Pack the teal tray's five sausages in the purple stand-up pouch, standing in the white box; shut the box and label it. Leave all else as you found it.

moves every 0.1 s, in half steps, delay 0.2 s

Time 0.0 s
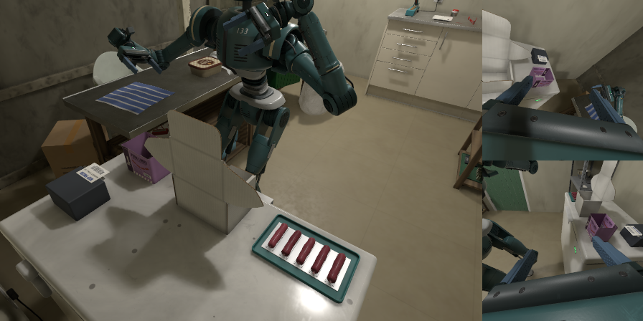C539 R408608520568541440447471420110e394628610 L492561461412541475460464584110e578601456

hold
B500501500
B501504501
B502508502
B503512503
B504517504
B505521504
B505524505
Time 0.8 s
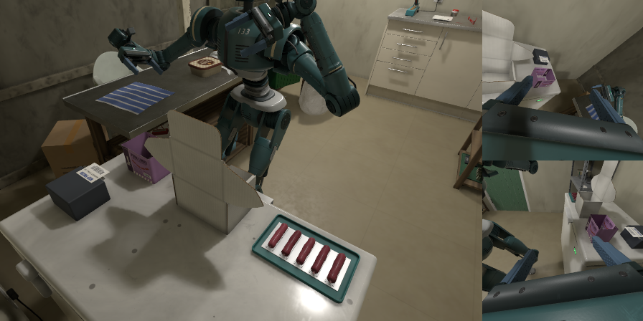C539 R410608517568541440447471420110e395628607 L494561458412541475459464584110e581601454

B506526506
B507529507
B507533508
B508535508
B508537508
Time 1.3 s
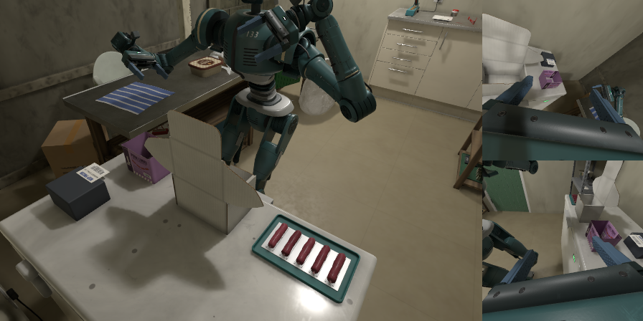C539 R419608504570541441449471419110e402628594 L504561448413541473457464583110e591601445

B508537508
B508539509
B509540509
B509539509
B509539509
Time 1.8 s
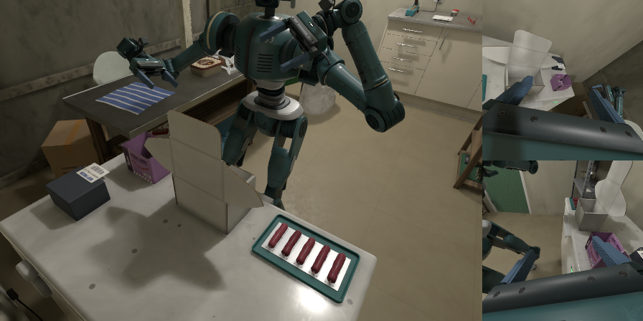C539 R431608488571541443451471418110e414628575 L518561433413541471455464582110e607601431

B509538509
B509538508
B508535508
B507533508
B506530507
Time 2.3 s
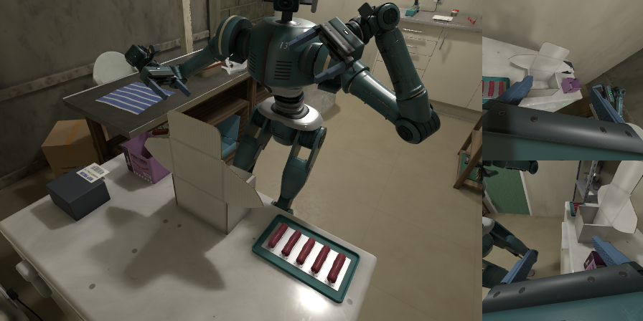C539 R447608468573541446454471416110e426628555 L536561416414541468453464580110e624601418

B506528506
B506525505
B505521505
B504518504
B503514503
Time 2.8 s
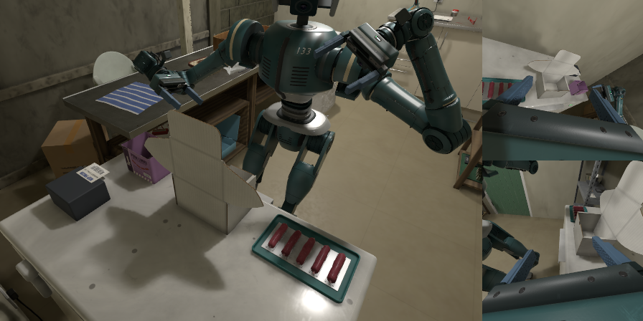C539 R461608452575541448456471415110e437628540 L551561403415541465450464579110e637601408

B502510502
B501505502
hold
hold
hold
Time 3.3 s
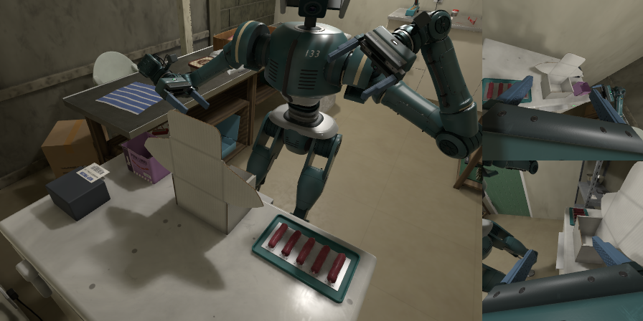C539 R466608446575541448457471414110e441628534 L557561398416541465450464578110e643601404

hold
R487506497504514498460 L504540475499496494460
R471512495510530498460 L508582452497490488460
R464514494514536496460 L511600442497488485460
R464514494514536496460 L512596443498488483460
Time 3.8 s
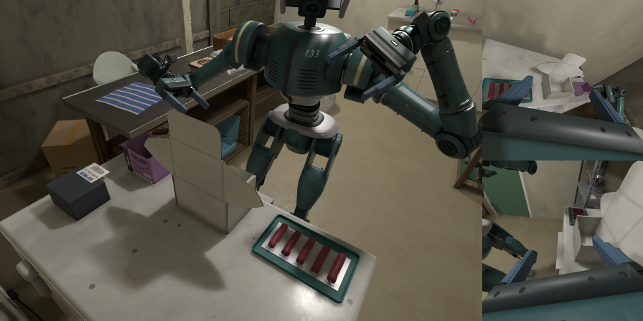C539 R465609446573541446454472416106e441628535 L557564396417542463448465578106e643603404

R464514494512536497460 L512600443498488483460
R465514495512536497460 L511600442497486485460
R464514494511538496460 L511598442497486485461
R463514496512538494500 L511598442498488483500
R464514497514536496500 L511598445498488483500
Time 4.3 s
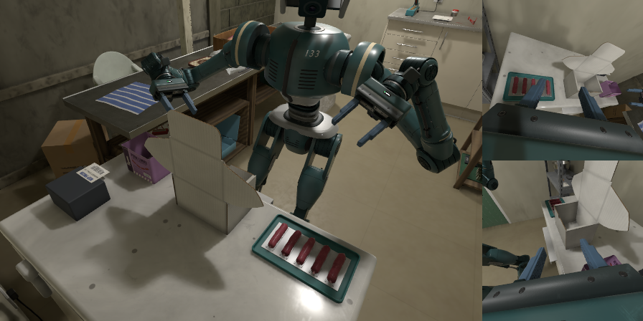C539 R456612444556546431430482431066e441626545 L560588382427551455437474573066e643623414

R464514497512536497500 L511598445497488485500
R464516497512536497500e500492516 L512596443497488485500
R463516498512536497500 L512598443498486483500
R463516498511536496500 L512598443498486483500
R463516498511536496500 L511598445498488486500
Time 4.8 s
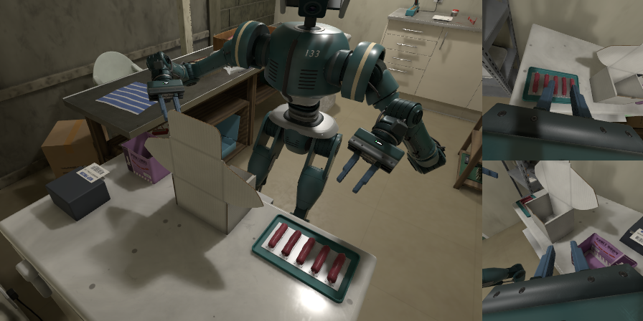C539 R446616443530554421409492460030e441623551 L563617366441560446426486566031e644632425

R463514498514536496500 L511594445498488486500
R462514500514536496500 L511588448498488486500
R463514501512536497500 L508554468498492490500
R463516501512536497500 L503520490
R465514502512536497500
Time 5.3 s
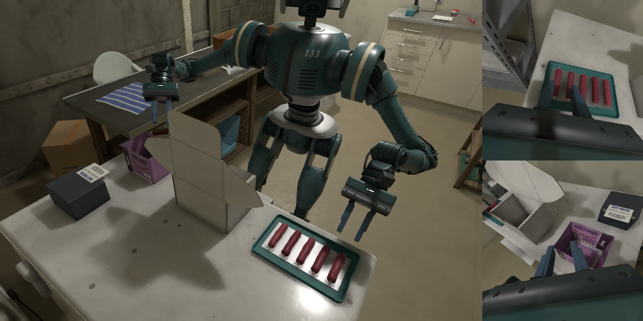C539 R436620443506562422400499491030e440619553 L566642351457567439418498557031e642637428

R463514501511536496500
R463514501511536496500
R465516502514536496500
R465516502514536496500
R465514502512536497500
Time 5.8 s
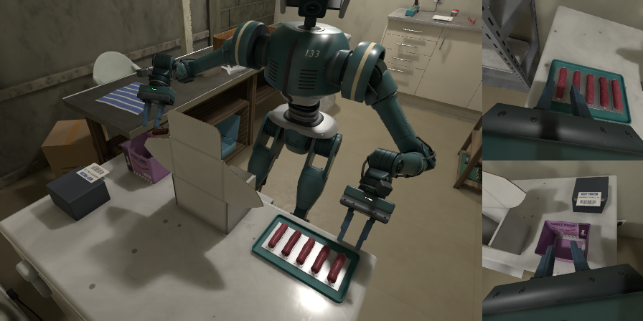C539 R426624443484570430403502524030e438619549 L567645350459567438417500556031e642637429

R465514502512536497500
R469512503512534497500
R480508502507522498500
R493504502503508500500
hold
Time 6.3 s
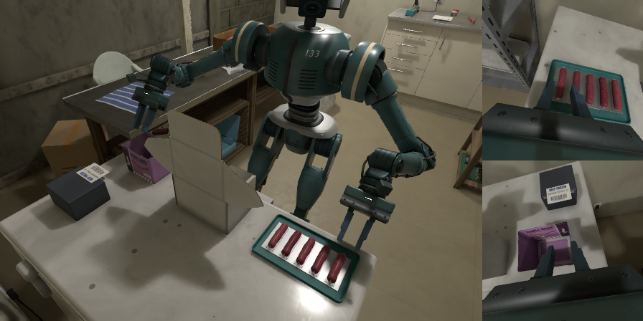C539 R417628444466578447416500554030e436620539 L567645350459567438417500556031e642637429

hold
R488532496
R478562492500498500500
R477564487
R484546482
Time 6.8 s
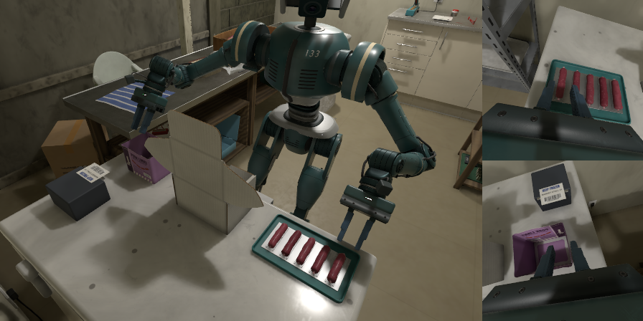C539 R415631444465579450418500557030e437621539 L567645350459567438417500556031e642637429

R492524488
R498508496
R500500500
R500500500500500500496
hold
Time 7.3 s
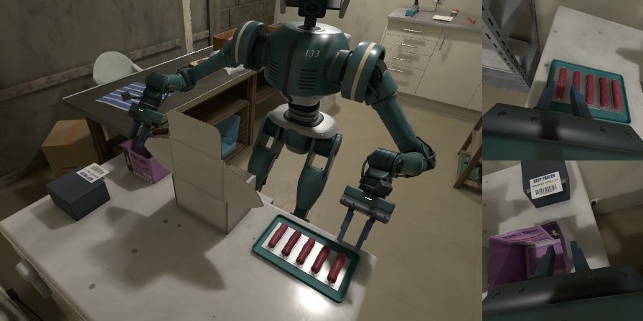C539 R411641441465579449418500557030e439624539 L567645350459567438417500556031e642637429

hold
R500500500500500500496
hold
R500500500500500500496
hold
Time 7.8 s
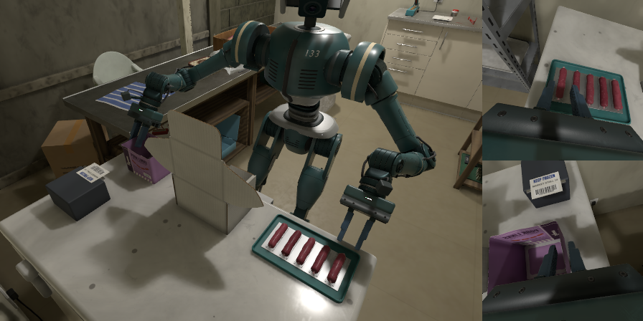C539 R411641441465579449418500557022e439624539 L567645350459567438417500556031e642637429

R500500500500500500496
hold
R500500500500500500496
hold
R500500500500500500497
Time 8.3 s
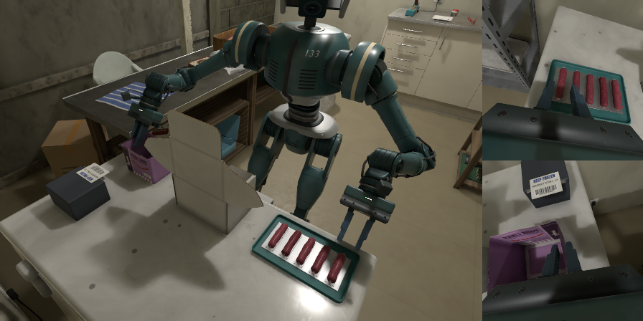C539 R411641441465579449418500557011e439624539 L567645350459567438417500556031e642637429

hold
R500500500500500500497
hold
hold
hold
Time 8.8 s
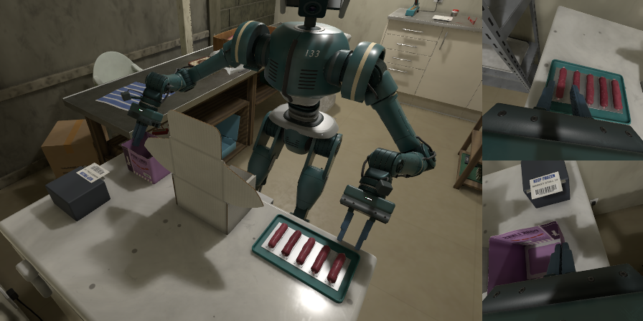C539 R411641441465579449418500557001e439624539 L567645350459567438417500556031e642637429

hold
R503456500498500499505
R507414495498500496500
R516396493496500492500
R526398487492500488500
R532400485488500486500
R536404480490498484500e490480446
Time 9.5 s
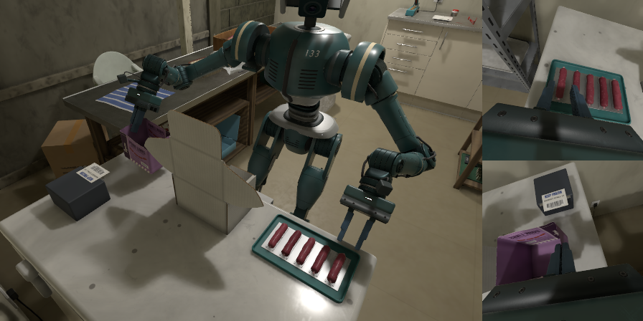C539 R414624440468579447418505557001e436620534 L567645350459567438417500556031e642637429

R547412473491498485500e493480435
R557422464491498485500e495476432
R570446454493500489500e495468439
R578472444e501478442
R583492441498500499500e505480443
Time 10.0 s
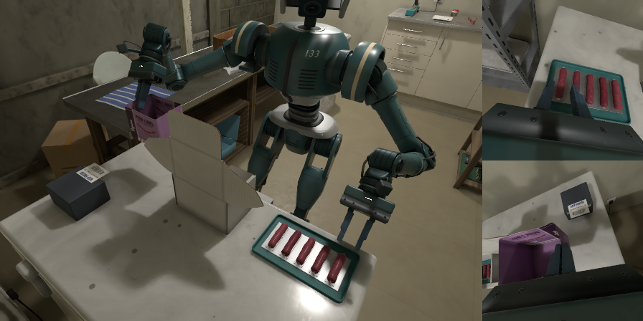C539 R426601433479577440419521555001e433614519 L567645350459567438417500556031e642637429

R583502438e508484445
R583508438
R583508438
R582508440e520484439
R583508438e523478439
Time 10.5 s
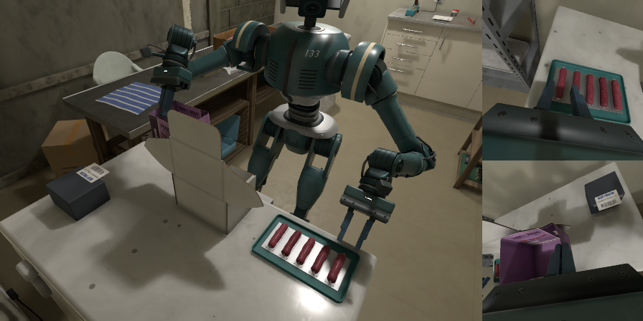C539 R448600417480577440419522555001e435608503 L567645350459567438417500556031e642637429

R583508438e531482435 Le496506502
R579508443e529476441
R550504463e513474467
R517500488e502488491
hold
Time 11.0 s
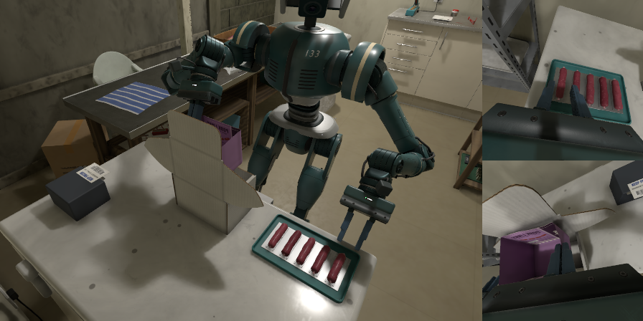C539 R469602401480577440419522555001e443603486 L567645350459567438417500556031e641638429

hold
hold
hold
hold
hold
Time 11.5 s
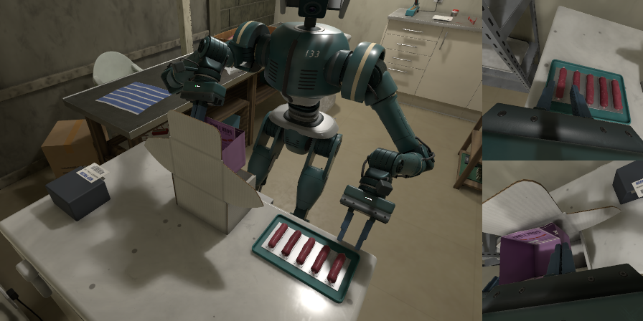C539 R470602401480577439419522555001e443601484 L567645350459567438417500556031e641638429

R499544492
R498588486
R497612488500500503500
R499610494502500504500
R501606498505500507500
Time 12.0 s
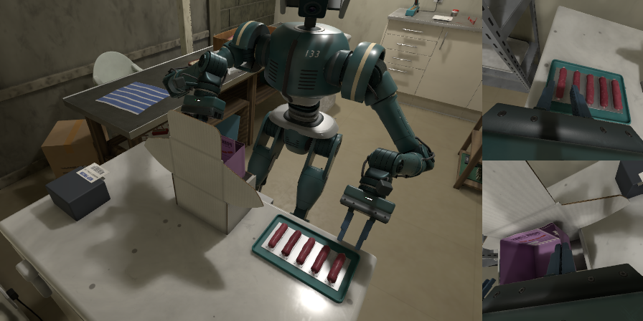C539 R469614399480577440419522555001e443606486 L567645350459567438417500556031e641638429

R500598500505500509500
R499576502507500513500
R497546503510500516500
R499520502508498512500
R500506500505500504510
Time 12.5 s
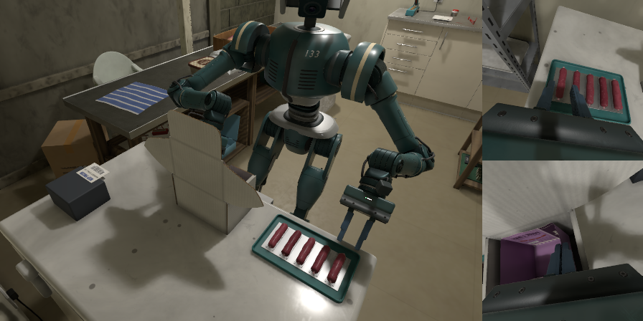C539 R469639399473578444418511556001e445617491 L567645350459567438417500556031e641638429

R500502500500500500500
hold
hold
hold
hold
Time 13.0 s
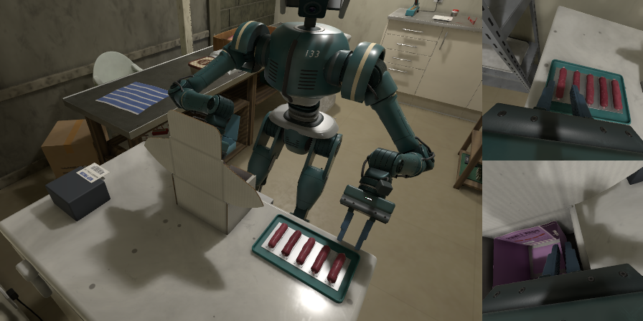C539 R469641399470578446417507556011e446617489 L567645350459567438417500556031e641638429

R503462505502500501500 L498528496
R506422512 L495554493
R502404520500496503500 L495556493
R492412527500490503500 L497534495
R470432535500480503500 L497516497
R453454539499472504500
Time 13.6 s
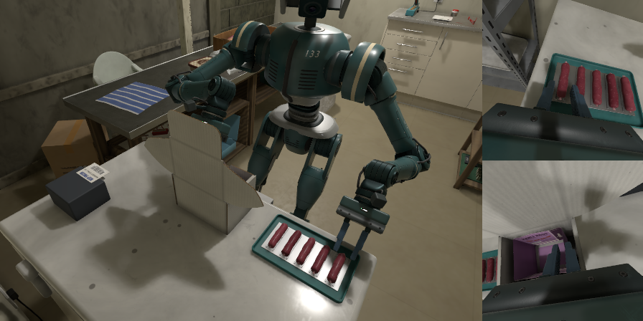C539 R470625402470578445416506554011e445612487 L566654349459567438417500556031e640640431

R445468543496470505500 L500500500
R444472545496468505500 L500500500500500500486
R444472545497466503500
R445474543497468503500
R445474543496468505500
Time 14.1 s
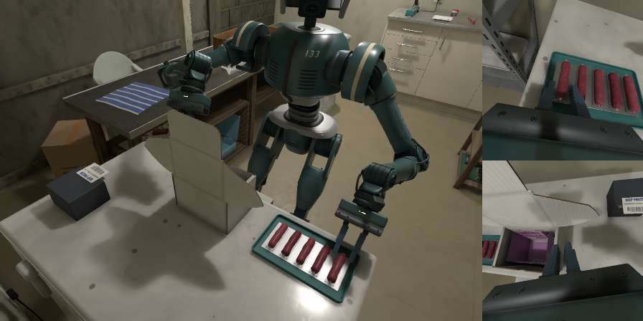C539 R457614413483576437405503530011e434606504 L566655349459567438417500556024e640641432

R449476541498470506500 L502500501500500500497
R467484525499482502500
R488494508500492500500
L500500497
hold
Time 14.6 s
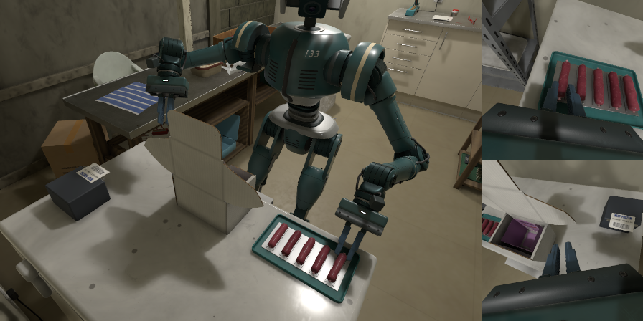C539 R445608422496574433400500507011e429602523 L566655349459567438417500556018e640641432

hold
hold
L500500500500500500513
hold
hold
hold
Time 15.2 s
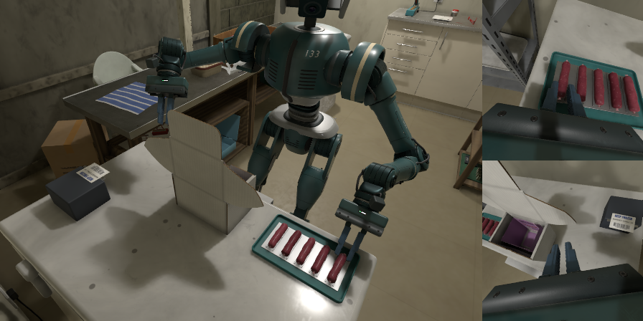C539 R445608422496574433400500506011e429602523 L566655348459567438417500556023e640641432

L500502500
L497508497
L495512496
L497512495
L497508497
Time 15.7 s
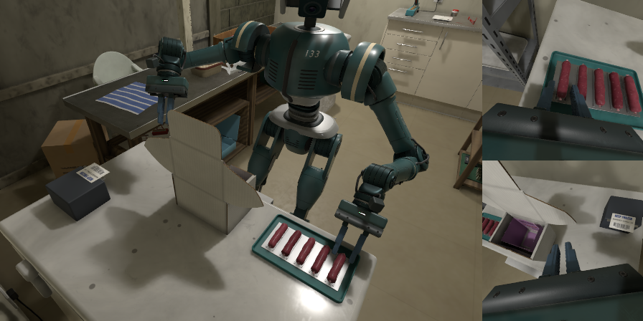C539 R445608422496574433400500506011e429602523 L566656348459567438417500556031e640641432

hold
L498502499
L500500500500500500486
L500500500
hold
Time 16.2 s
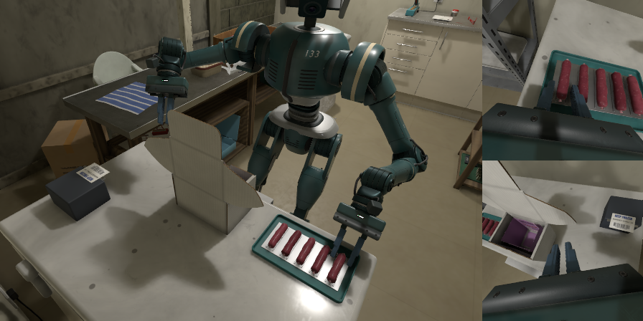C539 R445608422496574433400500506011e429602523 L565658347459567438417500556031e639642432

hold
hold
L500500500500500500496
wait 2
L489460507
L477422515504500498500
L455414531507500495500
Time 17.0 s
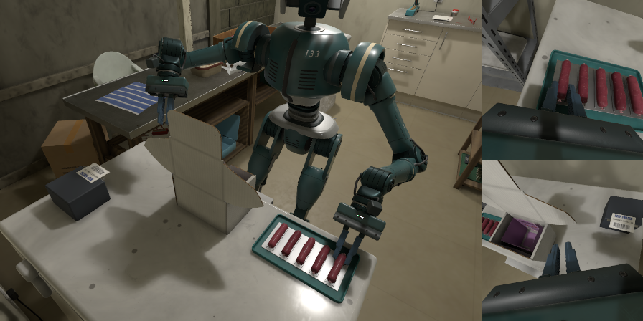C539 R445608422496574433400500506011e429602523 L565657348459567439417500556019e639642432

L435434543511500493500
L424442550511500493500
L423444551511502493500
L422444553511502493500e426470436
L422444553513500493500e434446426
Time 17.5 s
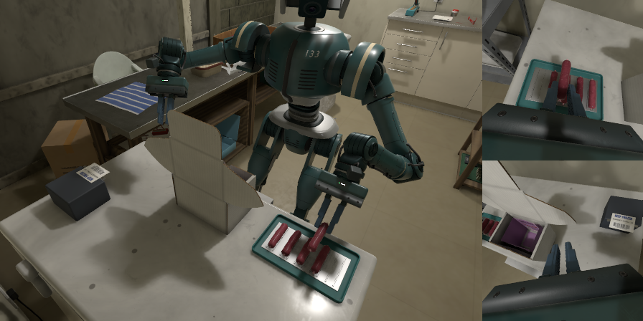C539 R445608422496574433400500507011e429602523 L550638357462573443417500556019e628639419

L426446551513500493500e436432426
L423446551511500493500e429428432
L420446551511502493500e421426442
L419450553513502493500e418422452
L415462555515500491500e415420462
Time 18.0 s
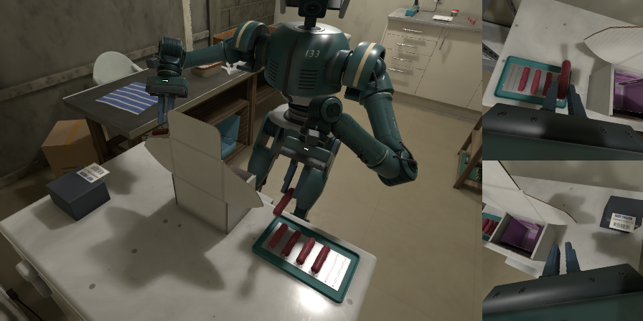C539 R445608422496574433400500506011e429602523 L529624371468581451417500555019e610626401

L412476555515500491500e416422474
L409488556515502491500e417426485
L408498554515502491500e418432496
R500500500 L405504555515500491500e417432505
L405508555515500491500e415430514
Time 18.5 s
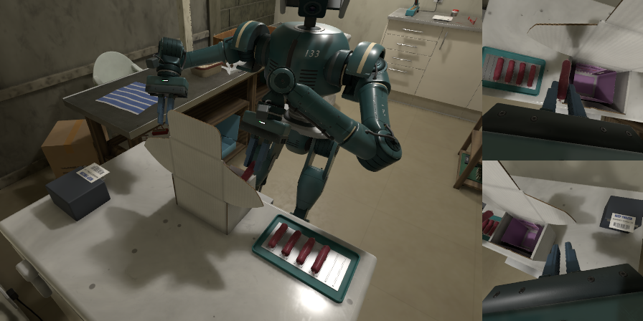C539 R445608422496574433400500507011e429602523 L509617384474588461417500556019e587605392

L408508554515500491500e417438523
L412506552513502493500e417456533
L444504535508502496500e443480526
L479502514
L498500499502500501500
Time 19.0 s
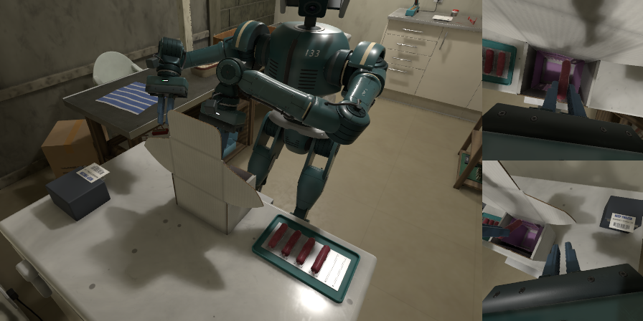C539 R445608422496574433400500507011e429602523 L483618399483595474417501556019e564588397

L501498498
L500506500
L499538494501500498500
L502572488505500497500
L502590488
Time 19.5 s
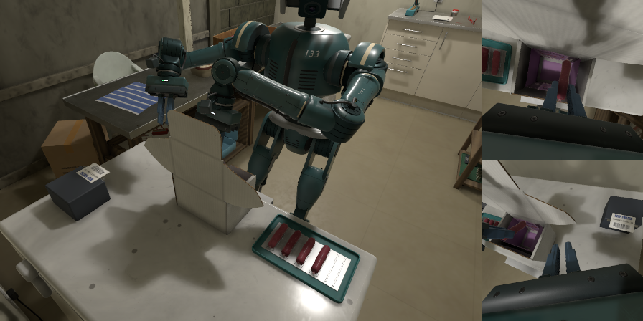C539 R445608422496574433400500506011e429602523 L482620399483595475417500556019e561588398

L499590492
L497586495500500500500
L497578495
L497558497
L498538499
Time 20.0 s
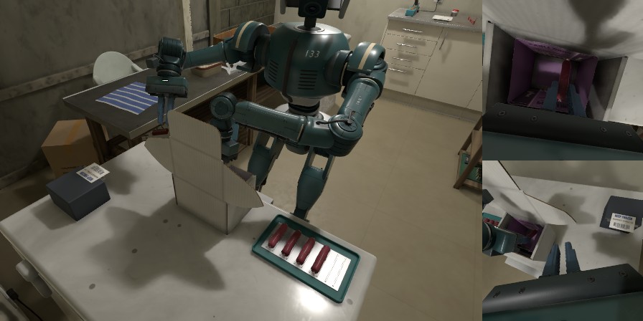C539 R445608422496574433400500506011e429602523 L482642397485596477417500556019e564599398

L500518500
L500506500500500500512
hold
hold
hold
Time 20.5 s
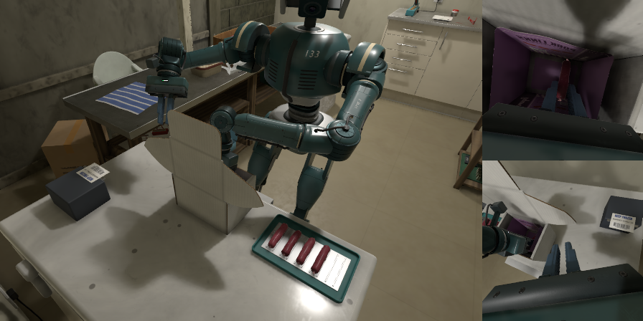C539 R445608422496574433400500506011e429602523 L481650396484596477417500556025e564603399

hold
L500500500
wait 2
L502454501499500502500
L505408504496500502500
L506386505495500503500
L512396502493500505500
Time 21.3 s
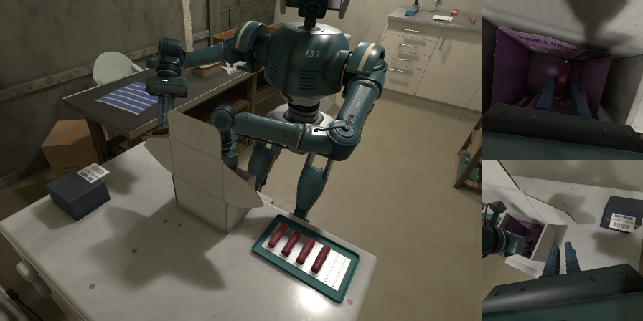C539 R445608422496574433400500506011e429602523 L481646396484596477417500556031e564602399

L539418483489500507500
L570448464487500507500
L590474449484498510500
L595490445486498512500
L595500445484500510500
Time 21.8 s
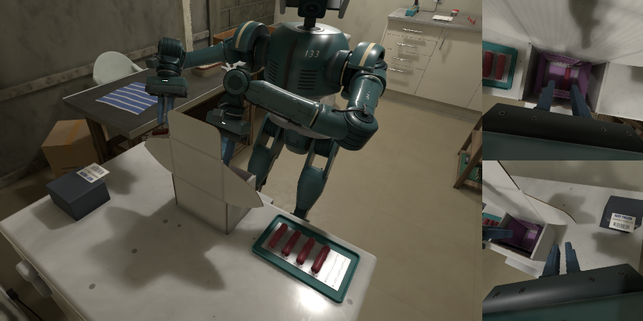C539 R445608422496574433400500506011e429602523 L487624395480593470417500556031e572591393

L595502445484500510500
L595510445484500510500
L594520447485500509500
L590534449485500509500
L586544451485500509500
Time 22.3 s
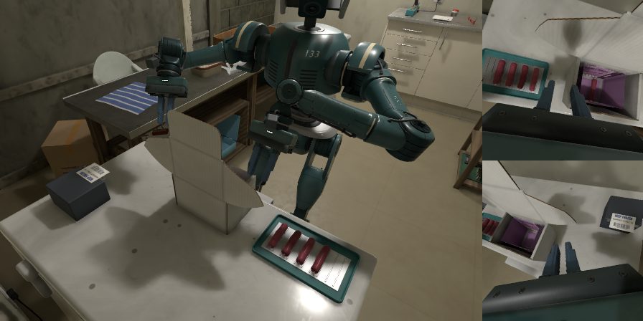C539 R445608422496574433400500506011e429602523 L515622379470584456417500556031e603594389

L584552452488500508500
L583554454488500508500
L582554453488500508500
L582554453488500508500
L582554453488498508500
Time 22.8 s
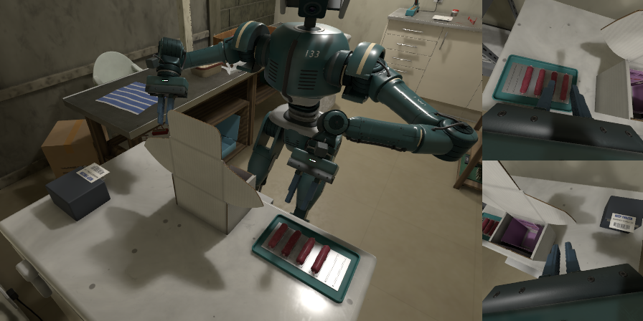C539 R445608422496574433400500506011e429602523 L538634366463575446417500556031e633598397

L578552457488498508500
L548532475492500504500
L519512489
hold
hold
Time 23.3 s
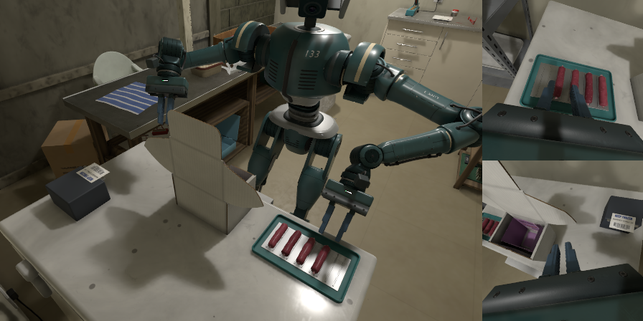C539 R445608422496574433400500506011e429602523 L557646356459567439417500555031e652595409

hold
hold
L498532493
L496560486e485516490
L494560488
L496534492
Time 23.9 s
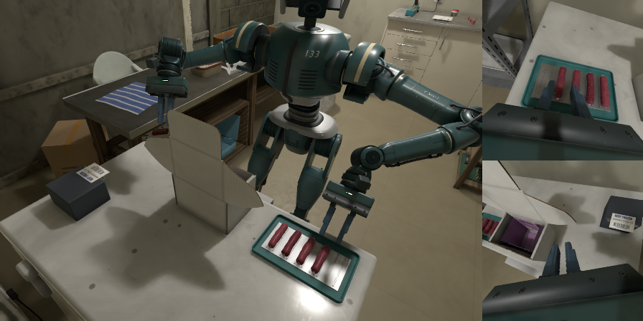C539 R445608422496574433400500506011e429602523 L558648355459567438417500556031e651596409

L498518499
hold
L500500500
L500498500500500500486
hold
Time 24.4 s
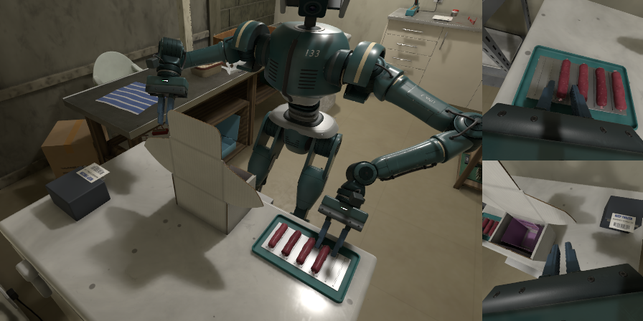C539 R445608422496574433400500506011e429602523 L557658353459567438417500556031e648599407

L500500500
hold
hold
L500500500500500500496
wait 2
L492458504
L480420512504500498500
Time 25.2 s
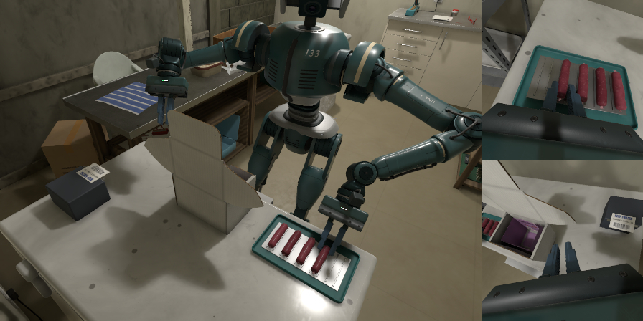C539 R445608422496574433400500506011e429602523 L557658353459567438417500556019e649599407

L460412527508500496500
L442430538511500493500
L432438543512500492500
L430438546512500492500e427498454
L431436545512500492500
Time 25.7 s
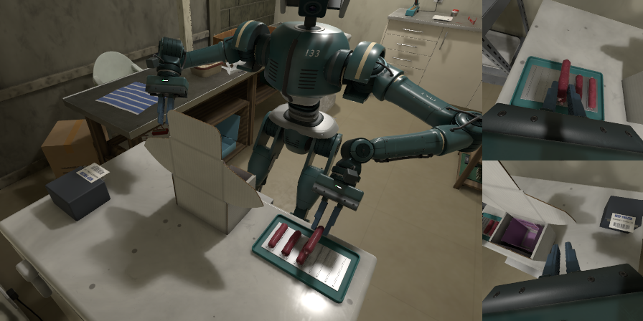C539 R445608422496574433400500506011e429602523 L549642358461571442417500555019e644597403

L430436546512500492500
L431438545512500492500
L427440546513500490500
L424450547515500491500
L420462549515500491500
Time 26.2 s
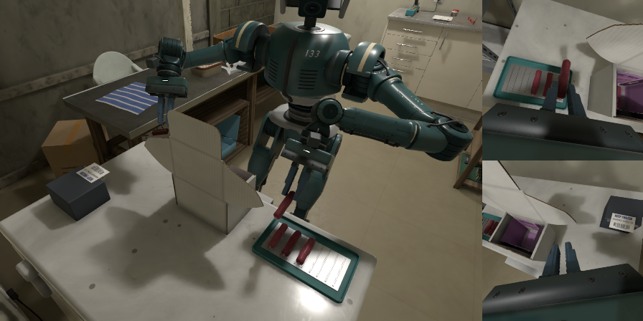C539 R445608422496574433400500507011e429602523 L532627369466579449417500555019e622595392

L415476552515500491500
L409488553516502490500
L410500551516502490500
L407506551516500490500
L409510553516500490500
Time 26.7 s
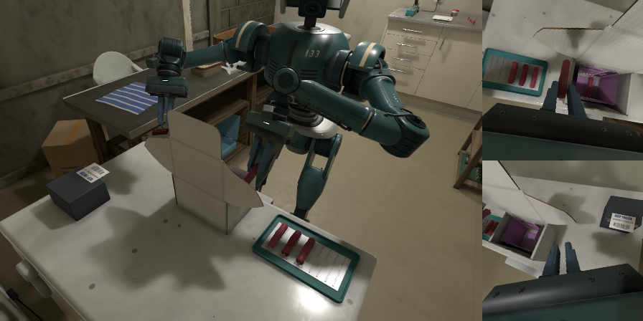C539 R445608422496574433400500507011e429602523 L509616383474589462417500555019e592590388

L416508548516500490500
L448506530
hold
L500500500
hold
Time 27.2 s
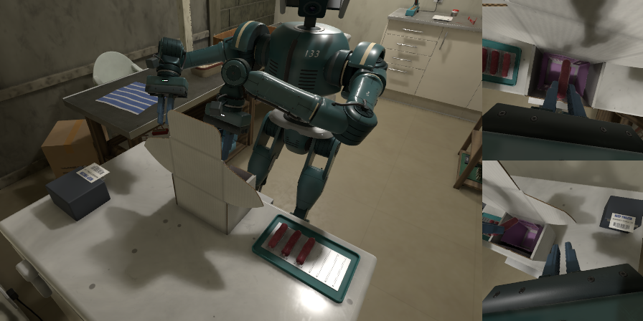C539 R445608422496574433400500507011e429602523 L487618395483595474417500555019e567588395

L498506499501500498500
L498538496504500498500
L498574496505500497500
L498592493
L495590493501500498500
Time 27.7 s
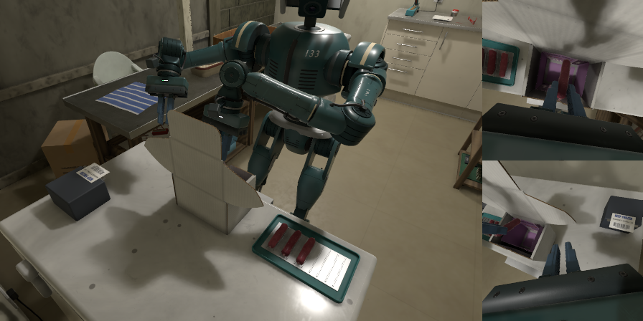C539 R445608422496574433400500506011e429602523 L487619395483595475417500556019e567589395

L497588495
L498578496
L498560496
L498538499
L500518500
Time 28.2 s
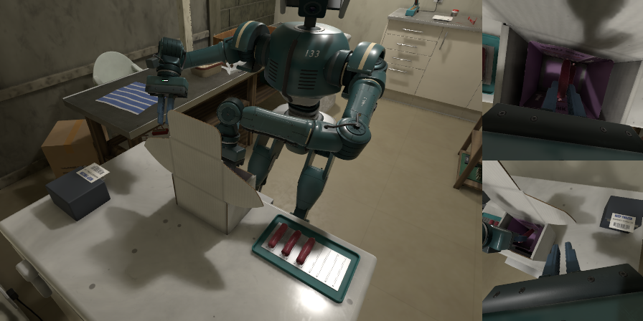C539 R445608422496574433400500506011e429602523 L486644393485596477417500555019e568601396

L500504500500500500512
L500500500
hold
L500500500
hold
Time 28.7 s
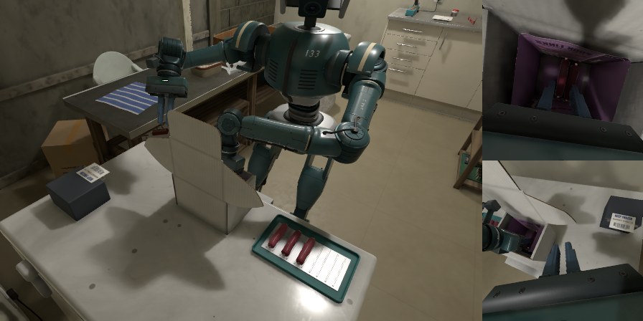C539 R445608422496574433400500506011e429602523 L486650393485596477417500556031e569603397

hold
L502456501499500502500
L503410505497500503500
L505388507495500503500
L512394502495500503500
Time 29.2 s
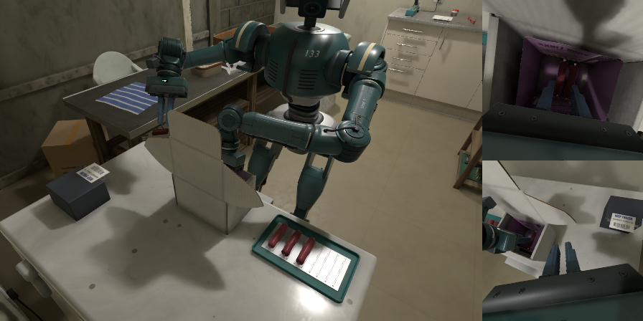C539 R445608422496574433400500506011e429602523 L486647393484596477417500556031e569602396

L538418484489500507500
L567444467484500510500
L585474455483500512500
L591490450483500512500
L594502447483500512500
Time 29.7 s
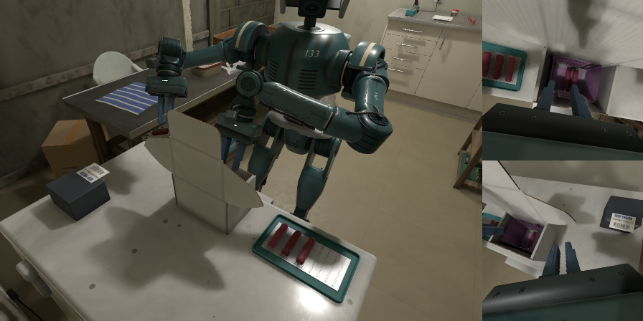C539 R445608422496574433400500506011e429602523 L496622390478592467417500556031e576591392

L594508447481500511500
L593522449481498511500
L587534452483498512500
L585550455484500510500
L578558460485500509500
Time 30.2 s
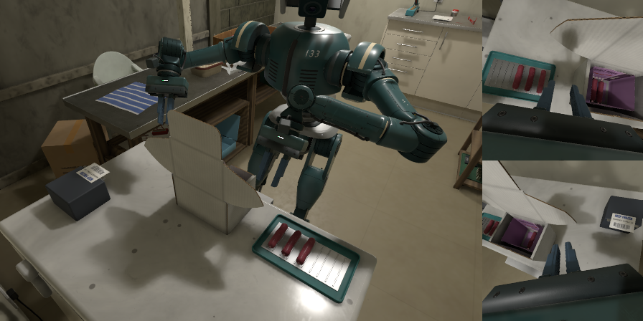C539 R445608422496574433400500506011e429602523 L521624376468582452417500555031e607595389

L575562460485500509500e600506539
L575564460487500510500
L575564460487500510500
L571562462485500509500
L544538477491500505500
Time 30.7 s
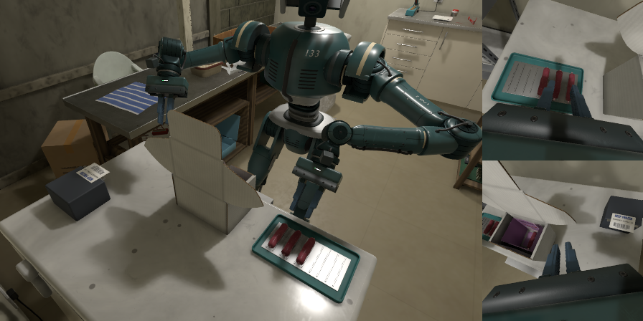C539 R445608422496574433400500506011e429602523 L542640366461572442417500556031e636598398

L516512493
L500500500
hold
hold
hold
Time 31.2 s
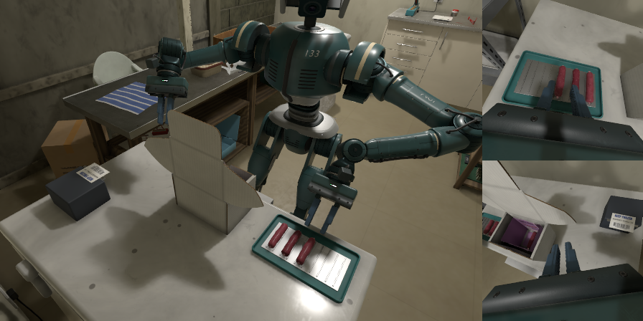C539 R445608422496574433400500506011e429602523 L550646362459567438417500556031e646597405

L498530490
L495558483
L494560485
L495536491
L498516496
hold
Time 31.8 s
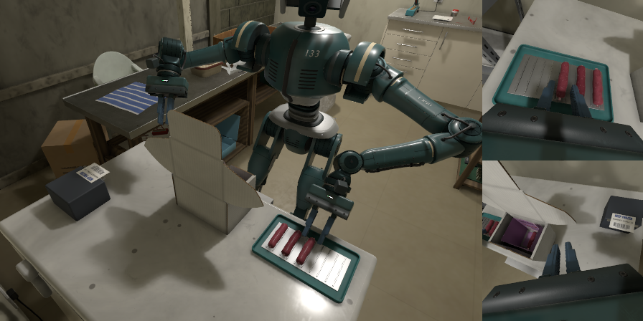C539 R445608422496574433400500506011e429602523 L549655359459567439417500556031e644601404

hold
L500500500500500500486
hold
hold
hold
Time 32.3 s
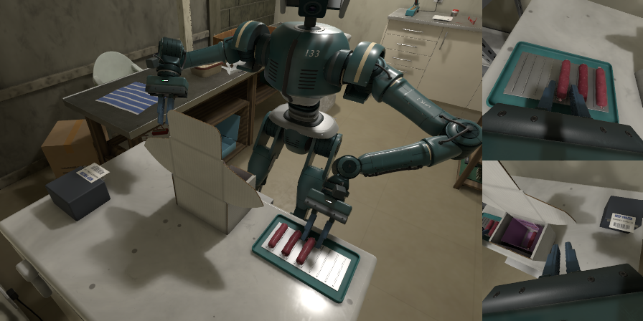C539 R445608422496574433400500506011e429602523 L549657359459567438417500556024e643602404

hold
L500500500500500500497
L500500500500500500497
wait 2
L493458505
L484420510504500498500
L467412522508500496500e475474477
L450424534512500492500
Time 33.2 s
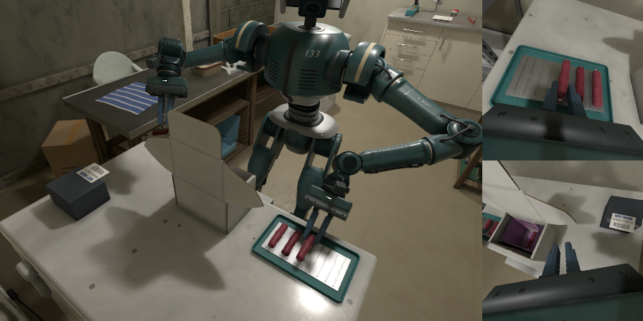C539 R445608422496574433400500506011e429602523 L548652359459567439417500556019e643601404

L440426539513500490500
L440430539513500490500
L440430539513500490500
L439430538515500491500
L435436540515500491500
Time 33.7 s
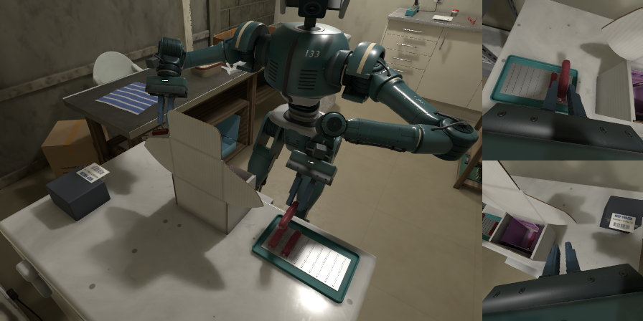C539 R445608422496574433400500507011e429602523 L534632368465577446417500555019e630597395

L429442543516500490500
L424458547517500488500
L418472547517500488500
L412490550517500488500
L410502548520500488500e388484512
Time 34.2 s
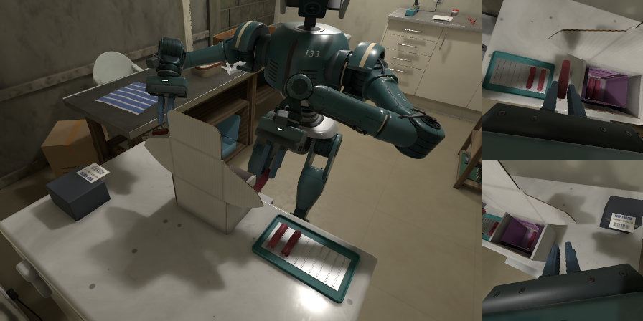C539 R445608422496574433400500507011e429602523 L518618378472586457417500555019e604591388

L410510548520502488500e394486520
L418510545517502488500
L448508530511500493500
L481500511
hold
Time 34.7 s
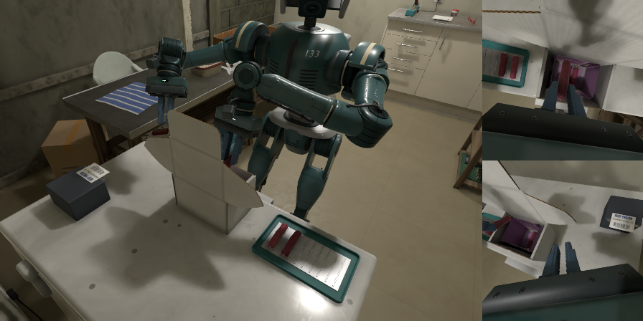C539 R445608422496574433400500507011e429602523 L493618392483595474417500556019e575587392

hold
L497538497503500500500
L494576495505500497500
L493594492
L495590493
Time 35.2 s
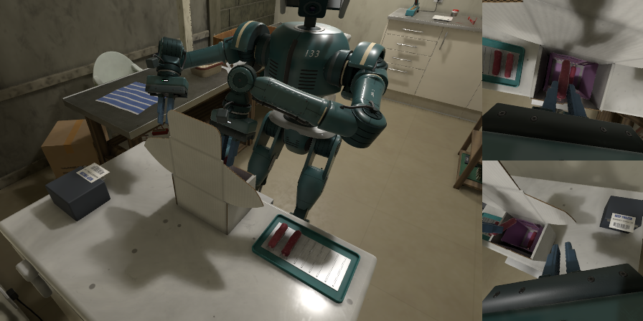C539 R445608422496574433400500506011e429602523 L492623392483596476417500555019e572588393

L497588495
L497582495
L498562496
L500538500
L500516500
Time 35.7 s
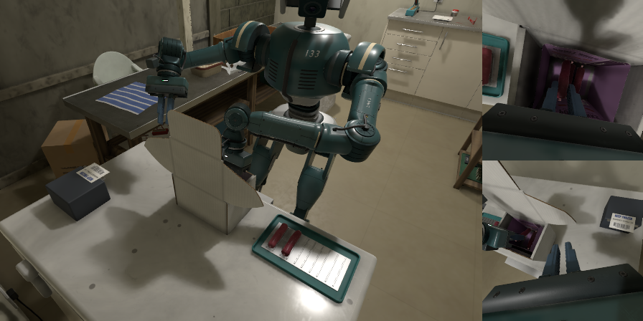C539 R445608422496574433400500506011e429602523 L491646390485596477417500555019e573600394

L500506500501500498512
hold
hold
hold
hold
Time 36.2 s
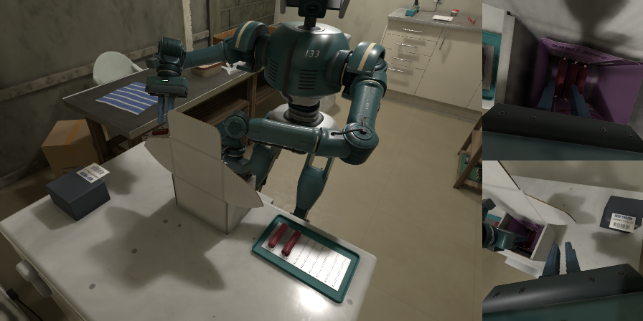C539 R445608422496574433400500506011e429602523 L491650390485596477417500555031e573602395

hold
hold
L502456501497500503500
L503412505496500505500
L506390505495500503500
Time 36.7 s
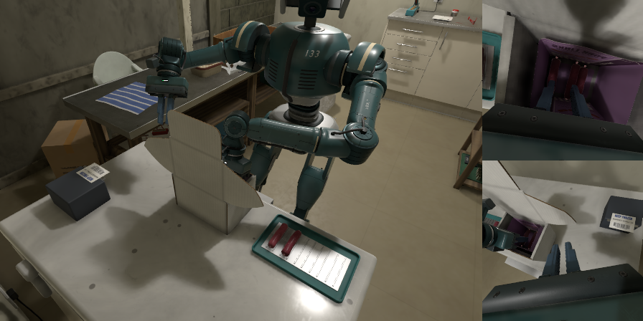C539 R445608422496574433400500506011e429602523 L491649390485596477417500555031e573602395

L512396502493500502500
L536418488489500507500
L562442470484500510500
L583472457482500513500
L591490450479500514500
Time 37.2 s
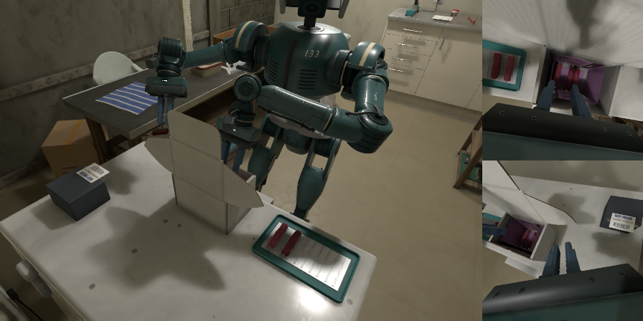C539 R445608422496574433400500506011e429602523 L496624389479593470417500556031e576591392

L593508451479500514500
L589522453480500512500
L585540455480500512500
L577556459482500513500
L570568461483498512500
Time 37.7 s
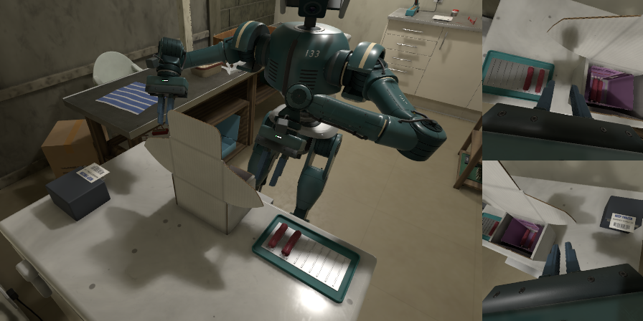C539 R445608422496574433400500506011e429602523 L519624377468582453417500556031e606593389

L564572464483498512500
L563576466483500512500
L559570468484500510500
L538544482489500507500
hold
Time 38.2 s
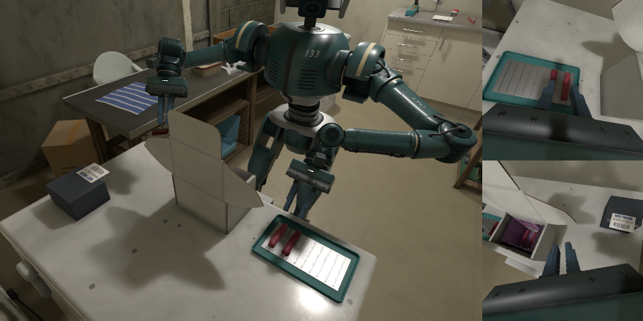C539 R445608422496574433400500506011e429602523 L538643368460570441417500556031e633600397

hold
hold
hold
hold
L499532494e494502498
L498560490e490516500
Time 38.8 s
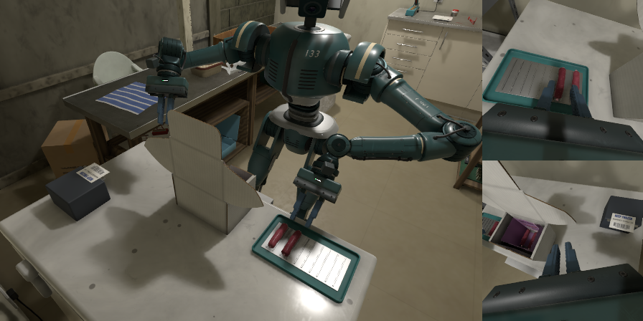C539 R445608422496574433400500506011e429602523 L541646366459567438417500556031e638601400

L498558490
L497536495
L498516499
L500506500
hold
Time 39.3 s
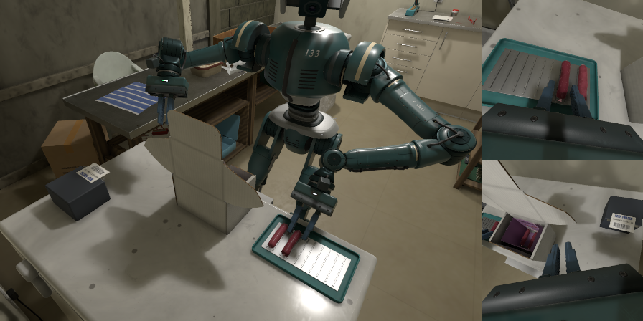C539 R445608422496574433400500506011e429602523 L540657364459567438417500556031e637604400

L501500498500500500486
hold
hold
hold
hold
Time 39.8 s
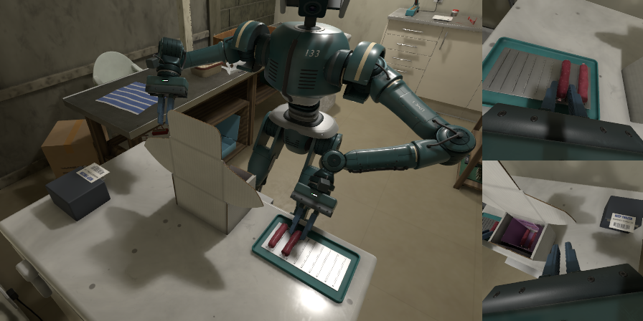C539 R445608422496574433400500506011e429602523 L540657364458567438417500556021e637605401

L500500500500500500496
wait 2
L493458505501500498500
L485416509504500495500
L471404517508500493500
L457414527515500491500e451472468
L451416532516500490500e434470465
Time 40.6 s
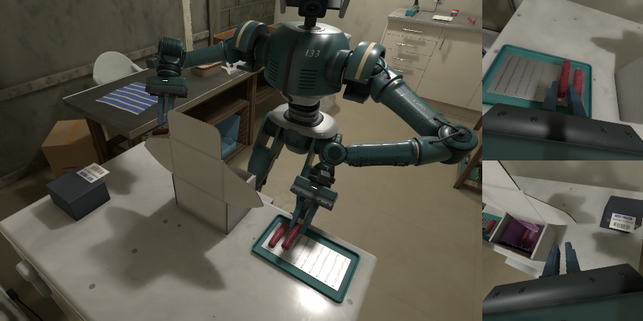C539 R445608422496574433400500506011e429602523 L540652365459568439417500556019e636602399

L451418532516500490500e428472468
L447422534516500490500e419470471
L443426536517500488500e409462473
L433436541517500488500e399464478
L425452545517500488500
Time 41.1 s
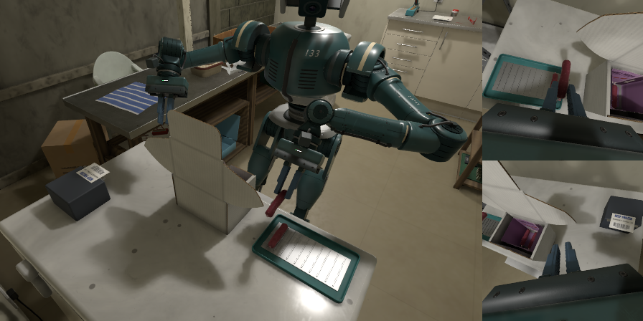C539 R445608422496574433400500507011e429602523 L527627373466579449417500555019e619595391

L417472549517500488500
L410490551516500490500
L410504551515500491500
L410508551515500491500
L410510551516500490500
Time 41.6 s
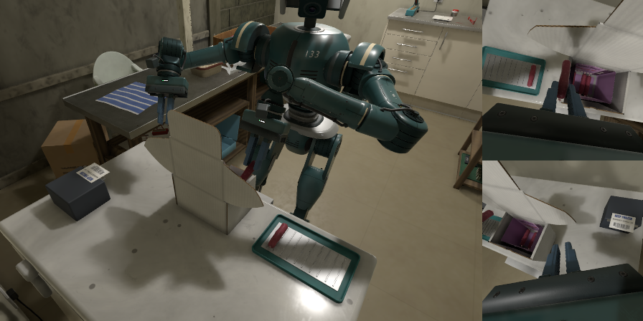C539 R445608422496574433400500507011e429602522 L506616385475589463417500555019e590587388

L416508548515502491500
L445504530508502496500
L480500512503500500500
hold
L501500498
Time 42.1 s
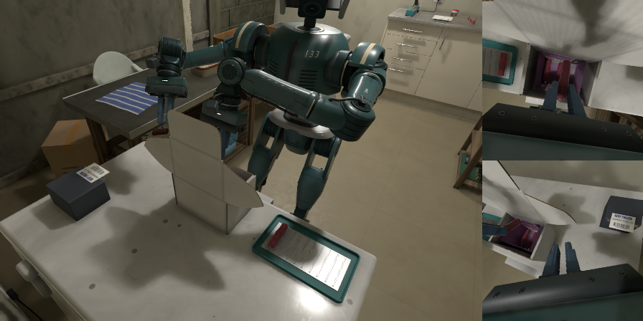C539 R445608422496574433400500507011e429602522 L485618397483595474417500556019e565585396

L500508497
L498546496503500497500
L498588493505500497500
L495612491
L495608491501500498500
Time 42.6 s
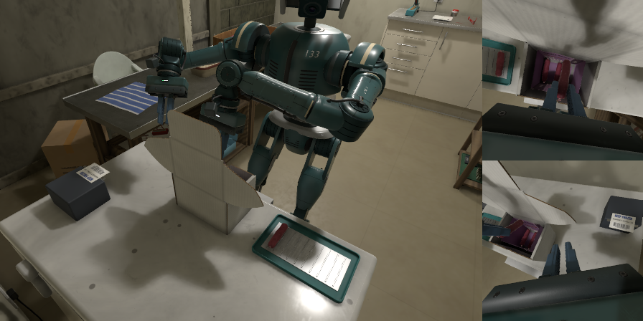C539 R445608422496574433400500506011e429602522 L485621397483595475417500555019e565587396

L497582495
L498552499
L500524500
L501508498500500500512
hold
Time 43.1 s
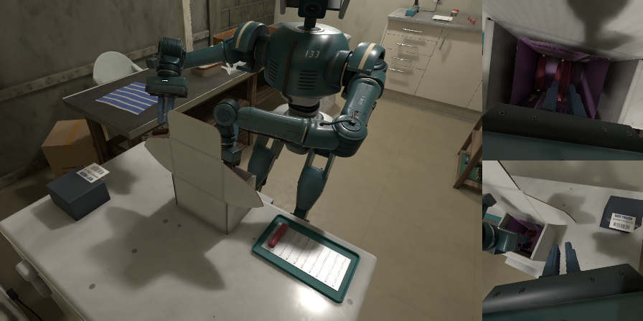C539 R445608422496574433400500506011e429602522 L484644395485596477417500555019e566599397

L500500500
hold
hold
hold
hold
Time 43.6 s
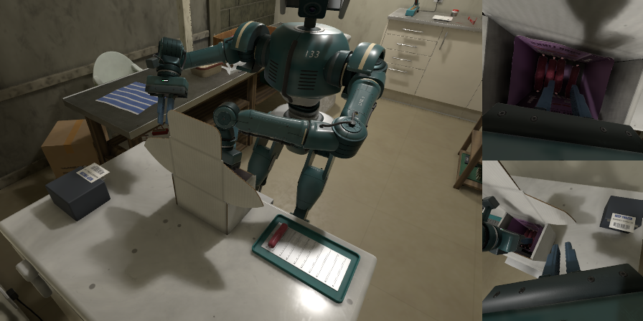C539 R445608422496574433400500506011e429602522 L484646395485596477417500555031e566599397

L500456503499500502500
L503414505496500505500
L510394503493500505500
L521404496492500504500
L546432481489500507500
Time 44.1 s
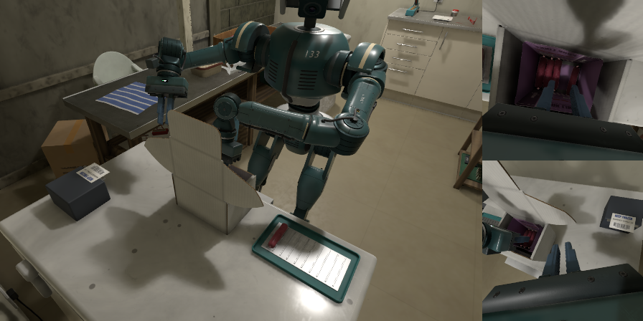C539 R445608422496574433400500506011e429602522 L484637395483596476417500555031e566595396

L573460464485500509500
L588484450484498510500
L590496449483500512500
L590504449483500512500
L590510452483500512500
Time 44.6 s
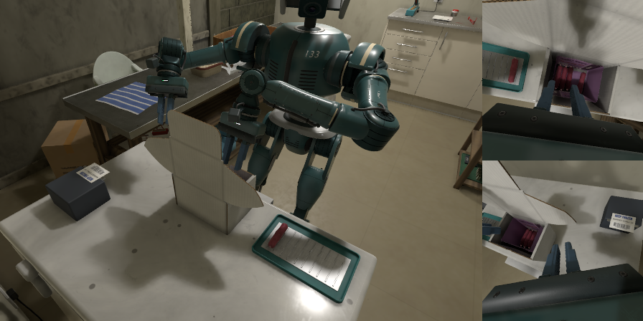C539 R445608422496574433400500506011e429602522 L498621389477591465417500555031e581589390

L585526455480500512500
L577548459480500512500
L563568466480500512500
L552580473480498512500
L547586479480498515500
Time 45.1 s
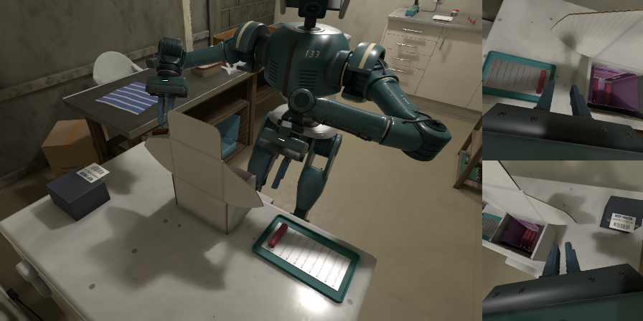C539 R445608422496574433400500506011e429602523 L521627377467580450417500556031e612594389

L543580481482500513500
L527550488488500508500
L509518495
hold
hold
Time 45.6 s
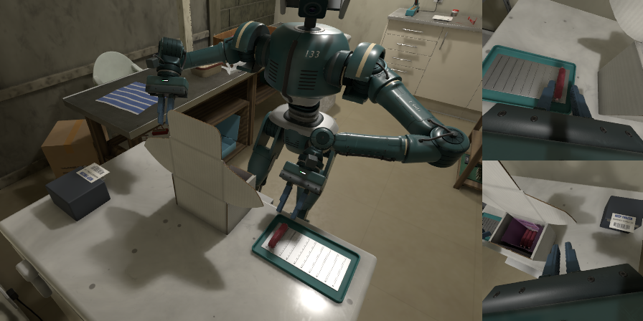C539 R446608422496574433400500506011e429602522 L533646372459567438417500555031e629603396

L498530496
L496558492e493516502
L496558492
L498536493
L500518497
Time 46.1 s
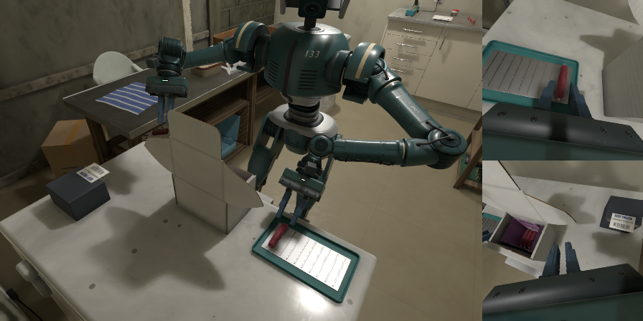C539 R445608422496574433400500506011e429602523 L533650371459567438416500555031e629605397

hold
hold
L500500500500500500486
hold
hold
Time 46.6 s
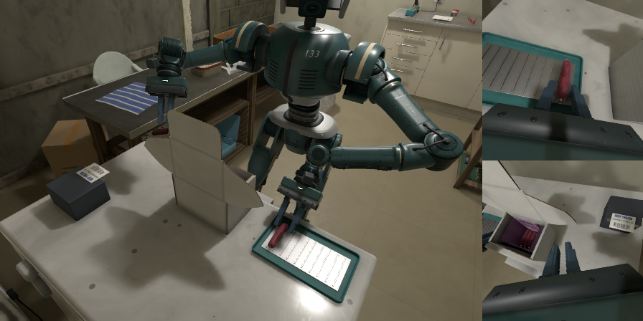C539 R445608422496574433400500506011e429602523 L532657370459567438417500555031e628607397

hold
hold
L500500500500500500496
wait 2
L496456502501500498500
L491416505504500495500
L482398513511500493500
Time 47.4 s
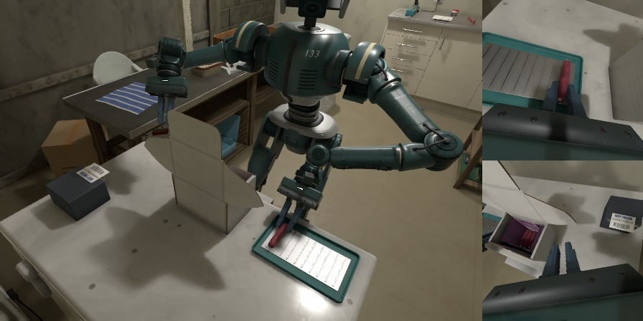C539 R445608422496574433400500506011e429602523 L532657370459567438417500555019e628607397

L472404519516502490500e460458476
L465408521517502488500e444454473
L464410522517500488500e435456476
L457416527518500487500e423456477
L447424531521500486500
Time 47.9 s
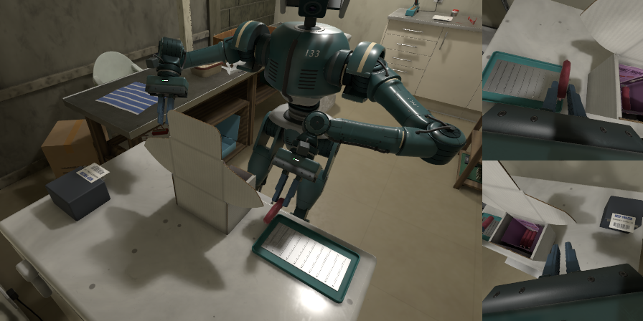C539 R445608422496574433400500506011e429602523 L527633373463576446417500556019e621597392

L432444540521500486500
L422466546521500486500
L416488548518500487500
L410502548517500488500
L409512550517500488500
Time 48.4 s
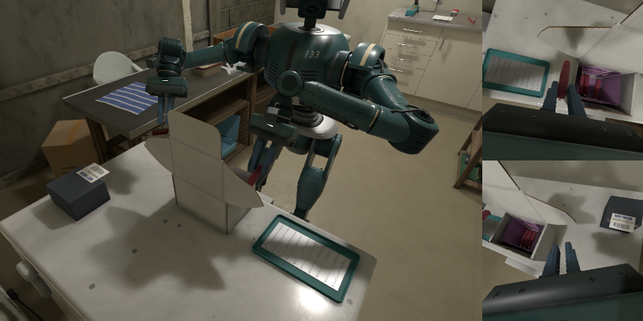C539 R445608422496574433400500506011e429602522 L513617381473587459417500555019e596587388

L414510546516500490500
L448506530509500495500
L481502511
hold
hold
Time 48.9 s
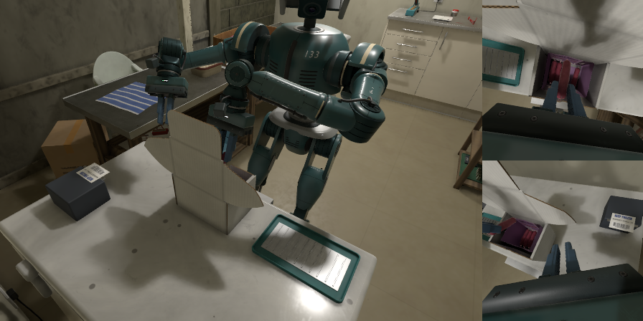C539 R445608422496574433400500507011e429602522 L490618394484595474417501555019e570585394

L481534508503500500500
L463568517505500497500
L462588516
L474590507501500498500
L486592499
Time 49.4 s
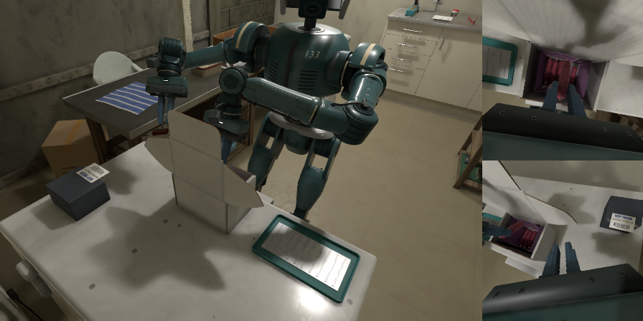C539 R445608422496574433400500506011e429602522 L486625396484596476417500555019e567588395

L493586497
L497564497
L500540500
L501518498
L501506498500500500512
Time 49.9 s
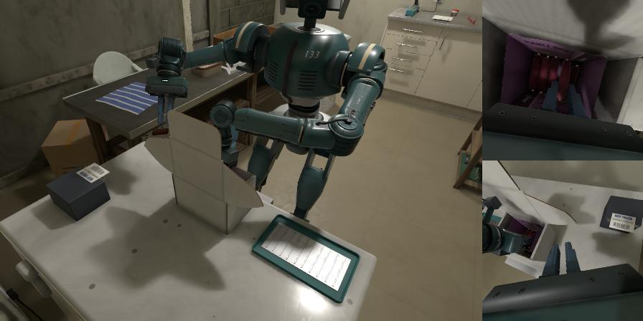C539 R445608422496574433400500506011e429602522 L482647396485596477417500555019e564599398

hold
L500500500
hold
hold
hold
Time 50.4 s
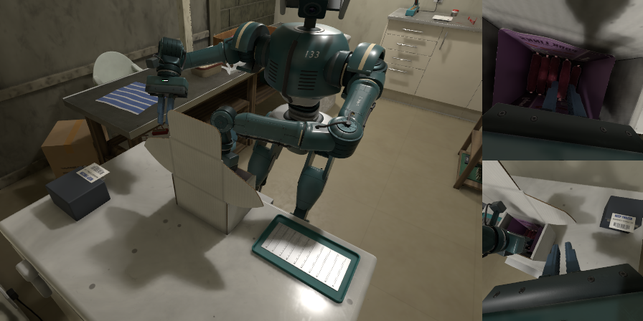C539 R445608422496574433400500506011e429602522 L482650396485596477417500555023e564600398

hold
hold
R501496493504486501516 L502454504499500502500
R503494484509472502500 L503408505497500503500
R504490483509466502500 L506384505495502503500
R504490483509466502500 L510392500495506503497
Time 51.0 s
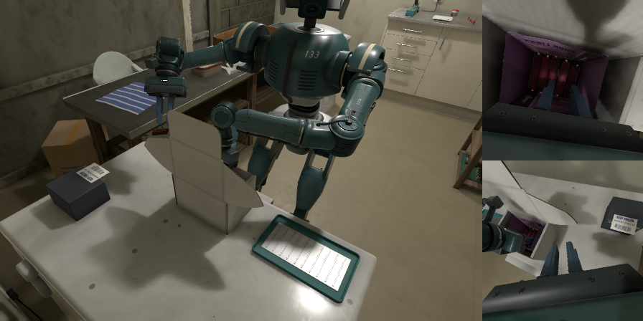C539 R445608421500576435400500500020e429602522 L482643396484596476417500555031e565599398

R501490483510466503500 L520412488495518506500
R502492481510464503500 L531434474495530506500
R499492482507466503500 L539460464497536507500
R497494482507466503500 L539474464497538507500
R494496482507466501500 L540482463497538507500
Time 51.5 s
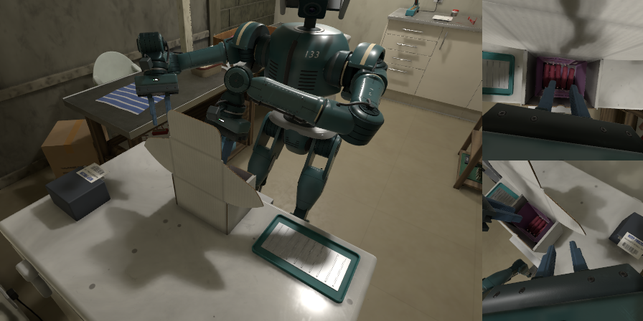C539 R446605416518581445405499468027e430599512 L487620393475594475426499568028e571587393

R488496480506464502500 L540482463497538507500
R483496479504464501500 L540482463497538507500
R482496478503464503500 L539480464497538507500
R476498476502464501500 L539480464497538507500
R472502475500464500500 L539480464497538507500
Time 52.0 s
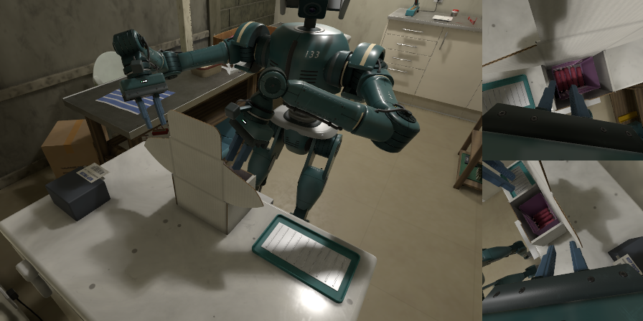C539 R443604411533584457421500439027e433595501 L498615384461591483454497589028e589588389

R469502475498464499500 L540482466497538507500
R472502477498468499500 L540482466497538507500
R481502485499480502500 L539480464497538507500
R494502495499492502500 L538482466498538506500
R497500500 L532486467496538505500
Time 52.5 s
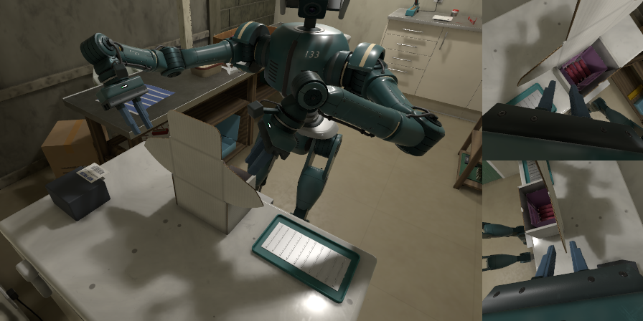C539 R437604405545584469443501418027e439587487 L509609374451587496488497599028e603589388

L524486463498540506500
L514492463499540504500
L507494462499538504500
L497498462497538503500
L491500460499540502500
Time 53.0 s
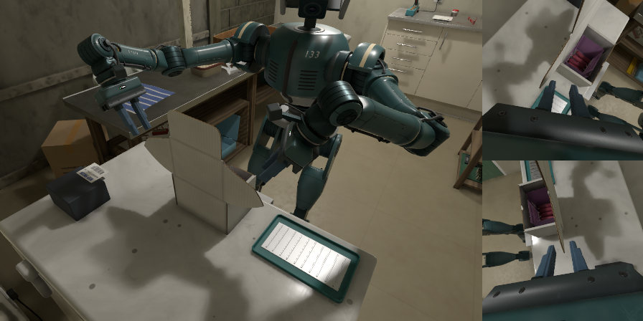C539 R436604405545584470445500417027e440586485 L515606366448585511520499598028e606589388

L488502460499540502500
L489502463499536502500
L493502477499522502500
hold
hold
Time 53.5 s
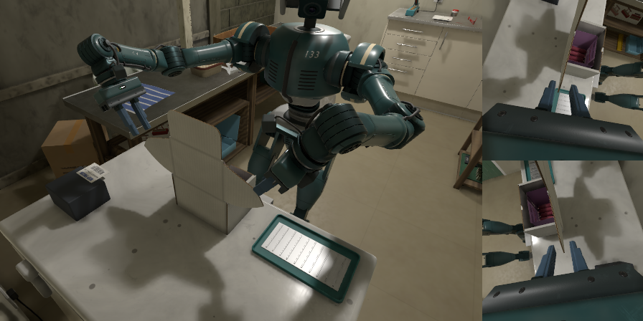C539 R436604405545584470444500417027e440586485 L513606355454584530554500584028e590585388

L501500498
hold
R503504500 L497504500
R519526492 L486530512
R534550483 L474558520
R532552482 L473558517
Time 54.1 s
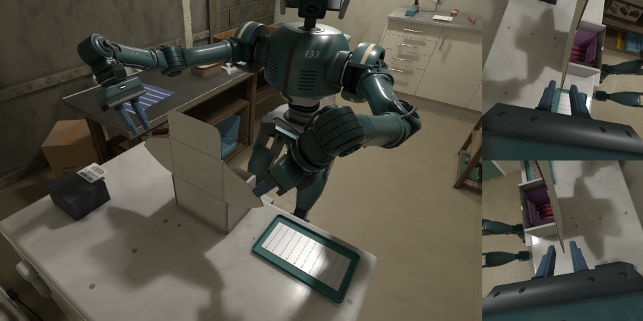C539 R436605405545584470444500417027e440586485 L513606355454584530555500583028e588584389

R521536486 L480538512
R509516495 L491516505500500500500
hold
L500502500
R500500500500498500495 L500500500500500500495
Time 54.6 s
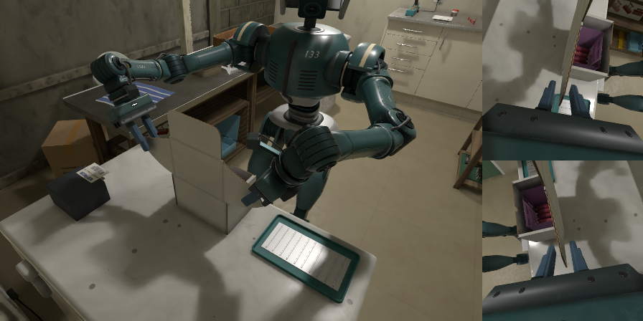C539 R443614401545584470444500417027e441593485 L508617358454584530555500583028e588590389

hold
R500500500500500500495 L500500500500500500495
hold
R500500500500500500495 L500500500500500500495
hold
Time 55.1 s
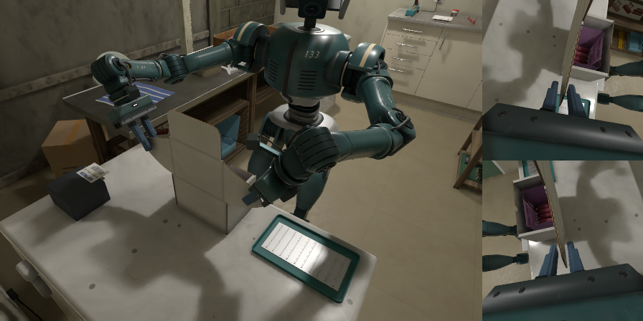C539 R443615401545584470445500417019e441593485 L508617358455584530555500583019e588590389

R500500500500500500495 L500500500500500500496
hold
R500500500500500500497 L500500500500500500497
hold
R500500500500500500497 L500500500500500500497
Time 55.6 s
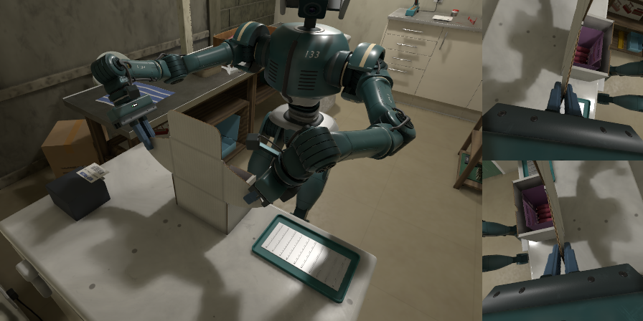C539 R443615401545584470445500417008e441593485 L508617358455584530555500583009e588590389

hold
hold
R505500507500516500504 L505500507500486500504
R512500514500530500500 L509500515500470500500
R518500519500536500500 L511500522500462500500
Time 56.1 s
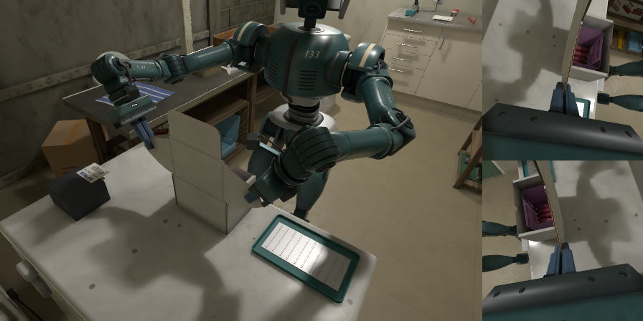C539 R443615401545584470445500417002e441593485 L508617358455584530555500583002e588590389

R517500517500536500500 L511500522500462500500
R517500514500536500500 L508500522501464498500
R519500515501536498500 L507500523503464500500
R520500513501536498500 L504500524503464500500
R521500512500536500500 L502500522500464500500
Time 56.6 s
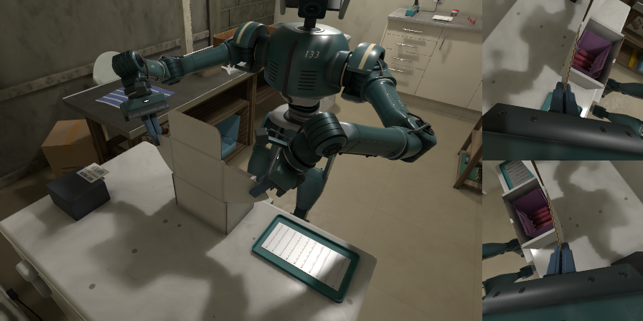C539 R446615405534584457422499437002e435599497 L510617363448584515528500596003e602594388

R521500509500536500500 L500500523500464500500
R522500508500536500500 L500500523500464500500
R522500508500536500500 L498500524503464500500
R523500506500536500500 L497500523503464500500
R523500503500536500500 L495500522501464498500
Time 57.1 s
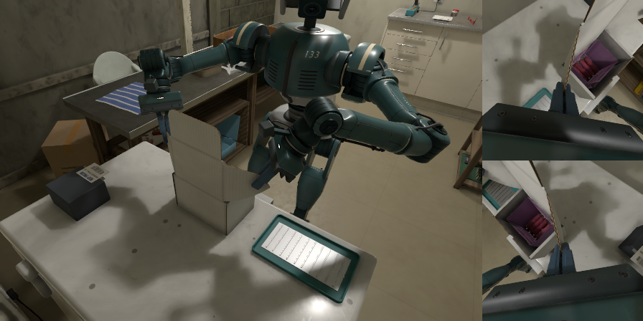C539 R451614408518584449406500466002e433601504 L511617369445584496494501600003e610595389

R523500500500534500500 L495500522501466498500
R523500500500534500500 L492500522502464501500
R523500500500536500500 L490500522502464501500
R524500499500536500500 L488500521503466500500
R522500498500536500500 L487500520503466500500
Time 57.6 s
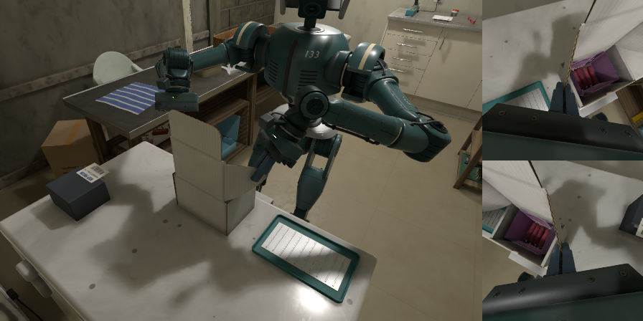C539 R457615409502584446400500496002e433601503 L510617374449584480465500594003e609594389

R522500495500534500500 L487500520501464498500
R522500492500534500500 L487500520501464498500
R522500492500536500500 L486502517502464501500
R522500492500536500500 L485502516502466501500
R520500491500536500500 L482502516502466501500
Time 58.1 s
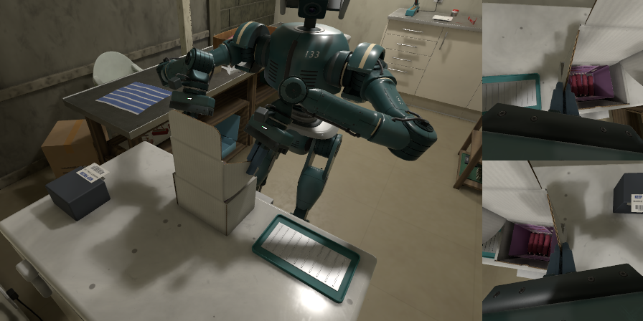C539 R463615409483584449405500532002e437600494 L506617380460584463433501575003e599593388

R519502489499532502500e519476464 L482504513500466500500
R514510498488520508500 L492512514491478508500
R511518509477506515500 L503520512479494517500
R510524513471500517500 L510526513472500519500
R510524513472500519500e486512527 L510528513472500519500
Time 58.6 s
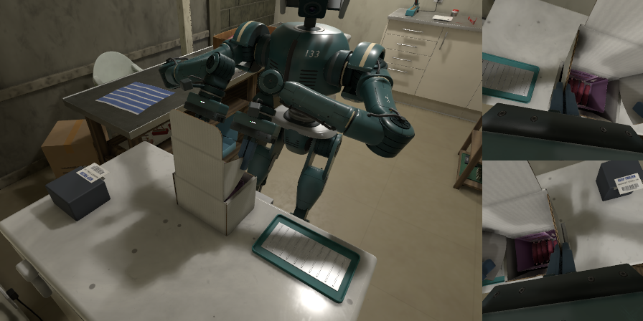C539 R468615407466582453419500558002e441597486 L502618384470581450415500552003e588592389

R508528512472500519500e488506524 L508530512472500519500
R507526511472500519500e492510519 L507528508472500519500
R505524507475498516500e495512516 L505526507477500515500
R506520505480498512500e493482505 L501522508480500512500e500488497
R505518504481500511500e491444492 L501518508483500512500e485426490
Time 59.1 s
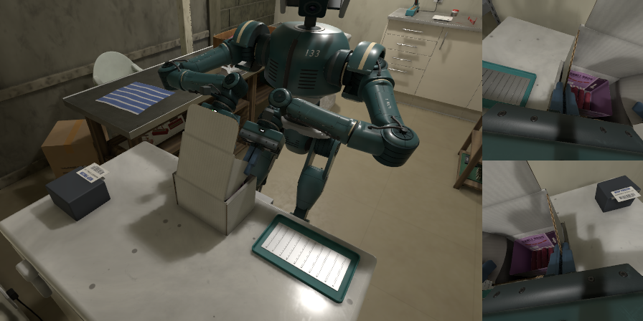C539 R470622410453559434419501558002e438602492 L504625387457558431415499552003e594600390

R502512504489500507500e493446492 L503512503489502507500e486422489
R499504502e498476496
Re500496500
hold
L500502500501498498517
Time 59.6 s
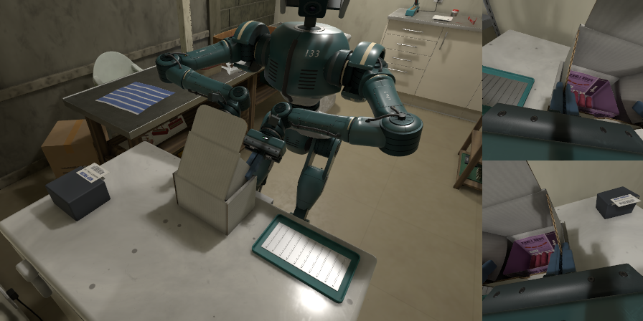C539 R471626411449545427418501558002e437594492 L505628388452545425415498553003e593590388

hold
L498500499500500500500
hold
L503498503500500500540
L518478522500504500540
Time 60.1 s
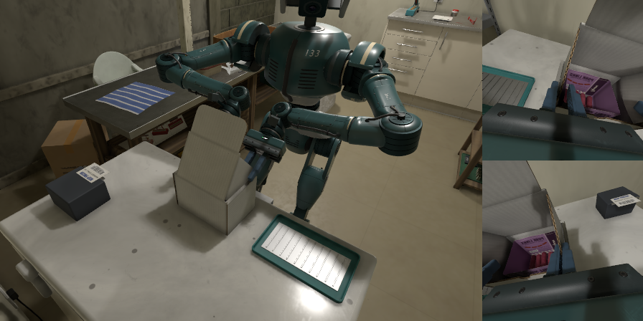C539 R471626411449545427418501558002e437594492 L505628388452545425415499553020e593590388

L536458542501510498540
L539456528501522498533
L532468502501532496500
L523476485501536496500
L522478482503536497500
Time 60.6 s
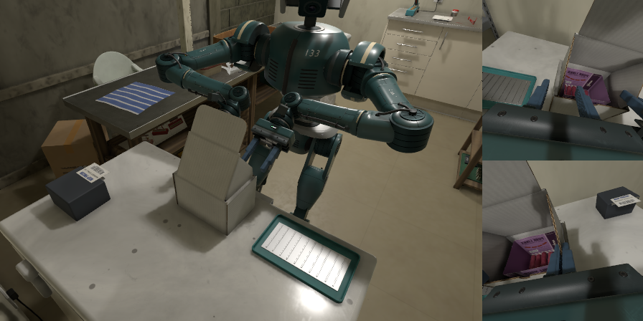C539 R471626411449545427418501558002e437594492 L511622394447546429420499560055e600586388

L522476482501538496500e608470525
L522476482502538494500e599472530
L517476483501538493500e580478531
L514476483499538494500e565478531
L508474483498536493500e542478524
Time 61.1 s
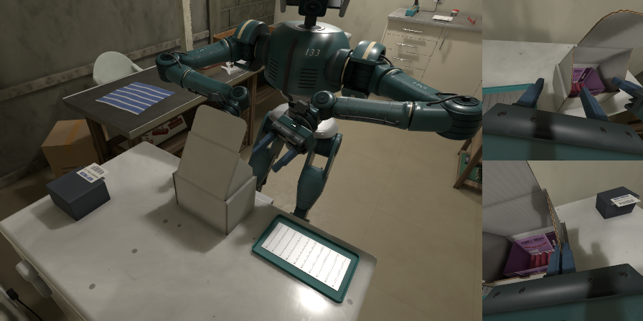C539 R471626411449545427419501558002e437593492 L517616389429550451444501583070e627580393

L504470483496536492500e529474518
L495472483493536489500
L491472483490536490500
L485472483489534488500
L481470482487534487500
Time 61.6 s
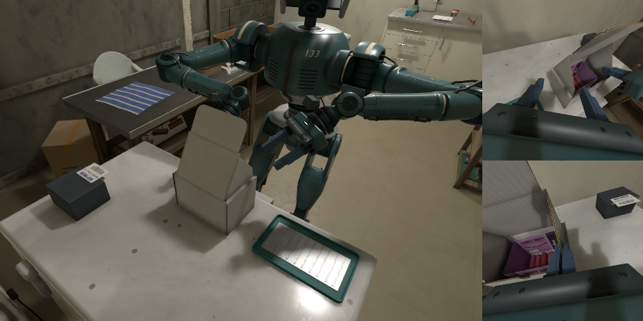C539 R471626411449545427419501558002e437594492 L519609385420554473471505596070e638573399

L476472486486532486500
L471470485484532485500
L470470486483532486500
L468470485483532486500
L471472485483532486500
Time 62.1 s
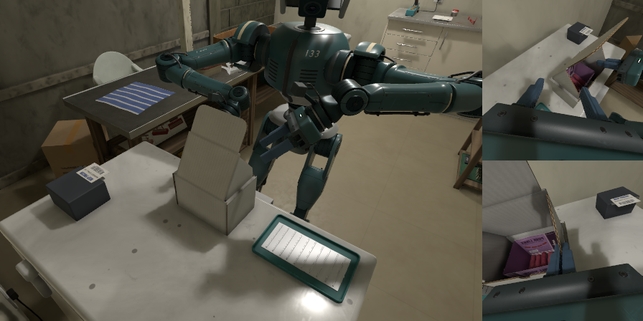C539 R471626411449545427419501558002e437594492 L514602380422561491502517598070e630568396

L470472483483530486500
L470470483484530487500
L464470487484530487500e434476493
L449474503484528487500e426472497
L430478521486524489500e412470501
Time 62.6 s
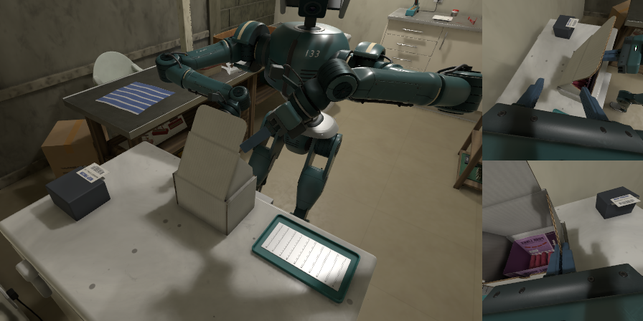C539 R471626411449545427419501558002e437594492 L505593376430572504536530588070e615564392

L418488539
L417496549498504499500
L444500537
hold
L498500499
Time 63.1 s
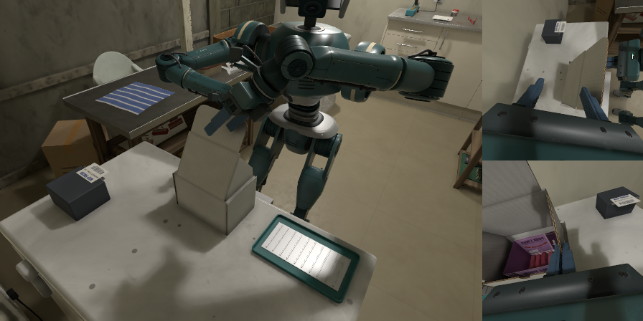C539 R471626411449545427418501558002e437594492 L487588382437577509552534578070e594558392

hold
L500500503
L503504518
L507508533
L512516536503500497500
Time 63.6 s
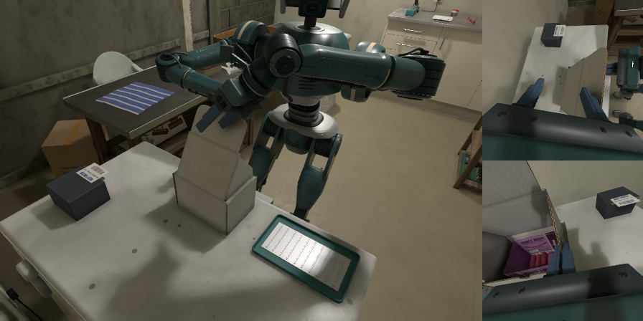C539 R471626411449545427418501558002e437594492 L484588384437577509552534578070e592558393

L515524530508500493500
L514532524512500492500
L514538521512500492500
L512544514512500492500
L507550511512502492500
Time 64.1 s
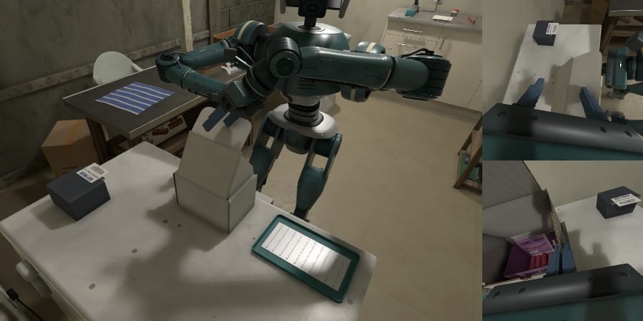C539 R471626411449545426418502558002e437594492 L487592391439578511553530580070e595558392

L502550504512502492500
L500548500512500492500
L497546495510500490500
L493544489510500490500
L490540484512500492500e470516499
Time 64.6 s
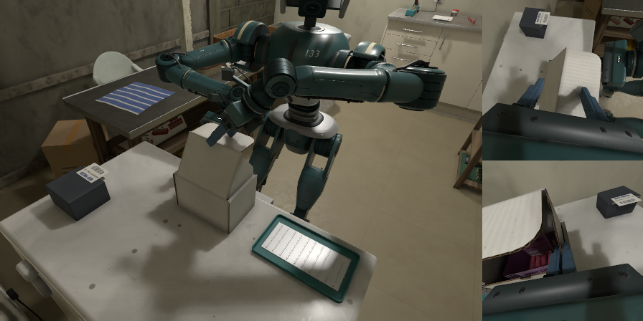C539 R471626411449545427418502558002e437594492 L488603394444580520554517582070e594563391

L488536483511502493492
L493528489507500495500
R503500500498498499514 L501520498
R504500501 L503512503498500499492
hold
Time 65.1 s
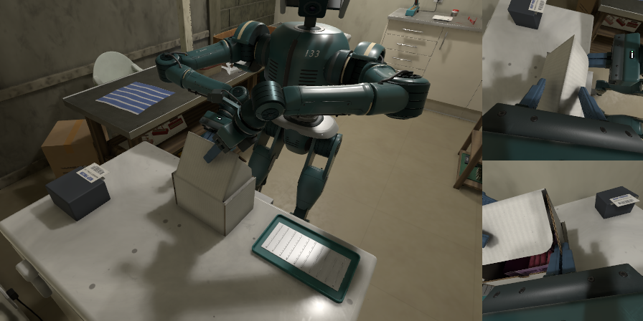C539 R471626411448546428419501558002e437594492 L486612391450582529555505583062e588568390

L500504497500500500492
hold
L500502500500500500497
hold
hold
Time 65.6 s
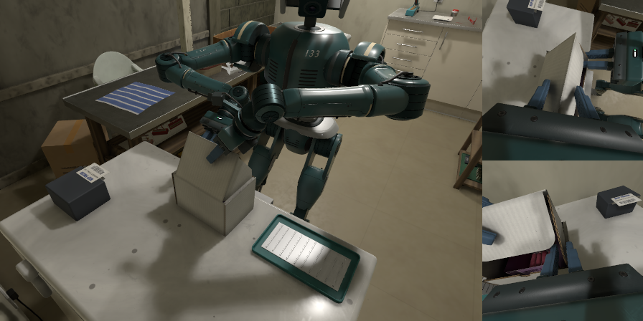C539 R471626411449546427418502558016e437594492 L487613391450582529555505583049e588568390

R515480532498496499508 L505512507489500507500
R524462560497492495500 L510520513476500514500
R502462558494484488500 L512524517471500517500
R473478537494476482500 L510524516473500517500
R453486527492470478500 L510526513473500517500
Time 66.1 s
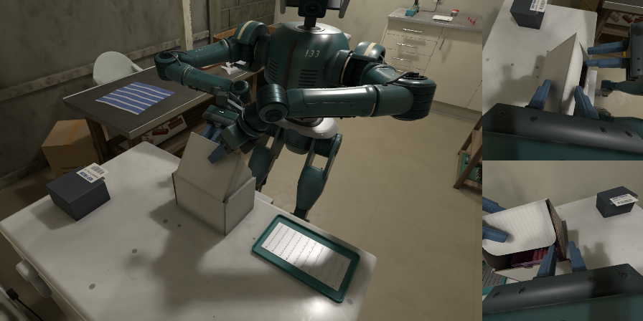C539 R474622417452546425417504555024e435593495 L488615392446581521555515582047e592568390

R448490523492470478500 L508526512473500517500
R441494522493472477500 L507526511476500517500
R431496519496474473500 L508526512483500512515
R418502516498480470500 L510518513501500498500e502494501
R412506511501486470500 L510508513520500485526e492496501
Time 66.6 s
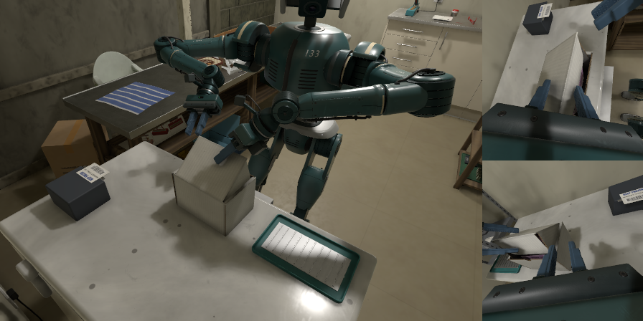C539 R463618425481547414408523533024e427589531 L490621396433574502550543575047e601566390

R414508505503492471500 L508502512527500483500
R421508503504494475500 L507500513525500484500
R425510504505496478500 L507500513523500485510
R428512504505496478500 L509504515520502485500
R426512502506496477500e499518494 L509510515518502487500e494510498
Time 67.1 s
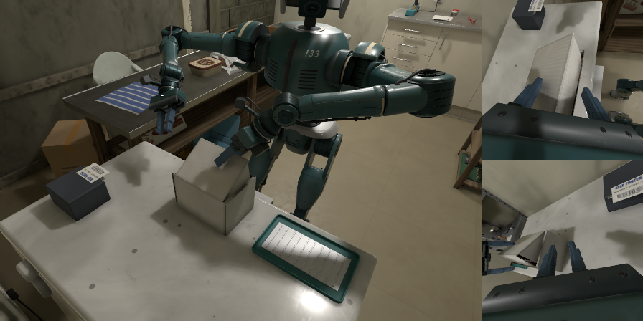C539 R440619428503549413414545522024e429585549 L492623399439578511552529580077e600566390

R422514501507496475500e497526485 L507514513518500487500
R411516506507496472500 L506518512516500490500
R407514505504496470500 L504522508513500493500
R412514501501502467500 L505526507511500493500
R426516497495510468500 L502526504508500493500
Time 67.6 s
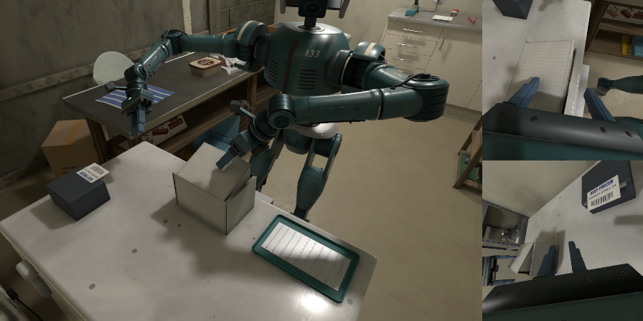C539 R419622429518552416425562523024e429588547 L494625402448582525555510583087e598569389

R445518495490516471500 L502524501507500495500
R457518493487522474500 L497508495507500501500
R468518492486526476500 L490476484512496510500
R476516491485526477500 L483454466514494514460
R483516492483526479500 L482460442510496510460
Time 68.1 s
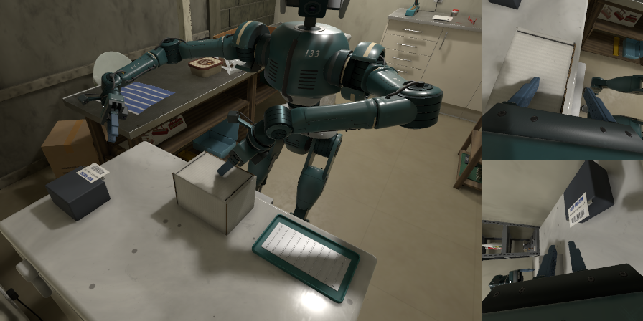C539 R401626428523540411447582524024e428595540 L495630403450581531555502583087e596573389

R485516493483526479500 L482476427505498507460
R485518493483528479500 L481486418502498504460
R486516492485528480500 L486492435500500500460
R488516493485528480500 L492496465500500500460
R488516493483528479500 L496500492500500500460
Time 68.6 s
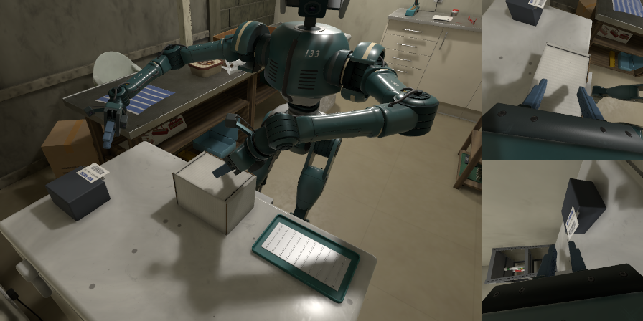C539 R396630427509525404469593521024e430601542 L491622390443574535552500585059e594577388

R488516496482528481500 L500500500500500500463
R488516496484526482500
R487516494485526480500
R488514496488522483500
R494508498493512492500
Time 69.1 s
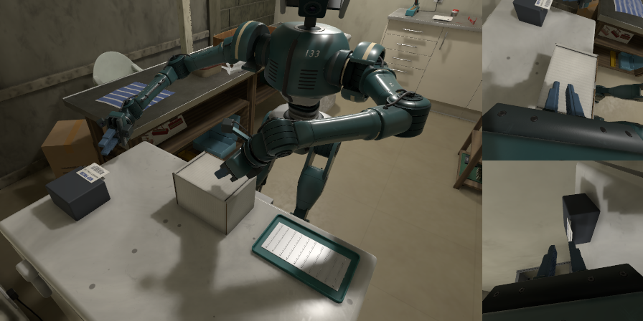C539 R392635425486510402493599511024e434613544 L489621383443574536553499585010e591578388

R498502499497504497500
hold
hold
R494510475
R489520453
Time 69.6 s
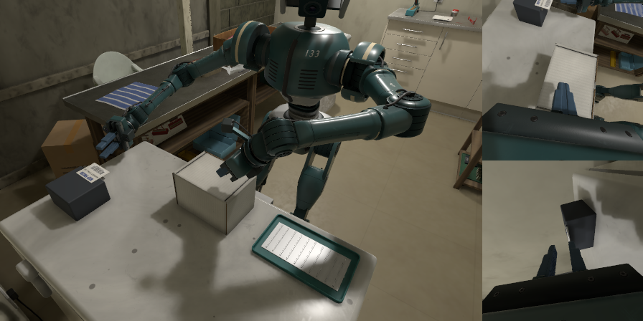C539 R391637424476505403502600505024e437620543 L489621383443574536553500585000e592578388

R488518447
R491510457
R493502477
hold
R500500500
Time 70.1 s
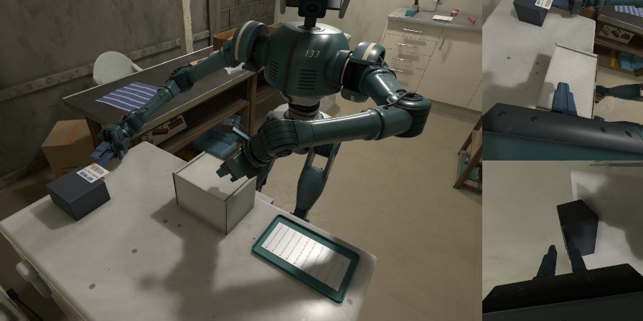C539 R389640416476505403502600505024e437622533 L489622383443574536553499585000e592578388

R502500501500500500494
R500500500
R500500500500500500494
hold
R500500500500500500495
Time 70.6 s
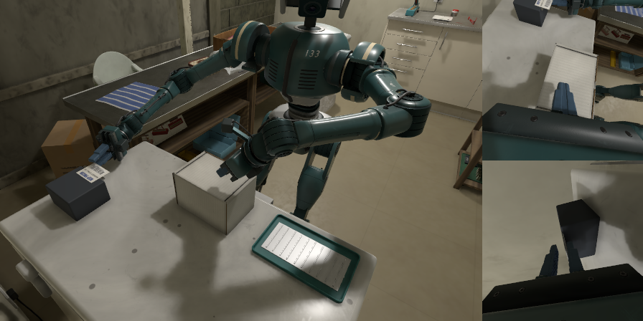C539 R388641414476505403502600505018e437622531 L489621383443574536553500585000e592578388

hold
R500500500500500500497
hold
R500498500499500502497
hold
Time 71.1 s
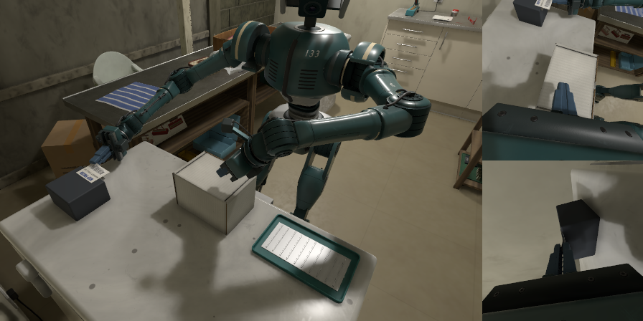C539 R388641414476505403502600505004e437622531 L489621383443574536553500585000e592578388

hold
hold
R500498500508500512500
R500496500515500523500
R500494500519500528500
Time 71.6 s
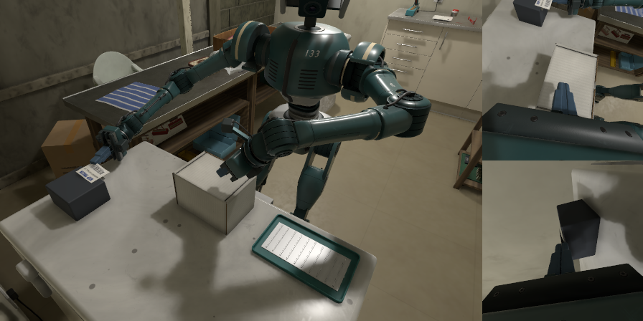C539 R388640414476505403501600505000e437623531 L489621383443574536553500585000e592578388

R500496500520500526500
R502492501518500525500
R500490503515500523500
R502488504514500521500
R503488505512500520500
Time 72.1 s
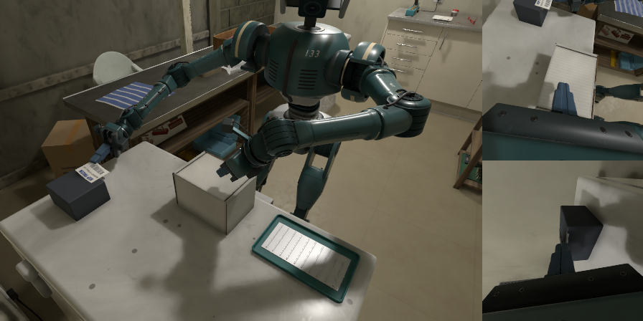C539 R389639413474515405479596520000e434616533 L489621383443574536553499585000e592578388

R503492503508500512500
hold
hold
hold
R517476517493500487500
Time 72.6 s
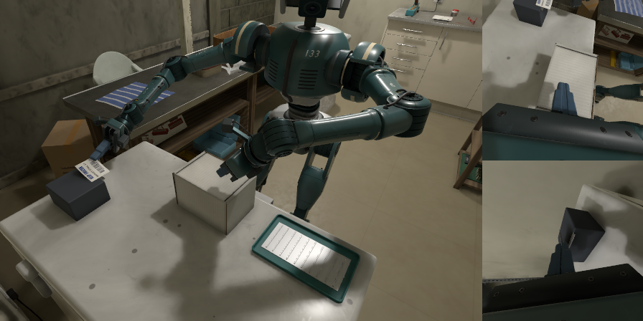C539 R389637414471519406467590529000e431610534 L489621383443574536553500585000e592578388

R538456533484500475500
R566454530486500473500
R591466514493500477500
R604474504498502480500
R606476503499502482500
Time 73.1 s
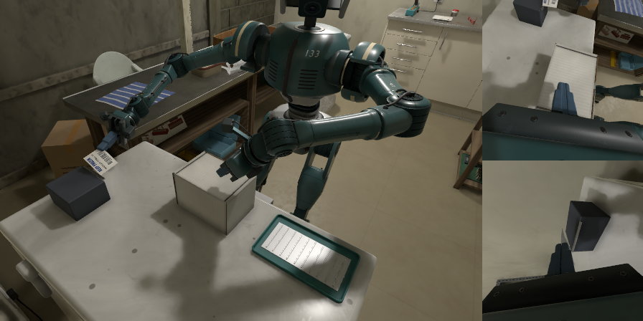C539 R397630419473516405479595522000e432609542 L489621384443574536553500585000e592578388

R606476503498500480500e506508512
R606476503498500480500
R608478502499500482500
R608478499499500482500
R607482491501500483500
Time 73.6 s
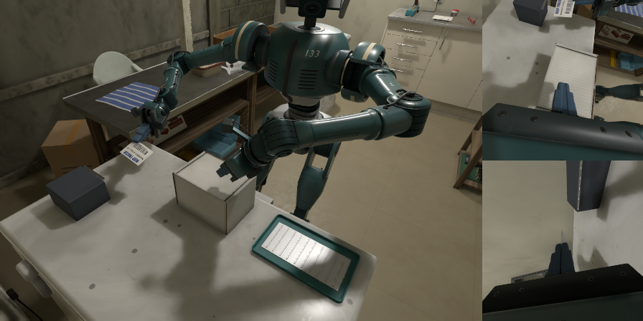C539 R425624420476519405497598520000e433610547 L489621383443574536553499585000e592578388

R607486481501500486500
R603490467503500490500
R601494458506500492500
R597498449508498493500
R594502447508498493500
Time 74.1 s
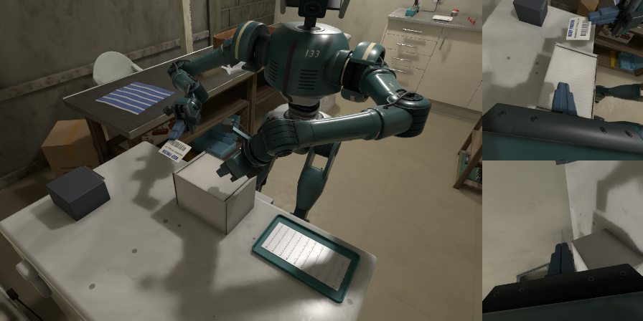C539 R453619417478523405511597521000e435618536 L489621383443574536553500585000e592578388

R591504444508500493500
R588504448508500493500
R556502468
R522500489
R500500500
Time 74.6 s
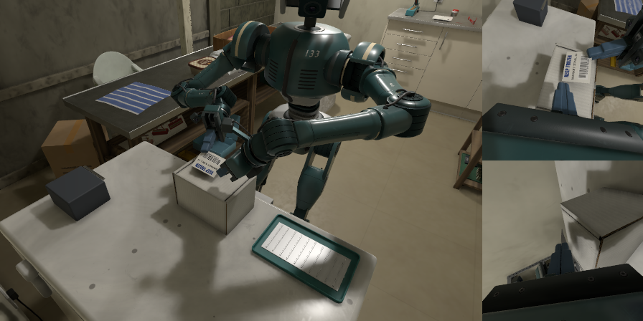C539 R476620404480531407517595528000e444629508 L489621383443574535553500585000e591578388

R497500500500500500500
R498502499
R498512496500502500500
R498524496500504500500 L496502502
R498530493500504500500 L475514516
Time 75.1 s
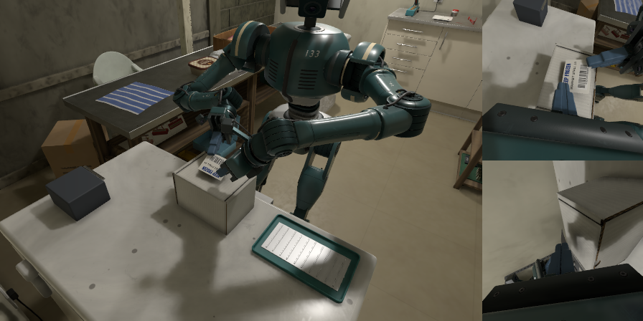C539 R480620401480532407517594529000e446629505 L489621383443574536553500585000e592578388

R498528493500504500500 L455528531500502500500e459502506
R498518496 L455534531e459508506
R498506499 L469530519
R500500500 L487528510
L493526505
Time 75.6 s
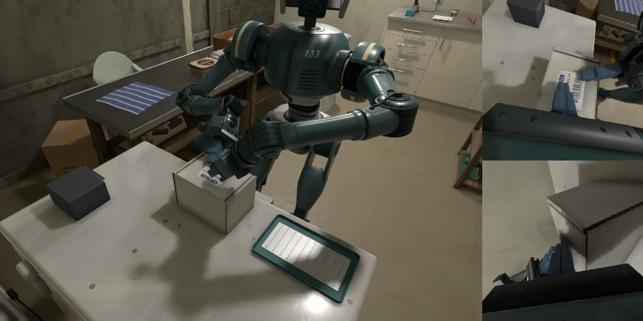C539 R480626400477532408518594529000e448632506 L482626388444574536554499584000e585579389

L497516503
L499512502
hold
hold
R500500500500500500513
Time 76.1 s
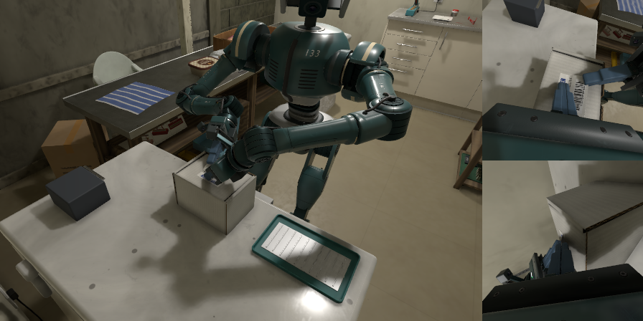C539 R480626400477533408518594529000e448632506 L480630389443574536553500585000e584581390

hold
hold
hold
R502500507
R507496523
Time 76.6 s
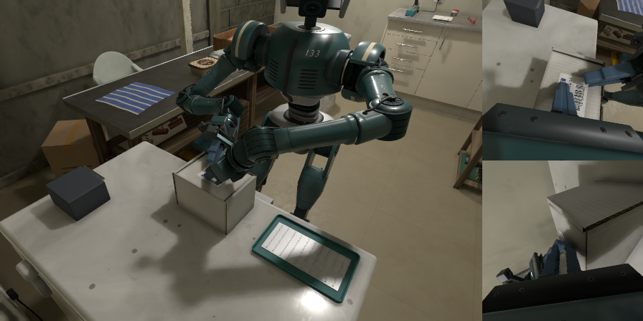C539 R480626400477532408518594529013e448632506 L480630389443574536553500585000e583581390

R511494537e492498517
R513498538
R509510527
R504526511 L500510500
R500528500 L507508508
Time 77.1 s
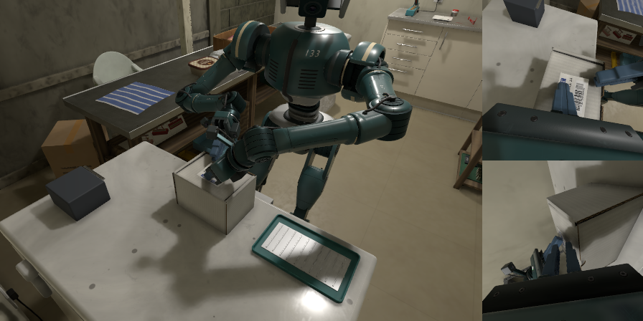C539 R482625406477532408518594529013e447632509 L480630390443574536553500585000e583581390

R500524497 L521508522
R500520497 L535508520
L544508499
L541508497
L530508514
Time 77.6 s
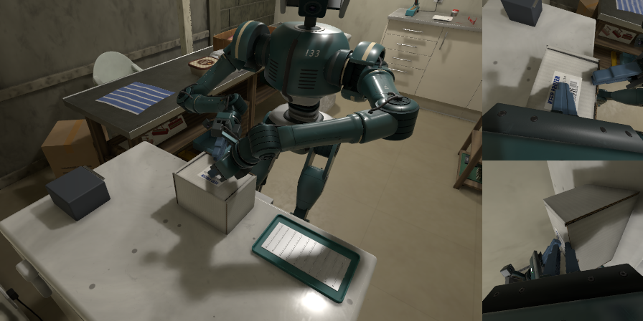C539 R483627408477530408517595527011e448634512 L484630392443574535553501585000e588580389

L509508530
L482508535500502497500
L460508537
L450506534
L452506518
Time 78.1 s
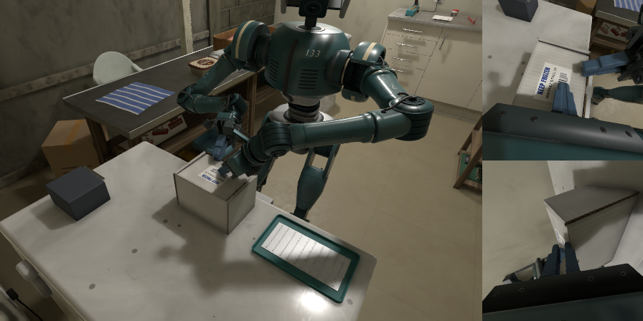C539 R483627408477530408517595527011e448634512 L488630396443574535553501585000e593580388

L460506489
L468506467
L482506455e478504505
L502506453
L525506453
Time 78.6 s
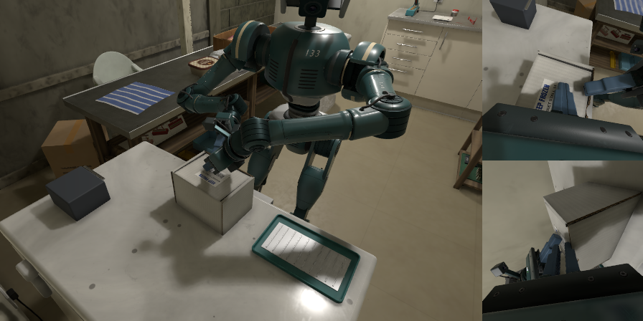C539 R482627408476530408517595526010e448634512 L478630398444574536554500584000e582580390

L542506454
L548506459
L538506472
L521506483
hold
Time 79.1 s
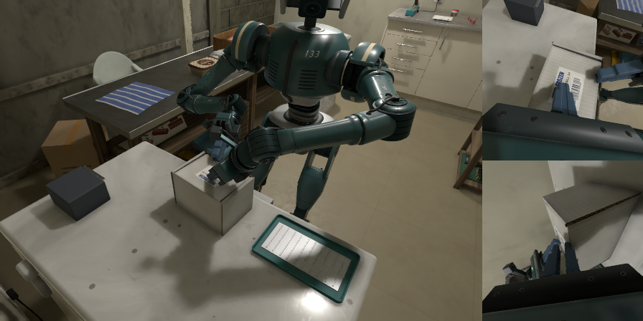C539 R483627408477530407517595526010e448634511 L484630388443574536554500584000e586581389

hold
hold
R494482508 L516474493500496500540
R484450513508498499539 L532444489500492500540
R468440523508492509500 L552432490502484504540
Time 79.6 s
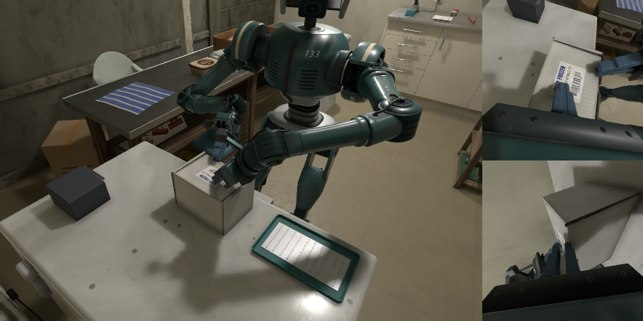C539 R483627408477530408517595527011e448634511 L486630387443574536554500584000e588581389

R452458534512486517500 L569446494502476507538
R443474536515482520500 L579456491504470508500
R443478536517482521500 L580458493504470508500
R444480535515482523500 L577460493504472508500e602482523
R443480536514482521500 L572462494505474507500e591484527
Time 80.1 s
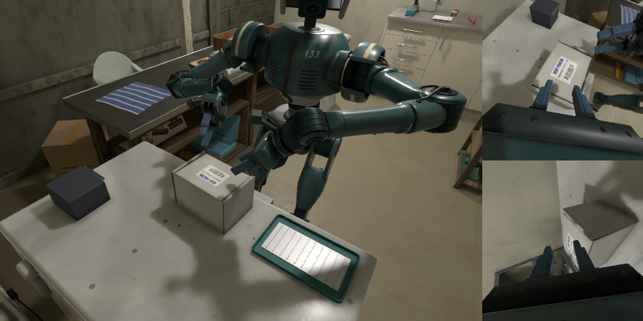C539 R472616415482538409503593538045e437622518 L502615384433570525536501593044e609574389

R443482536515482520500 L547478496
R447484534515482520500 L518494499502496501500
R467490519508490512500 L500502500500500500500
R487498507
hold
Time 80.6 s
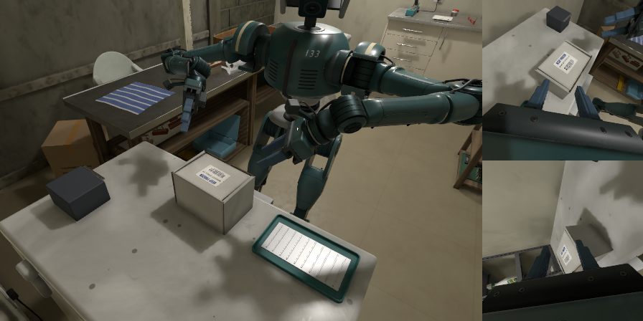C539 R458611425489546412479585548049e430604536 L515609383427567516522500598050e627572394

hold
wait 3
R501502498
hold
R500502500
hold
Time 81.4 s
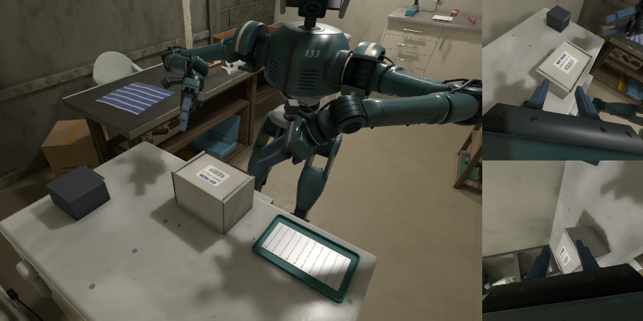C539 R457611425488547412479585548049e429603538 L515609383427567516522500598050e627572394

R500500500502498501500
hold
R500500500500500500500
hold
hold
hold
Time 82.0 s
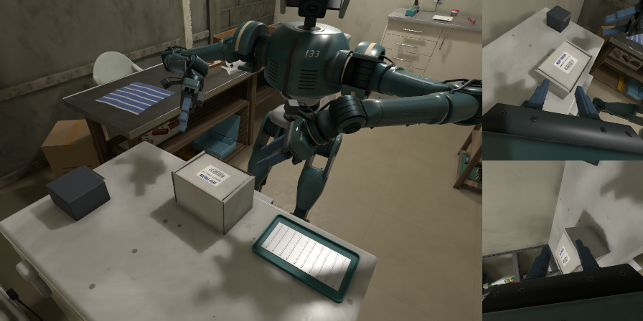C539 R457611425489547413478585548049e429602538 L514609383427567516522500598050e627572394

hold
hold
hold
hold
hold
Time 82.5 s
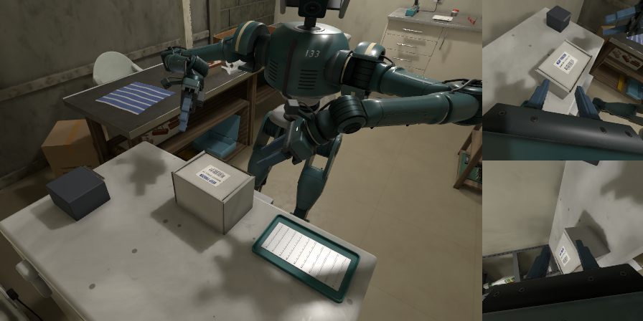C539 R457611425489547412478585548049e429602538 L514609383427567516522500598050e627572394

done
